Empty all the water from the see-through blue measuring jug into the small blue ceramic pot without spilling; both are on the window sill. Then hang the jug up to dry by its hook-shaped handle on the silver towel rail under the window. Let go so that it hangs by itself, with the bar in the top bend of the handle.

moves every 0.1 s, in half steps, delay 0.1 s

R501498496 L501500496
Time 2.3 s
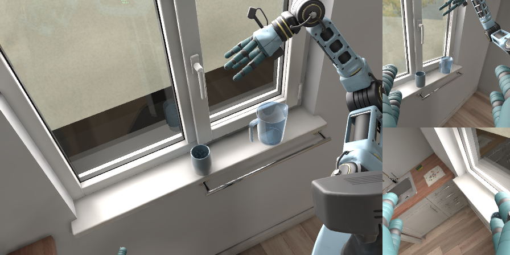C546 R511642442415550482504541591112t519434631i519566631m481566631r481434631e601674430 L458675325543507590590491457112t519566631i519434631m481434631r481566631e476730250

R501502496 L501502496
R501510496e500510500 L501510496e500510500
R501520496e500522500 L501520496e499522502
R503532497e503532497 L501534498e497536501
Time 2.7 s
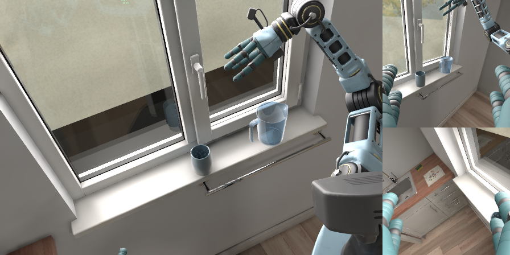C546 R511643442415550482505541591112t519434631i519566631m481566631r481434631e600675431 L458677324543507590590491457112t519566631i519434631m481434631r481566631e476731250

R503546497e501546498 L501544496e497546501
R503556497e495562502 L501556496e503554499
R501562496e484578509 L501562496e507558498
R501560496e484572507 L503560499e504556500
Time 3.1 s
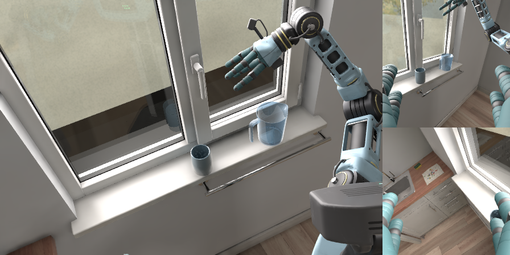C546 R511651442415550482505541591112t519434631i519566631m481566631r481434631e600683431 L458685324543507590590491457112t519566631i519434631m481434631r481566631e476738250

R501558496e490568505 L503558499e504556500
R502552494e500552500 L503552497e500552500
R502552494e503550499 L501550496e500552500
R502550494e500552500 L501552496e500552500
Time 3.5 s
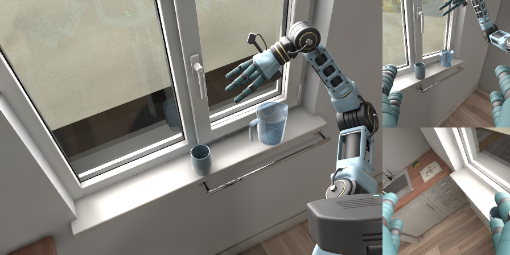C546 R511662442415550482505541591112t519434631i519566631m481566631r481434631e598695432 L458695325543507590590491457112t519566631i519434631m481434631r481566631e477748250

R503550497e503550499 L501550496e497550501
R501552496e500552500 L501552496e500552500
R501550496e505548498 L501548496e497550501
R501550496e503550499 L501550496e499552502
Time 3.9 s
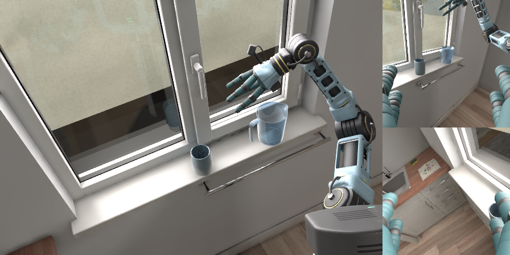C546 R511671442415550482505541591112t519434631i519566631m481566631r481434631e598704432 L458704324543507590590491457112t519566631i519434631m481434631r481566631e477757250

R503550497e500552500 L501552498e499552502
R503552497e500554500 L501552498e500552500
R501552496e500552500 L501552498e500552500
R501550496e503548499 L501550496e498550499
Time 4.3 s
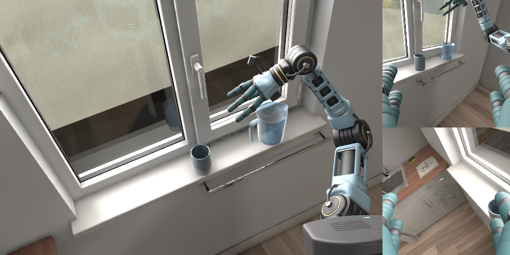C546 R511680442415550482505541591112t519434631i519566631m481566631r481434631e598713432 L458713325543507590590491457112t519566631i519434631m481434631r481566631e477766250

R501548496e503548499 L501550496e498552499
R503550497e503548499 L501550496e497552501
R503552497e503552499 L501552496e499554502
R501552496e505550498 L501552498e499552502
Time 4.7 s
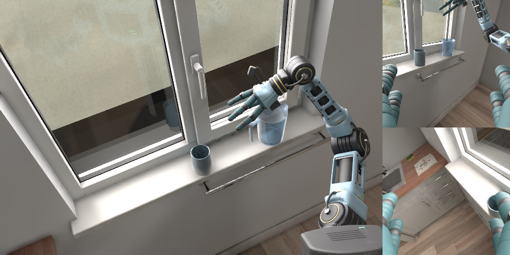C546 R511688442415550482504541591112t519434631i519566631m481566631r481434631e598722432 L458722324543507590590491457112t519566631i519434631m481434631r481566631e477775249

R501546496e510538495 L503546499e497550501
R501536496e521518489 L503536499e493544502
R501524496e516510491 L501524496e493530502
Re510504495
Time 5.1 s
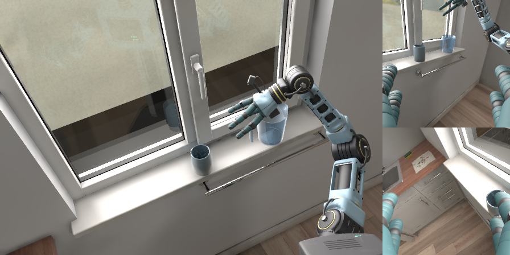C546 R511696442415550482505541591112t519434631i519566631m481566631r481434631e600729431 L458730325543507590590491457112t519566631i519434631m481434631r481566631e476783250

hold
hold
hold
hold
Rt500497499i500503499m500503499r500497499
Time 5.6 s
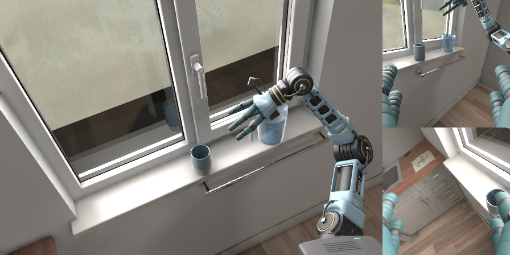C546 R511697442415550482505541591112t519434631i519566631m481566631r481434631e601729430 L458730324543507590590491457112t519566631i519434631m481434631r481566631e476785250

Rt500489494i500512494m500512494r500488494
Rt500479488i500521488m500521488r500479488
Rt500476484i500525484m500525484r500475484
Rt500481487i500520486m500520486r500480486
hold
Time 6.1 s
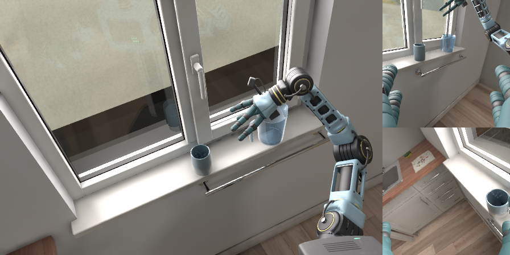C546 R511697442415550482505541591112t519415621i519583622m481583622r481417622e601729430 L458730324543507590590491457112t519566631i519434631m481434631r481566631e476785250

hold
hold
R515504501502502501500t500503502i500498501m500498501r500502501
R528512504504502501500t500508505i500494504m500494504r500506504
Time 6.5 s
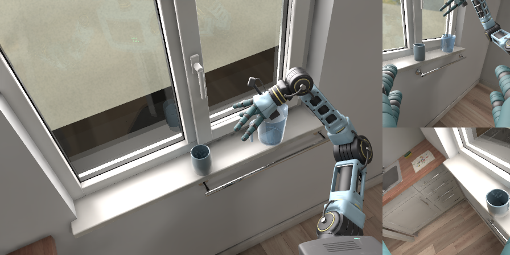C546 R511697442415550482505541591112t519405613i519594613m481594613r481406613e601729430 L458730324543507590590491457112t519566631i519434631m481434631r481566631e476785250

R551524513507504503500t500505504i500492506m500492506r500508506
R569538522509506504500t500503502i500497502m500497502r500503502
R588550534510510506500t500505503i500495503m500495503r500505503e460600498
R603558544510512506500t500505502i500496502m500496502r500504502e495586485
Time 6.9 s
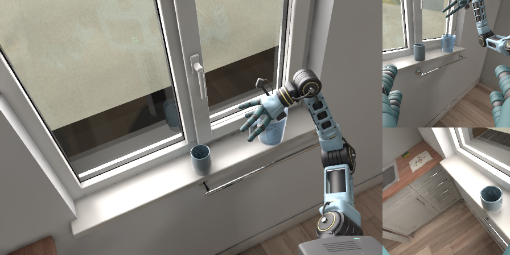C546 R518700444414549485505537593112t519411617i519588618m481588618r481412618e591743434 L458730324543507590590491457112t519566631i519434631m481434631r481566631e476785250

R612562549513514505500t500504502i500496502m500496502r500504502e522574476
R615560551514514503500t500508505i500487508m500487508r500513508e534562472
R615556551516514504500t500499500i500499501m500499501r500501501e542552469
R615552551516516504500t500499499e549542467
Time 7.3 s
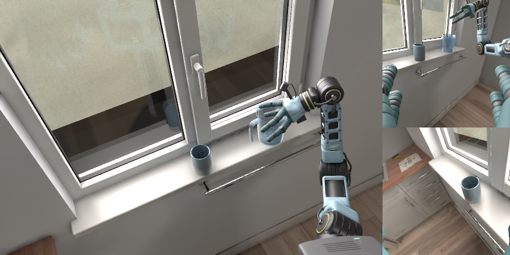C546 R536710453411545495511532594112t519418621i519583621m481583621r481417621e591758430 L458730324543507590590491457112t519566631i519434631m481434631r481566631e476785250

R618546550518518503500t500497498i500504497m500504497r500496497e554534465
R619542548520520503500e557530462
R620546544522522504500e560532457
R617554541522524504500e559540446
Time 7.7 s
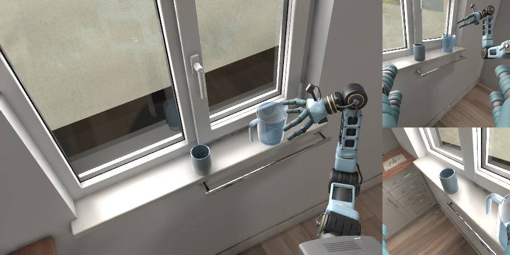C546 R556719462409541508519523595112t519417620i519583621m481583621r481417621e600765424 L458730324543507590590491457112t519566631i519434631m481434631r481566631e476785250

R608568537521524506500e559550431
R595582537522522509500e558556417
R579598541522522510500e550560410
R561606547521520512500e525560419
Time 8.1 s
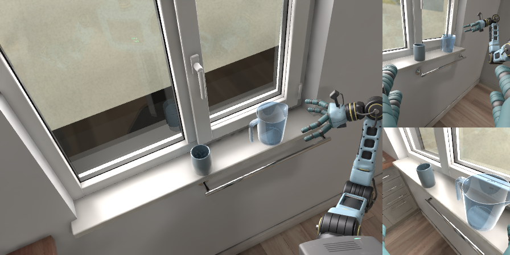C546 R574730469410535525531512594112t519417620i519583620m481583620r481417621e609773414 L458730324543507590590491457112t519566631i519434631m481434631r481566631e476785250

R539612554518518514500
R516614558518514514500
R490604554515510510500 L501500498
R469588546512506509500
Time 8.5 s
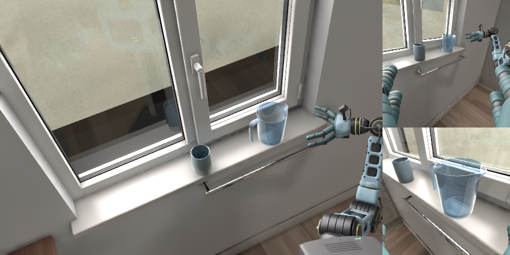C546 R582749479411524538540504592112t519417620i519583620m481583620r481417620e610783402 L458730324543507590590491457112t519566631i519434631m481434631r481566631e476785250

R463564535
R465542523505502504500
R479520511
hold
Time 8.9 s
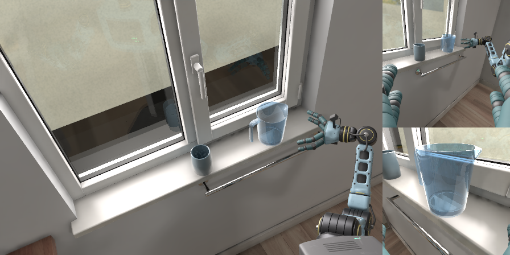C546 R577762486411518541542501591112t519417620i519583620m481583620r481417620e605788400 L458730325543507590590491457112t519566631i519434631m481434631r481566631e476785250

R498500499
hold
hold
hold
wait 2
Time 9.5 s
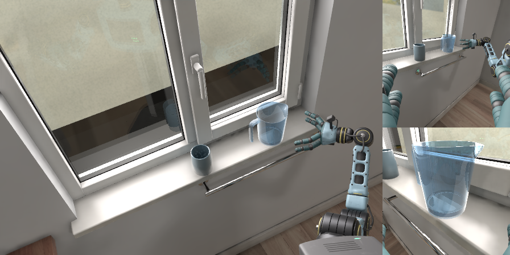C546 R576763487411517542542500591112t519417620i519583620m481583620r481417620e604789400 L458730325543507590590491457112t519566631i519434631m481434631r481566631e476785250

R502496494
hold
R502496494
hold
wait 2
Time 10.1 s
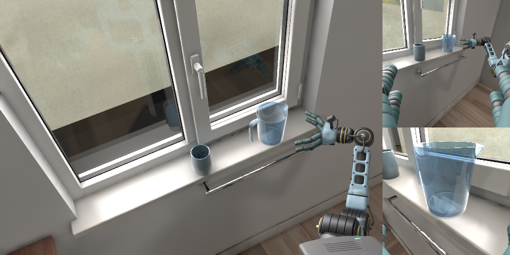C546 R576763487411517542542500591112t519417620i519583620m481583620r481417620e604789399 L458730325543507590590491457112t519566631i519434631m481434631r481566631e476785250

R492502503t500505503i500495503m500495503r500505503
R480504507
R459508516i500495503m500495503r500505503
R444512523t500505504i500494504m500495504r500505504
R428516530m500495503r500505503
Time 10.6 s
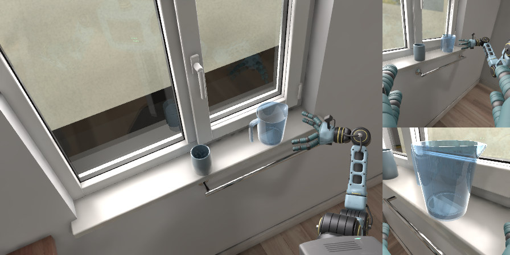C546 R573764488411517542542500591112t519421623i519579623m481579623r481421623e603789400 L458730325543507590590491457112t519566631i519434631m481434631r481566631e476785250

R422518534t500505503i500496503m500495503r500505503
R421516534t500507504i500496503m500494504r500506504e468502522
R428514532t500507504i500495503m500496503r500504503e468500522
R441510525i500495503m500496503r500504503
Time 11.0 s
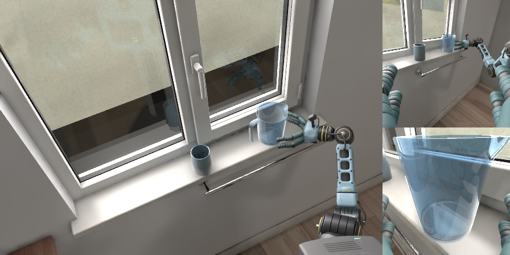C546 R560767494411517541542500591112t519427627i519574626m481574626r481426626e599789403 L458730325543507590590491457112t519566631i519434631m481434631r481566631e476785250

R459506516t500505502i500494503m500495503r500505503
R477502508t500506502i500495503m500494503r500506503
Rt500505501i500495502m500493502r500507502
R498498499501500498500t500506501i500501500m500494501r500506501
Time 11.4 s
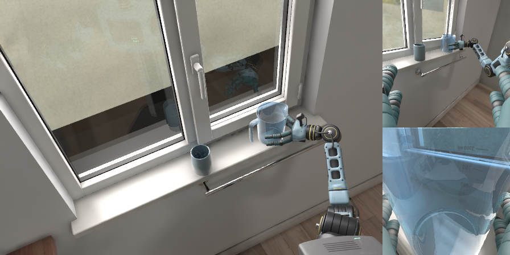C546 R551768498411517542542500591112t519434631i519569630m481568630r481432630e596789405 L458730325543507590590491457112t519566631i519434631m481434631r481566631e476785250

Rt500501500
Rm500495500r500505500
R501498496t500499500m500495500r500505500
Rm500495500r500505500
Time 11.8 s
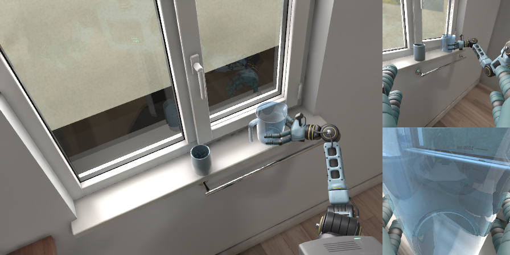C546 R551769499411518542542500591112t519436631i519570629m481562631r481438631e596789406 L458730325543507590590491457112t519566631i519434631m481434631r481566631e476785250

Rm500495500r500505500
Rt500505501i500492503m500495501r500505501
Rt500512503i500481506m500485503r500516503
Rt500518504i500471507m500474503r500527503
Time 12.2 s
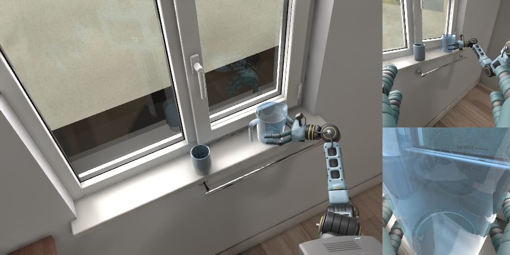C546 R551769499411518542542500591112t519436631i519570629m481559631r481441631e596789406 L458730325543507590590491457112t519566631i519434631m481434631r481566631e476785250

Rt500519504i500471507m500471503r500530503
Ri500474505m500472502
Ri500476505r500530502
R501492496i500477505
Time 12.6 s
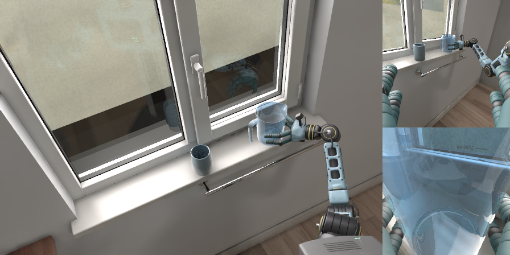C546 R551769499411518542542500591109t519438631i519564631m481556632r481442631e596789406 L458730325543507590590491457112t519566631i519434631m481434631r481566631e476785250

R503480493i500478505
R498464484499500502500
R490450470499498504500
R474442451497494507500
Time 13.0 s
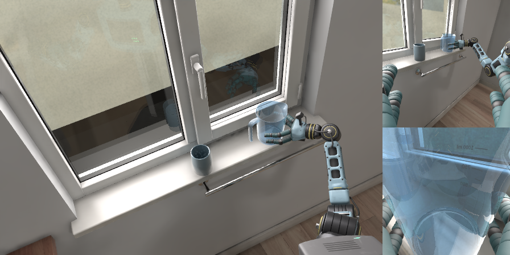C546 R551766498411518542542500591109t518438631i519563631m481556632r481442631e596789406 L458730325543507590590491457112t519566631i519434631m481434631r481566631e476785250

R458442432496490509500
R442448418493488512500
R428458408491486513500i500479505r500531502e478526472
R421468403490484515500e472530468
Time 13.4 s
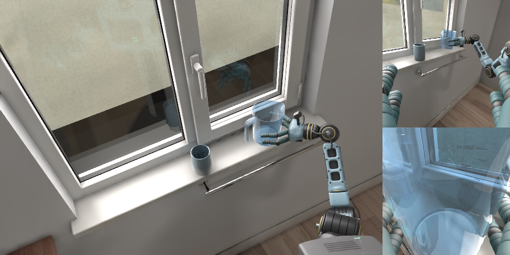C546 R544757488409515538539504592109t518438631i519563631m481556632r481442631e596790403 L458730325543507590590491457112t519566631i519434631m481434631r481566631e476785250

R416474401490482515500
R413478402490482515500
R411482402490484515500
R411484403489484517500
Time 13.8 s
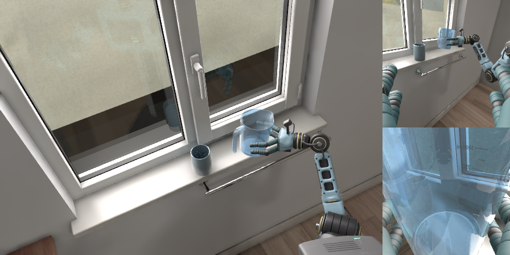C546 R530752472405509529530513595109t518438631i519563631m481556632r481442631e592795398 L458730325543507590590491457112t519566631i519434631m481434631r481566631e476785250

R411486403489484517500
R407488406487484517500e461524461
R407488408487484517500e457522462
R404488409487486517500t500519504i500480505e455520461
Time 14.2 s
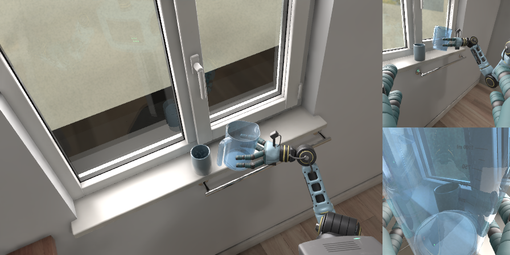C546 R514750456402502520520522595109t518438631i519563631m481556632r481442631e587800391 L458730324543507590590491457112t519566631i519434631m481434631r481566631e476785250

R403490413489486517500e455516461
R399492416489488517500e452514462
R395492423487490517500e446512462
R388494433485492516500e438510466
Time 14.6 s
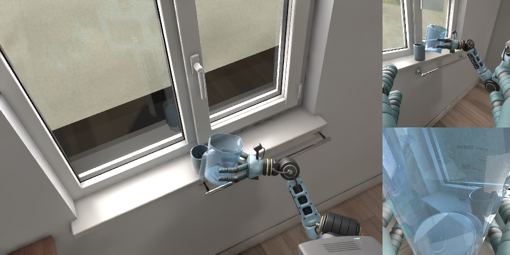C546 R497749441401494513511530595109t518438632i519564631m481556632r481442631e579803384 L458730324543507590590491457112t519566631i519434631m481434631r481566631e476785250

R383500448485494518500e429504466
R377506468482498519500
R374510488479498522500
R381514510476500523500
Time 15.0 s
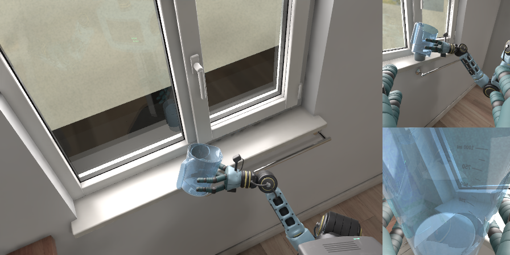C546 R474749432402483511503541591109t518438632i519564631m481556632r481442631e564803377 L458730324543507590590491457112t519566631i519434631m481434631r481566631e476785250

R396514531475500525500e420484497
R423510539475500525500
R455504538475500525500
R480498529477502521500
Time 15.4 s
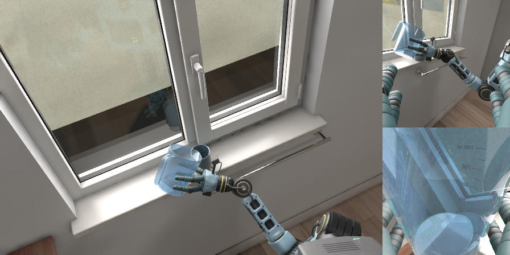C546 R457750437405470514495554584109t518438632i519564631m481556632r481442631e553801377 L458731324543507590590491457112t519566631i519434631m481434631r481566631e476786250

R497494518481502516500i500481505m500472502
R503492510487502512500
hold
hold
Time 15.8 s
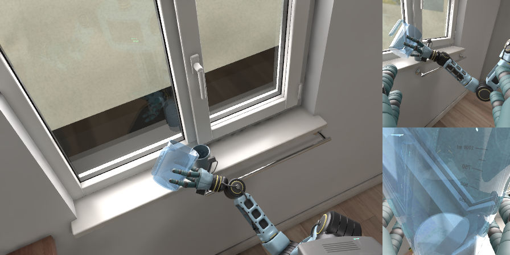C546 R456750440409464517491561579109t518439632i519564631m481556632r481442631e550800376 L458730324543507590590491457112t519566631i519434631m481434631r481566631e476786250

hold
hold
hold
hold
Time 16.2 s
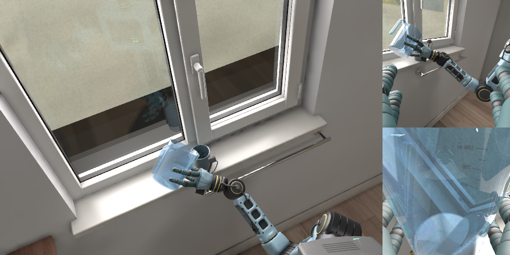C546 R456750441409463518490562578109t518439632i519564631m481556632r481442631e550800376 L458731324543507590590491457112t519566631i519434631m481434631r481566631e476786250

Re525504529
R503496499e555506558
Re575502583
Re579494590
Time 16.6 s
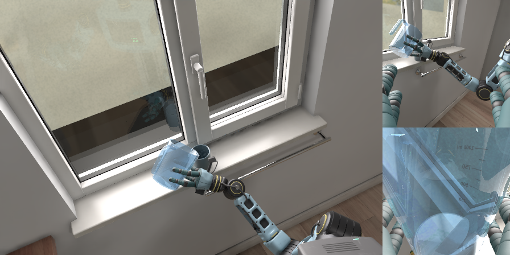C546 R456749441409463518490562578109t518439632i519564631m481556632r481442632e554801380 L458731324543507590590491457112t519566631i519434631m481434631r481566631e476785250

Re574484591
Re567474588
R503500499499500502500e549474568
R504498500494500504500t500520504i500482505r500531502e522488532
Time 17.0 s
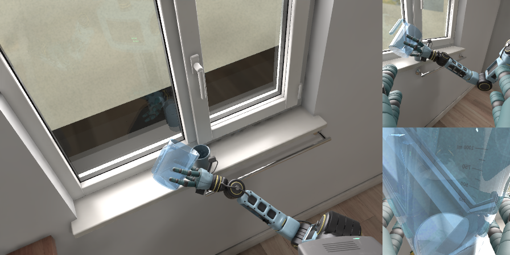C546 R456749441409462518490562578109t518439632i519564631m481556632r481442632e567799395 L458730324543507590590491457112t519566631i519434631m481434631r481566631e476785250

R506494500488500508500e498504495
R510488502482500514500
R512486502478500517500
R513486505478502519500
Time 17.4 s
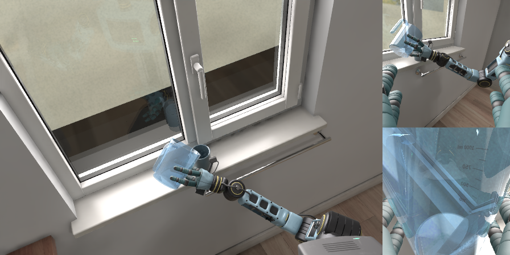C546 R457749441411460521487566574110t518439632i519565631m481557632r481443632e569798397 L458730324543507590590491457112t519566631i519434631m481434631r481566631e476786250

R511486504478502519500
R509486504480502518500
R507488503485500516500
R506488502489500513500
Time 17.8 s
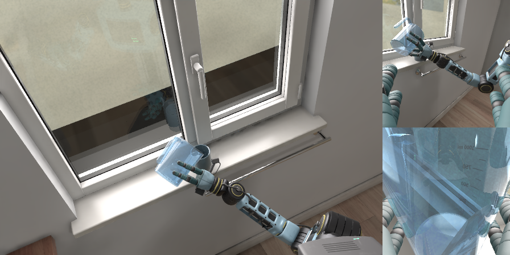C546 R459746442416453528479574564110t518439632i519565631m481557632r481443632e563801387 L458730324543507590590491457112t519566631i519434631m481434631r481566631e476785250

R504488501489500511500
R503488499490500509500
R503488499493500508500
R503490499493500506500
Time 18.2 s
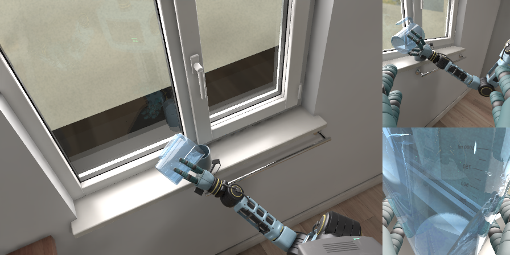C546 R459745443420449531474577559110t518439632i519565631m481557632r481443632e560802383 L458731324543507590590491457112t519566631i519434631m481434631r481566631e476785250

R503490499495500507500
R503490499495500507500
R502492501495500507500
R503492499493500506500
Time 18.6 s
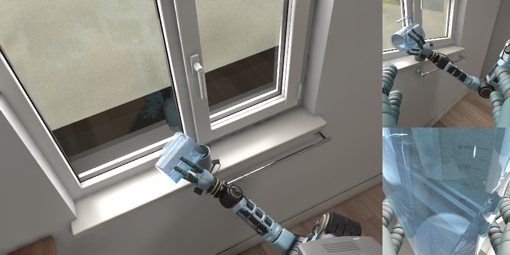C546 R459744443421447532472577557110t518439632i519565631m481557632r481443632e558802381 L458731324543507590590491457112t519566631i519434631m481434631r481566631e476786250

R503492499493500506500
R503490499493500506500
R503490499493500506500
R503492499493500506500
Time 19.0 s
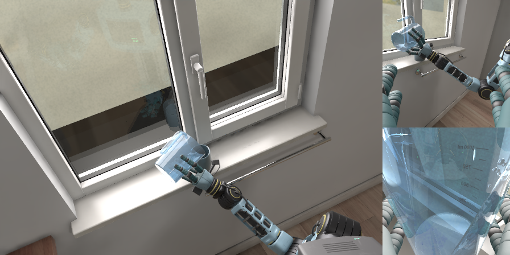C546 R459743443423446534469578554110t518439632i519565631m481557632r481443632e557802379 L458731324543507590590491457112t519566631i519434631m481434631r481566631e476785250

R504492501495500507500
R504492501495500507500
R502492501496500505500
R503492499494500504500
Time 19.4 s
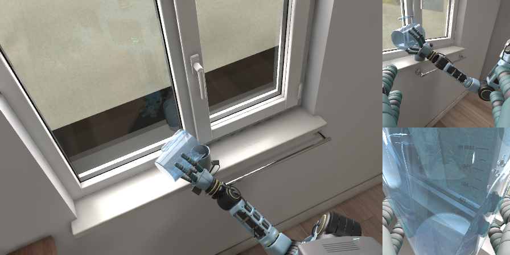C546 R460742443425444536466579551110t518439632i519565631m481557632r481443632e554801377 L458731324543507590590491457112t519566631i519434631m481434631r481566631e476785250

R504490500493500506500
R504490500493500506500
R506490502495500507500
R506492502495500507500
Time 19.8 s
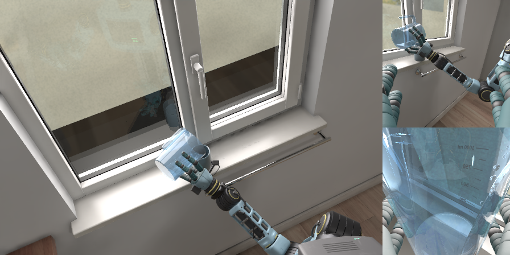C546 R460740443427444538463580548110t518439632i519565631m481557632r481443632e553801376 L458730324543507590590491457112t519566631i519434631m481434631r481566631e476786250

R506490502493500506500
R506490502493500508500
R505488504493500508500
R507488505490502509500
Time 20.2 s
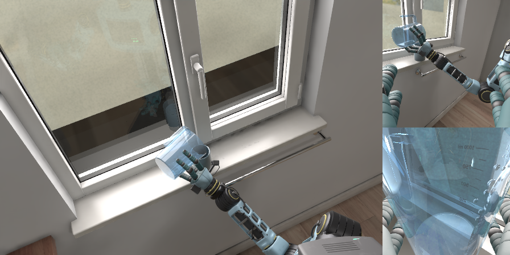C546 R460739444429442540460580545110t518439632i519565631m481557632r481443632e551801374 L458731324543507590590491457112t519566631i519434631m481434631r481566631e476786250

R507486505489502511500
R509486505487500512500
R509486505487500512500
R509486505487500512500
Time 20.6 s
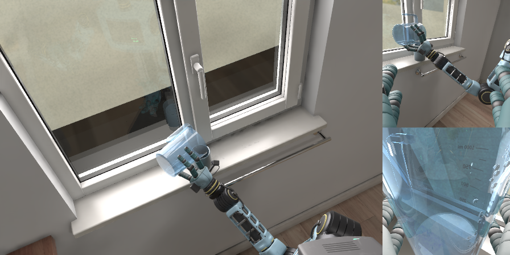C546 R461737445433441544456580540110t518439632i519565631m481557632r481443632e548800371 L458731324543507590590491457112t519566631i519434631m481434631r481566631e476785250

R507488503489500511500e485492488
R506492502
hold
hold
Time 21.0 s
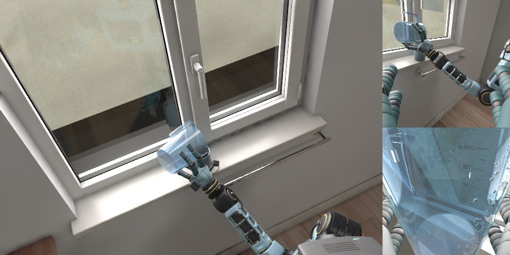C546 R462736446437440548451580535110t518439632i519565631m481557632r481443632e546799369 L458730324543507590590491457112t519566631i519434631m481434631r481566631e476785250

hold
hold
hold
hold
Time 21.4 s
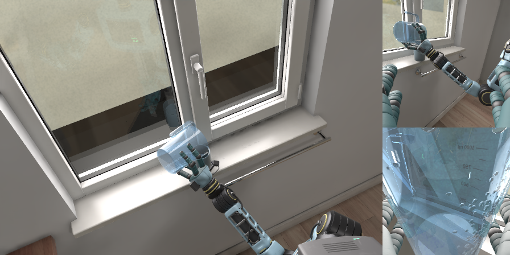C546 R462736446437440548450580535110t518439632i519565631m481557632r481443632e546799369 L458731324543507590590491457112t519566631i519434631m481434631r481566631e476785250

R504498501
hold
hold
hold
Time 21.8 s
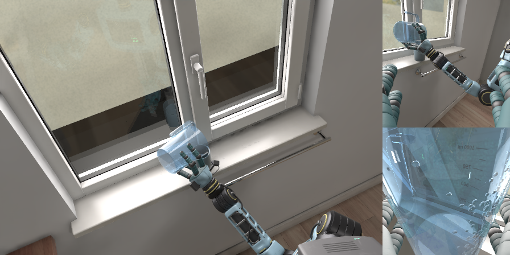C546 R462736446437440548450580535110t518439632i519565631m481557632r481443632e546799369 L458731324543507590590491457112t519566631i519434631m481434631r481566631e476785250

hold
hold
hold
Rt501519503i499481505m499470502r499531502
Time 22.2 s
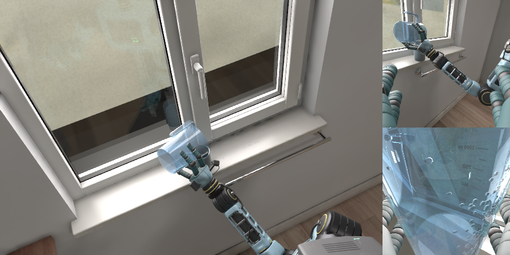C546 R462736446437440548450580535110t518439632i519565631m481557632r481443632e546799369 L458731324543507590590491457112t519566631i519434631m481434631r481566631e476785250

hold
hold
hold
hold
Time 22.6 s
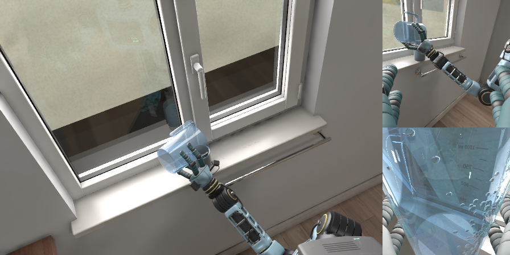C546 R462736446437440548450580535110t519440632i519566631m481557632r481443632e546799369 L458731324543507590590491457112t519566631i519434631m481434631r481566631e476785250

hold
R501500498506500496500
R498502495510500491500
R501504487517504483500
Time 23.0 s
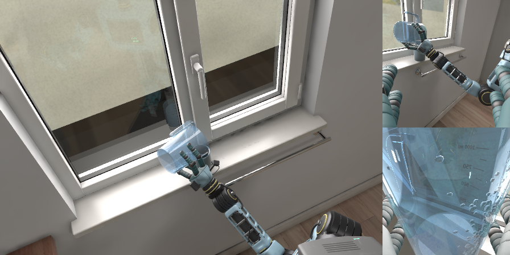C546 R462736446436440547451580536110t519440632i519566631m481557632r481443632e547799370 L458731324543507590590491457112t519566631i519434631m481434631r481566631e476785250

R505506481520510476500
R517510472522516472500
R527516468520522471500
R540524464515528472500
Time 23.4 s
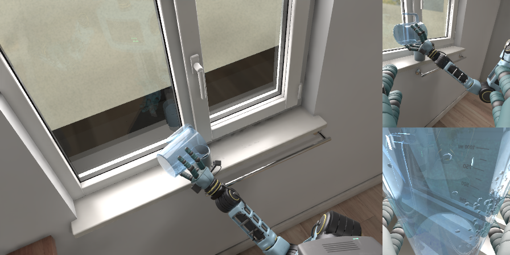C546 R463737443431443545463581546110t519440632i519566631m481557632r481443632e554801375 L458731324543507590590491457112t519566631i519434631m481434631r481566631e476785250

R550530466512532475500
R557534468509534476500
R559536474507536477500
R563540481504538478500
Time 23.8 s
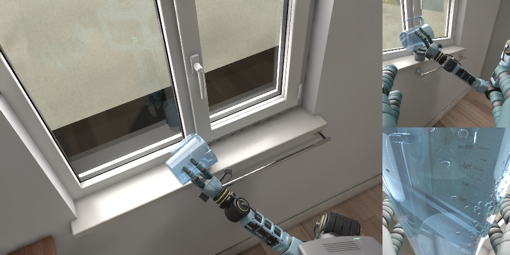C546 R470743438431451553486581556110t519440632i519566631m481557632r481443632e568804376 L458730324543507590590491457112t519566631i519434631m481434631r481566631e476785250

R566542489503540482500
R571544495501542481500
R573544500500542483500
R573546505500542483500
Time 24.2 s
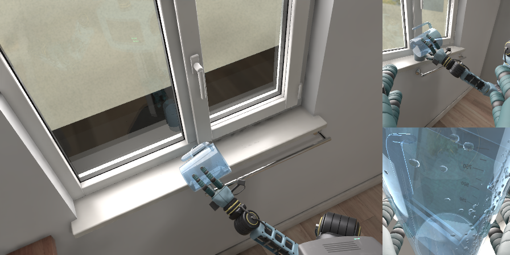C546 R483751435441459570513580558110t519440632i519566631m481557632r481443632e578804363 L458731324543507590590491457112t519566631i519434631m481434631r481566631e476785250

R576546508500540483500
R577548511498542482500
R577548512498542482500
R579548513498542482500
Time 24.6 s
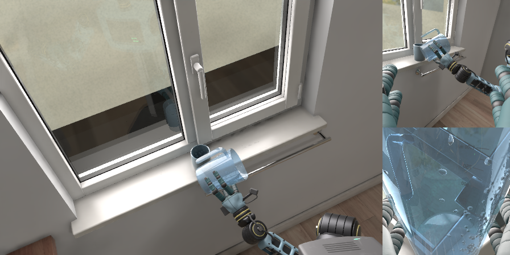C546 R494758436453464581532578553110t519440632i519566631m481557632r481443632e583803356 L458730324543507590590491457112t519566631i519434631m481434631r481566631e476785250

R580548514498542482500
R582548515496542481500
R583546517496542481500e521490478
R583546517495542481500e525492490
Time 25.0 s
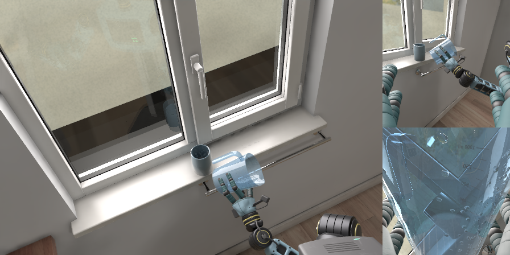C546 R508767438470469590552574542110t519440632i519566631m481557632r481443632e588801350 L458731324543507590590491457112t519566631i519434631m481434631r481566631e476785250

R585546518495542481500
R587548519495542481500
R588548521495542481500e513494488
R588548521493540480500e516496502
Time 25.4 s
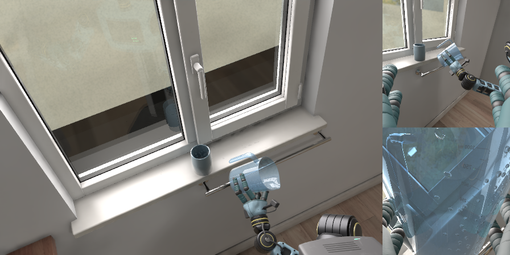C546 R523775441490474596569568526110t519440632i519566631m481557632r481443632e592799348 L458730324543507590590491457112t519566631i519434631m481434631r481566631e476785250

R588550523493540480500e510498502
R587552525493540480500e500498494
R588554527493542480500e488500491
R587558531493542480500
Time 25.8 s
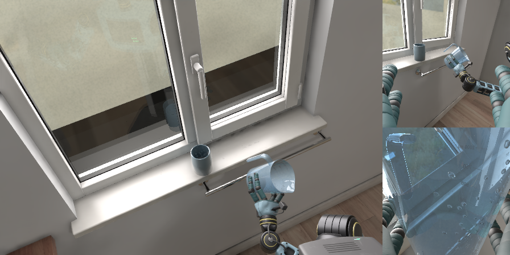C546 R538783445509477597580560506110t519440632i519566631m481557632r481443632e595798347 L458730324543507590590491457112t519566631i519434631m481434631r481566631e476785250

R583562534491542479500
R578570543491540479500
R569576550492538482500
R552578554493532484500
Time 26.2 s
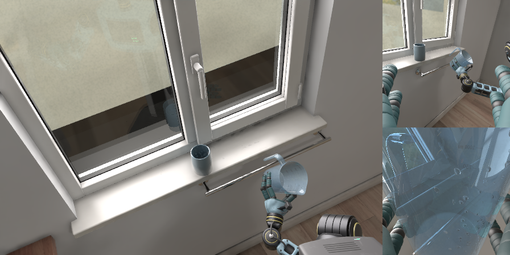C546 R552793450530479593586549484110t519440632i519566631m481557632r481443632e592799348 L458730324543507590590491457112t519566631i519434631m481434631r481566631e476785250

R534576556494524489500
R514562548t500518502i500470506m500471501r500529501
R501546537496506499500
R498526521
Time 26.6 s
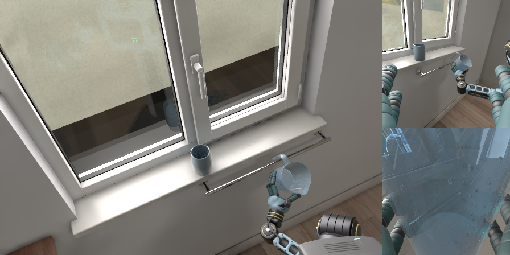C546 R559807460542478588586542469109t519439632i519565631m481557632r481443632e586803357 L458731324543507590590491457112t519566631i519434631m481434631r481566631e476785250

hold
Ri500474506m500473502
R500500500
hold
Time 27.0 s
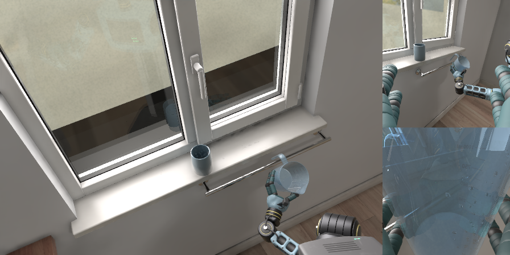C546 R559809462543479588585542469108t519439631i519563631m481556632r481442631e585803358 L458730324543507590590491457112t519566631i519434631m481434631r481566631e476785250

hold
hold
hold
R501500498
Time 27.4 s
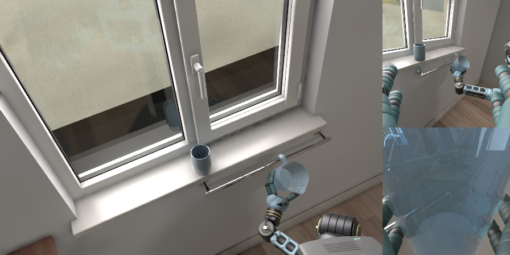C546 R559809462543479588585542469109t519439631i519564631m481556632r481442631e585803358 L458731324543507590590491457112t519566631i519434631m481434631r481566631e476785250

hold
hold
hold
hold
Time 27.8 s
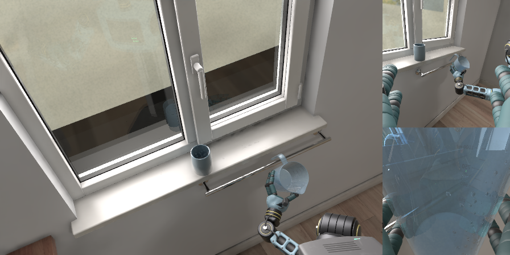C546 R559809462543479588585542469109t519439631i519564631m481556632r481442631e584803358 L458730324543507590590491457112t519566631i519434631m481434631r481566631e476785250

hold
hold
hold
hold
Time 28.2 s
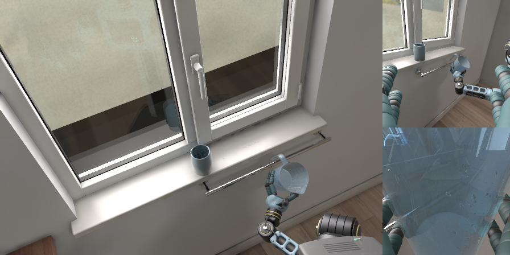C546 R559809462543479588585542469109t519439631i519564631m481556632r481442631e584803358 L458730324543507590590491457112t519566631i519434631m481434631r481566631e476785250

Rt500520504i500475506r500531502
hold
hold
hold
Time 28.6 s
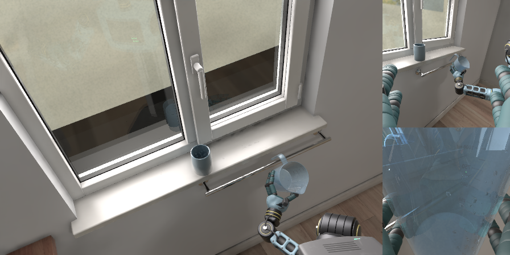C546 R559809462543479588585542469109t519439631i519564631m481556632r481442632e584803358 L458730324543507590590491457112t519566631i519434631m481434631r481566631e476785250

hold
hold
hold
hold
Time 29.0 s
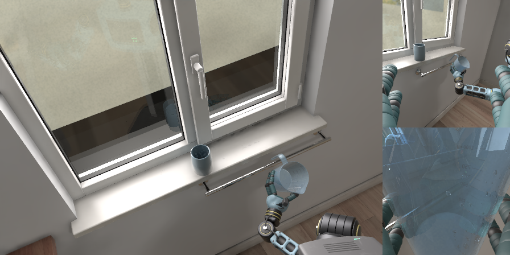C546 R559809462543479588585542469109t519439631i519564631m481556632r481442632e584803358 L458730324543507590590491457112t519566631i519434631m481434631r481566631e476785250

hold
hold
hold
hold
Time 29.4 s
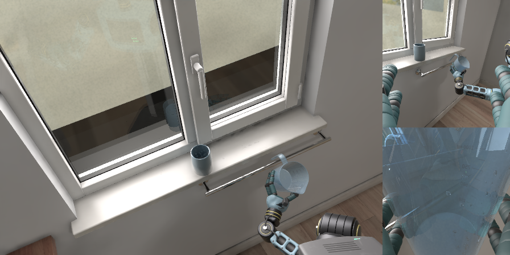C546 R559809462543479588585542469109t519439631i519564631m481556632r481442632e584803358 L458730324543507590590491457112t519566631i519434631m481434631r481566631e476785250

hold
hold
hold
hold
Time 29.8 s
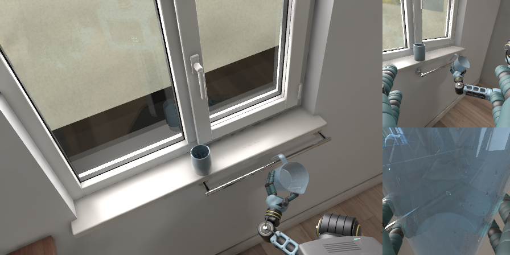C546 R559809462543479588585542469109t519439631i519564631m481556632r481442632e584803358 L458730324543507590590491457112t519566631i519434631m481434631r481566631e476785250

hold
Rt500521503i500475505
hold
hold
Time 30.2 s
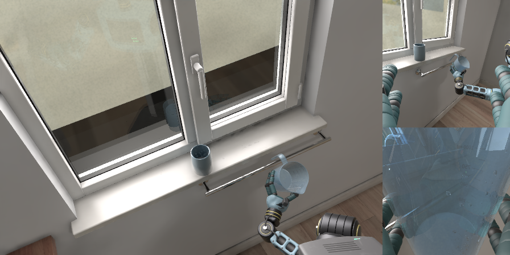C546 R559809462543479588585542469109t519439631i519564631m481556632r481442632e584803358 L458730324543507590590491457112t519566631i519434631m481434631r481566631e476785250

hold
hold
R498508506
R496518511498502499500i499477505
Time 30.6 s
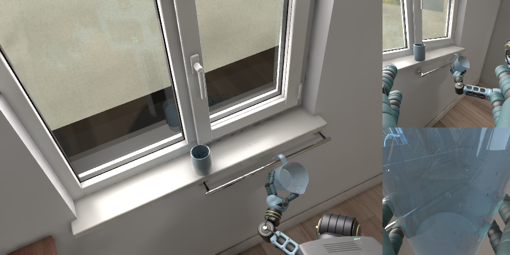C546 R559809462543479588585542469108t519439631i519564631m481556632r481442632e584803358 L458730324543507590590491457112t519566631i519434631m481434631r481566631e476785250

R493528519
R492534521
R491538524
R491542522
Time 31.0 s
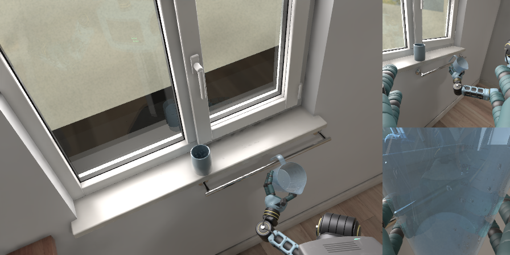C546 R557814465543479588585541467109t519439631i519564631m481556632r481442632e582804361 L458731324543507590590491457112t519566631i519434631m481434631r481566631e476785250

R491544524
R491546524498500499500
R491546524
R490544522496500500500
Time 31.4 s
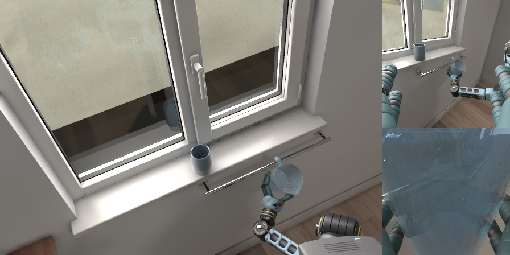C546 R555823470543479588585541467109t519439631i519564631m481556632r481442632e577805369 L458730324543507590590491457112t519566631i519434631m481434631r481566631e476785250

R489542517497502503500
R490540515499504504500
R491534513502504505500
R493528512504504506500
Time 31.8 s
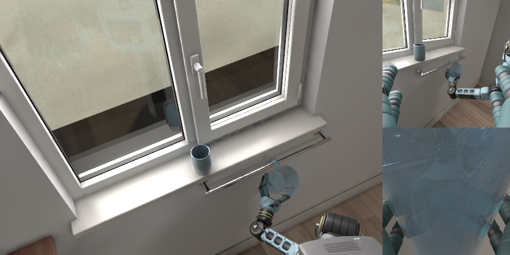C546 R554829473545480587585541466109t519439631i519564631m481556632r481442632e573805373 L458730324543507590590491457112t519566631i519434631m481434631r481566631e476785250

R494522510507502505500
R496516509507502505500
hold
R499502502
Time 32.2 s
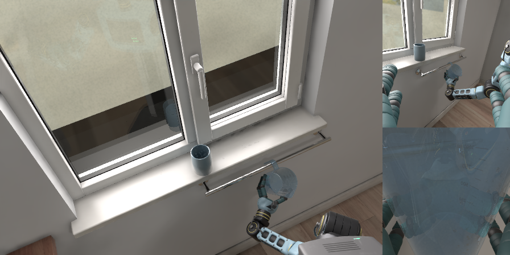C546 R552834475547479586583545466109t519439631i519564631m481556632r481442632e568804379 L458730324543507590590491457112t519566631i519434631m481434631r481566631e476785250

R500500500i499478505m499473501r499531501
hold
hold
hold
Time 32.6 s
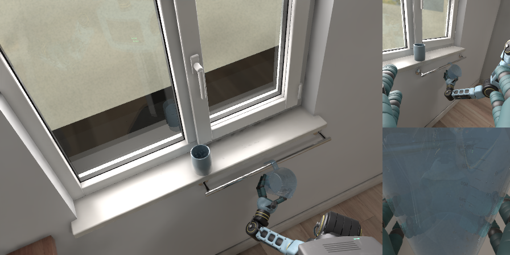C546 R552834475547478585582545466109t519439631i519564631m481557632r481442632e567803380 L458730324543507590590491457112t519566631i519434631m481434631r481566631e476785250

hold
hold
hold
hold
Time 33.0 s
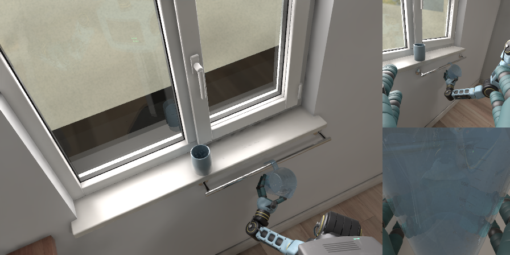C546 R552834475547478586582545466109t519439631i519564631m481557631r481443632e567803380 L458730324543507590590491457112t519566631i519434631m481434631r481566631e476785250

hold
Rt501521504i499478506m499472502r499531502
Ri499478506m499472502r499531502
Ri499478506m499472502r499531502
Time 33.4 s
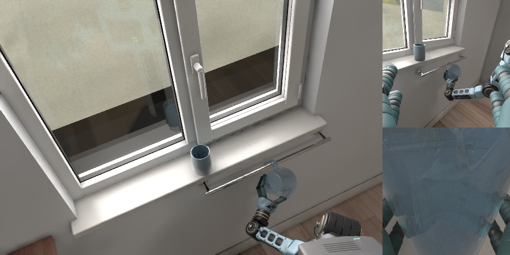C546 R552834475547478586582545466109t519439631i519564631m481557631r481443632e567803380 L458730324543507590590491457112t519566631i519434631m481434631r481566631e476785250

Ri499477505m499472501r499531501
Rt500521503i499476505m499472501r499531501
Ri499476505m499472501r499531501
Ri499478505m499472501r499531501
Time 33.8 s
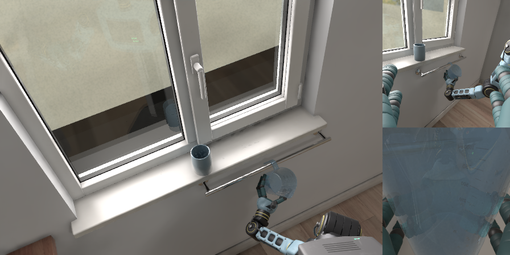C546 R552834475547478586582545466109t519439631i519564631m481557631r481443632e567803380 L458730324543507590590491457112t519566631i519434631m481434631r481566631e476785250

Ri499478505m499472502r499531501
Ri499478505m499472502r499531501
Ri499478505m499472502r499531501
Ri499478505m499472502r499531501
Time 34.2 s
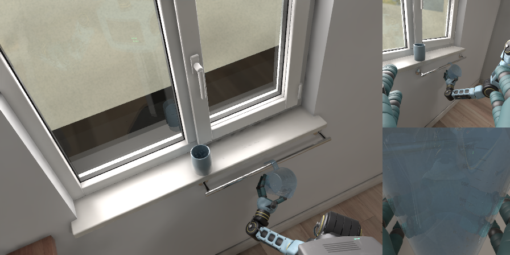C546 R552834475547478586582545466108t519439631i519564631m481557631r481443632e567803380 L458730324543507590590491457112t519566631i519434631m481434631r481566631e476785250

Ri499478505m499472502r499531501
Ri499478505m499472502r499531501
Ri499478505m499472502r499531501
Ri499478505m499472502r499531501
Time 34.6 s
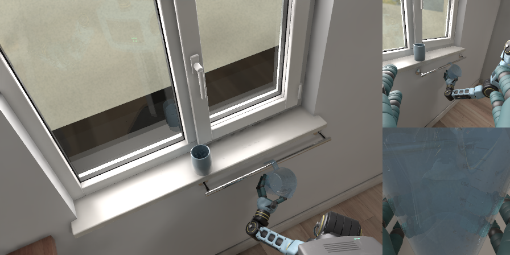C546 R552834475547478586582545466108t519439631i519564631m481557631r481443632e567803380 L458730324543507590590491457112t519566631i519434631m481434631r481566631e476785250

Ri499478505m499472502r499531501
Ri499478505m499472502r499531501
Ri499478505m499472502r499531501
Ri499478505m499472502r499531501
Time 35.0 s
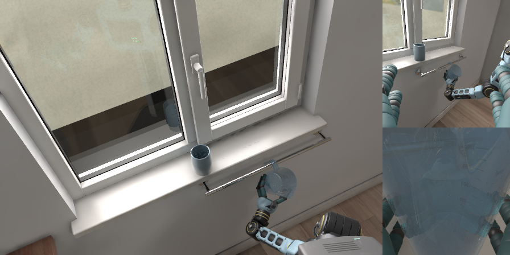C546 R552834475547478586582545466108t519439631i519564631m481557631r481443632e567803380 L458730324543507590590491457112t519566631i519434631m481434631r481566631e476785250

Ri499478505m499472502r499531501
Ri499478505m499472502r499531501
Ri499478505m499472502r499531501
Ri499478505m499472502r499531501
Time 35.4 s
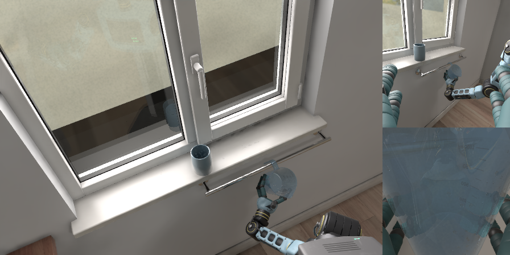C546 R552834475547478586582545466108t519439631i519564631m481557631r481443632e567803380 L458730324543507590590491457112t519566631i519434631m481434631r481566631e476785250

Ri499478505m499472502r499531501
Ri499479505m499472502r499531501
Ri499479505m499472502r499531501
Ri499479505m499472502r499531501
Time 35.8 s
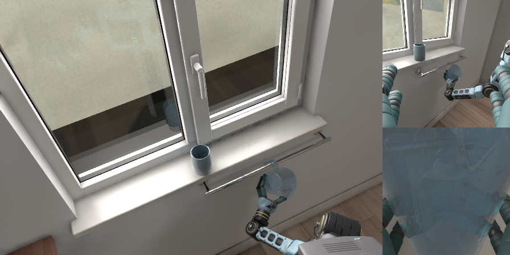C546 R552834475547478586582545466108t519439631i519564631m481557631r481443632e567803380 L458730324543507590590491457112t519566631i519434631m481434631r481566631e476785250

Ri499479505m499472502r499531501
Ri499479505m499472502r499531501
Ri499479505m499472502r499531501
Ri499479505m499472502r499531501
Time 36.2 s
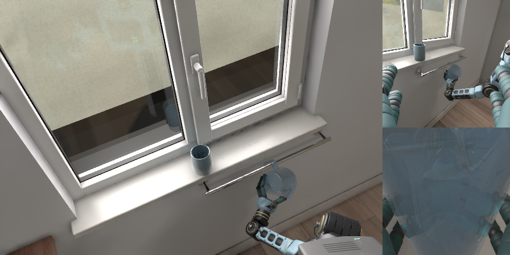C546 R552834475547478586582545466108t519439631i519564631m481557631r481443632e567803380 L458730324543507590590491457112t519566631i519434631m481434631r481566631e476785250

Ri499479505m499472502r499531501
Ri499479505m499472502r499531501
Ri499479505m499472502r499531501
Ri499479505m499472502r499531501
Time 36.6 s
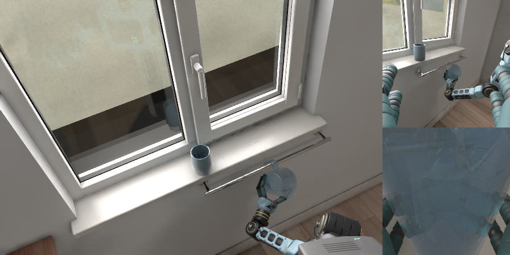C546 R552834475547478586582545466108t519439631i519564631m481557631r481443632e567803380 L458730324543507590590491457112t519566631i519434631m481434631r481566631e476785250

Ri499479505m499472502r499531501
Ri499479505m499472502r499531501
Ri499479505m499472502r499531501
Ri499479505m499472502r499531501
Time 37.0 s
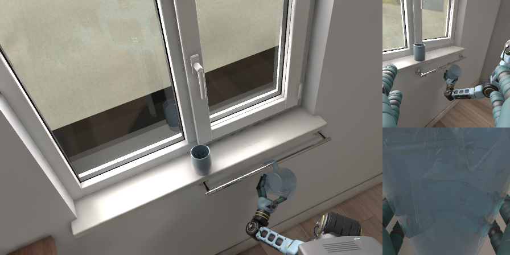C546 R552834475547478586582545466108t519439631i519564631m481557631r481443632e567803380 L458730324543507590590491457112t519566631i519434631m481434631r481566631e476785250

Ri499479505m499472502r499531501
Ri499479505m499471502r499531501
Ri499479505m499471502r499531501
Ri499479505m499471502r499531501
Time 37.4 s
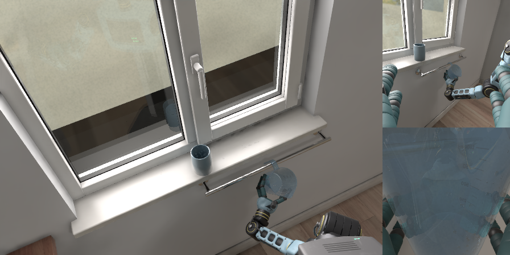C546 R552834475547478586582545466108t519439631i519564631m481557631r481443632e567803380 L458730324543507590590491457112t519566631i519434631m481434631r481566631e476785250

Ri499479505m499471502r499531501
Ri499479505m499471502r499531501
Ri499479505m499471502r499531501
Ri499479505m499471502r499531501
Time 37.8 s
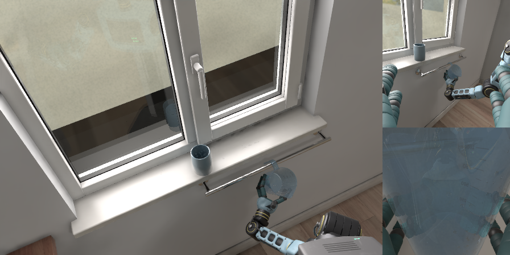C546 R552834475547478586582545466108t519439631i519564631m481557631r481443632e567803380 L458730324543507590590491457112t519566631i519434631m481434631r481566631e476785250

Ri499479505m499471502r499531501
Ri499479505m499471502r499531501
Ri499479505m499471502r499531501
Ri499479505m499471502r499531501
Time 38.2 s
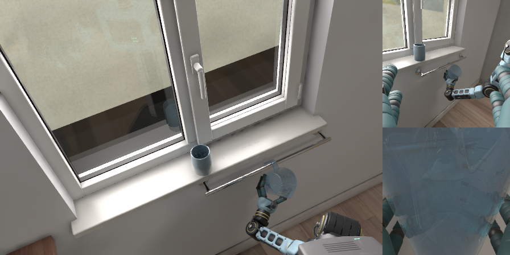C546 R552834475547478586582545466108t519439631i519564631m481557631r481443632e567803380 L458730324543507590590491457112t519566631i519434631m481434631r481566631e476785250

Rt500517503i499483505m499477502r499525502
Rt500506502i500494502m500491502r500509502
Rt500499500i500501500m500501500r500499500
Rt500497500i500503500m500503500r500497500
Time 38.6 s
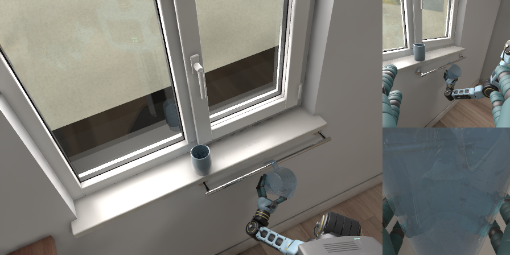C546 R552834475547478586582545466110t519439631i519565631m481557631r481442632e567803380 L458730324543507590590491457112t519566631i519434631m481434631r481566631e476785250

Rt500496500i500504499m500505500r500496500
Rt500485493i500514492m500519493r500482493
Rt500483490i500516489m500519492r500482492
Rt500489493i500511492m500514493r500486493
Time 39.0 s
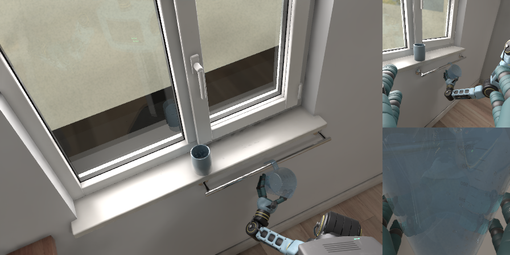C546 R552834475547478585582545466112t519432630i519571629m481564630r481436631e567803380 L458730324543507590590491457112t519566631i519434631m481434631r481566631e476785250

Ri500502498
Ri500497502
hold
Rt500501501
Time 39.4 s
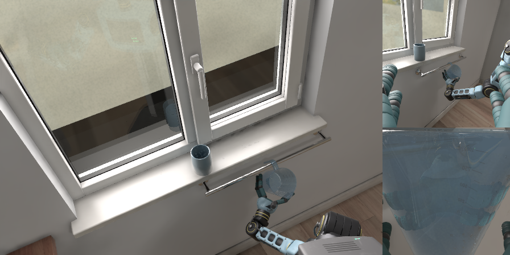C546 R552834475547478585582545466112t519421623i519579623m481578624r481422624e567803380 L458730324543507590590491457112t519566631i519434631m481434631r481566631e476785250

hold
hold
hold
hold
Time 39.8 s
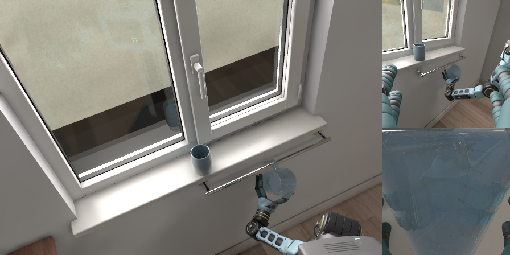C546 R552834475547478585582545466112t519422624i519578624m481578624r481422624e567803380 L458730324543507590590491457112t519566631i519434631m481434631r481566631e476785250

R501500498
R495502490
R490504477
R478510457
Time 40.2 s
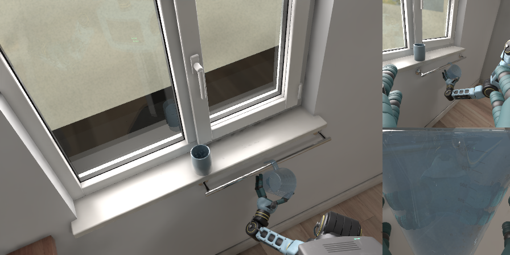C546 R552835475547478585582545466112t519422624i519578624m481578624r481422624e567803379 L458730324543507590590491457112t519566631i519434631m481434631r481566631e476785250

R471514437
R464512420
R464504409
R472494406
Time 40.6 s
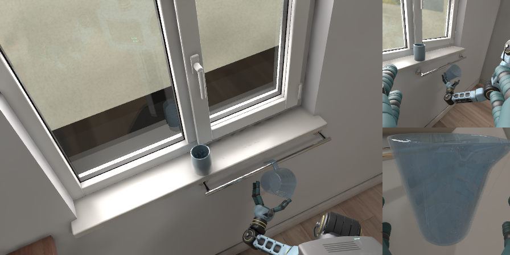C546 R547837466547479586582545466112t519422624i519578624m481578624r481422624e566804375 L458730324543507590590491457112t519566631i519434631m481434631r481566631e476785250

R482486407
R493484422
R498484444
R502488467
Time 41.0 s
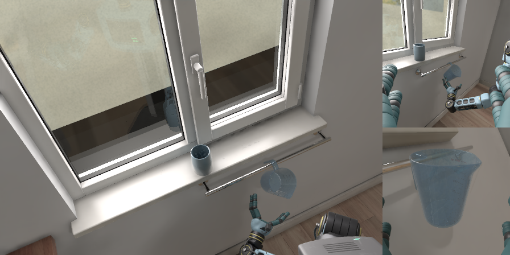C546 R543835450547479586582546466112t519422624i519578624m481578624r481422624e568804364 L458730324543507590590491457112t519566631i519434631m481434631r481566631e476785250

hold
hold
hold
hold
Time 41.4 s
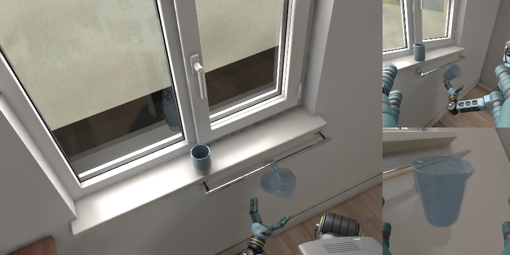C546 R543834446547479586582545466112t519422624i519578624m481578624r481422624e569804361 L458731324543507590590491457112t519566631i519434631m481434631r481566631e476785250

hold
hold
hold
hold
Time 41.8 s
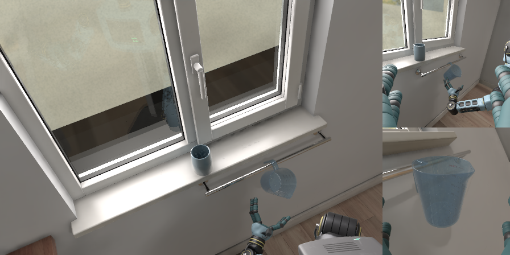C546 R543834446547478585582545466112t519422624i519578624m481578624r481422624e569804361 L458730324543507590590491457112t519566631i519434631m481434631r481566631e476785250

hold
hold
hold
hold
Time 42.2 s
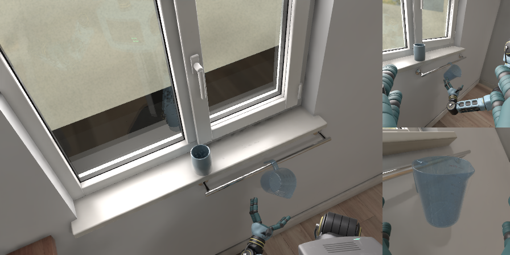C546 R543834446547478585582545466112t519422624i519578624m481578624r481422624e569804361 L458730324543507590590491457112t519566631i519434631m481434631r481566631e476785250

hold
hold
hold
hold
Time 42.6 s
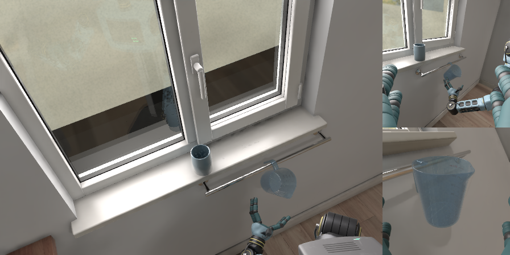C546 R543834446547478585582545466112t519422624i519578624m481578624r481422624e569804361 L458730324543507590590491457112t519566631i519434631m481434631r481566631e476785250

hold
hold
hold
hold
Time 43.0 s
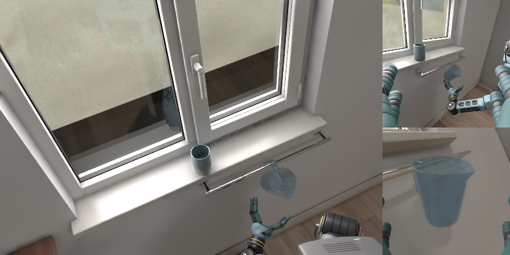C546 R543834446547478585582545466112t519422624i519578624m481578624r481422624e569804361 L458730324543507590590491457112t519566631i519434631m481434631r481566631e476785250

hold
hold
hold
hold
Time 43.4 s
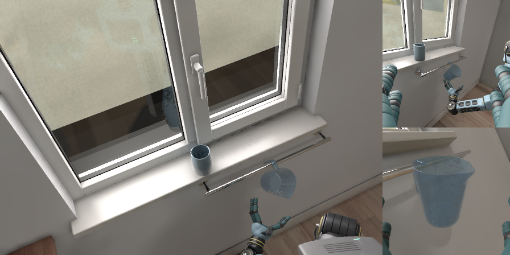C546 R543834446547478585582545466112t519422624i519578624m481578624r481422624e569804361 L458731324543507590590491457112t519566631i519434631m481434631r481566631e476785250

hold
hold
hold
hold
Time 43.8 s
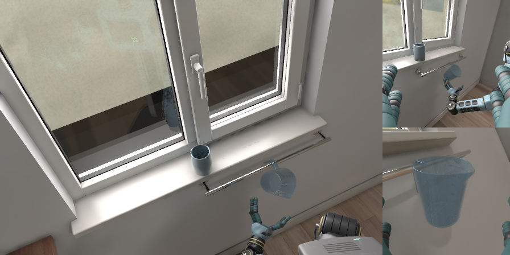C546 R543834446547478585582545466112t519422624i519578624m481578624r481422624e569804361 L458730324543507590590491457112t519566631i519434631m481434631r481566631e476785250

hold
hold
hold
hold
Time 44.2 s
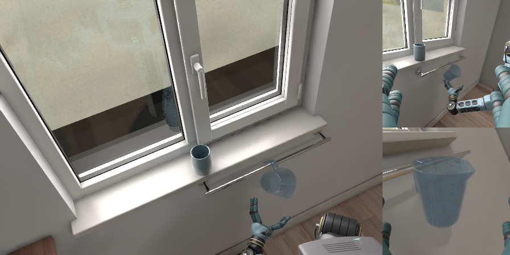C546 R543834446547478585582545466112t519422624i519578624m481578624r481422624e569804361 L458730324543507590590491457112t519566631i519434631m481434631r481566631e476785250

hold
hold
hold
hold
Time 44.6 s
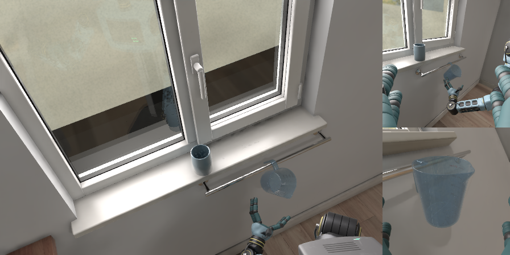C546 R543834446547478585582545466112t519422624i519578624m481578624r481422624e569804361 L458730324543507590590491457112t519566631i519434631m481434631r481566631e476785250

hold
hold
hold
hold
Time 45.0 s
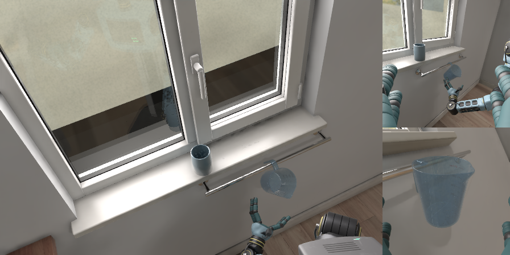C546 R543834446547478585582545466112t519422624i519578624m481578624r481422624e569804361 L458730324543507590590491457112t519566631i519434631m481434631r481566631e476785250

hold
hold
hold
hold
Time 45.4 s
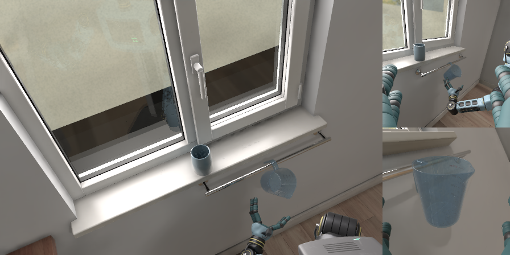C546 R543834446547478585582545466112t519422624i519578624m481578624r481422624e569804361 L458730324543507590590491457112t519566631i519434631m481434631r481566631e476785250

hold
hold
hold
hold
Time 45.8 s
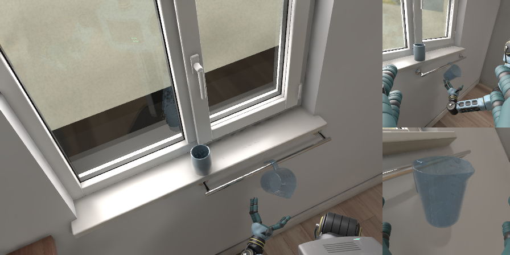C546 R543834446547478585582545466112t519422624i519578624m481578624r481422624e569804361 L458730324543507590590491457112t519566631i519434631m481434631r481566631e476785250

done
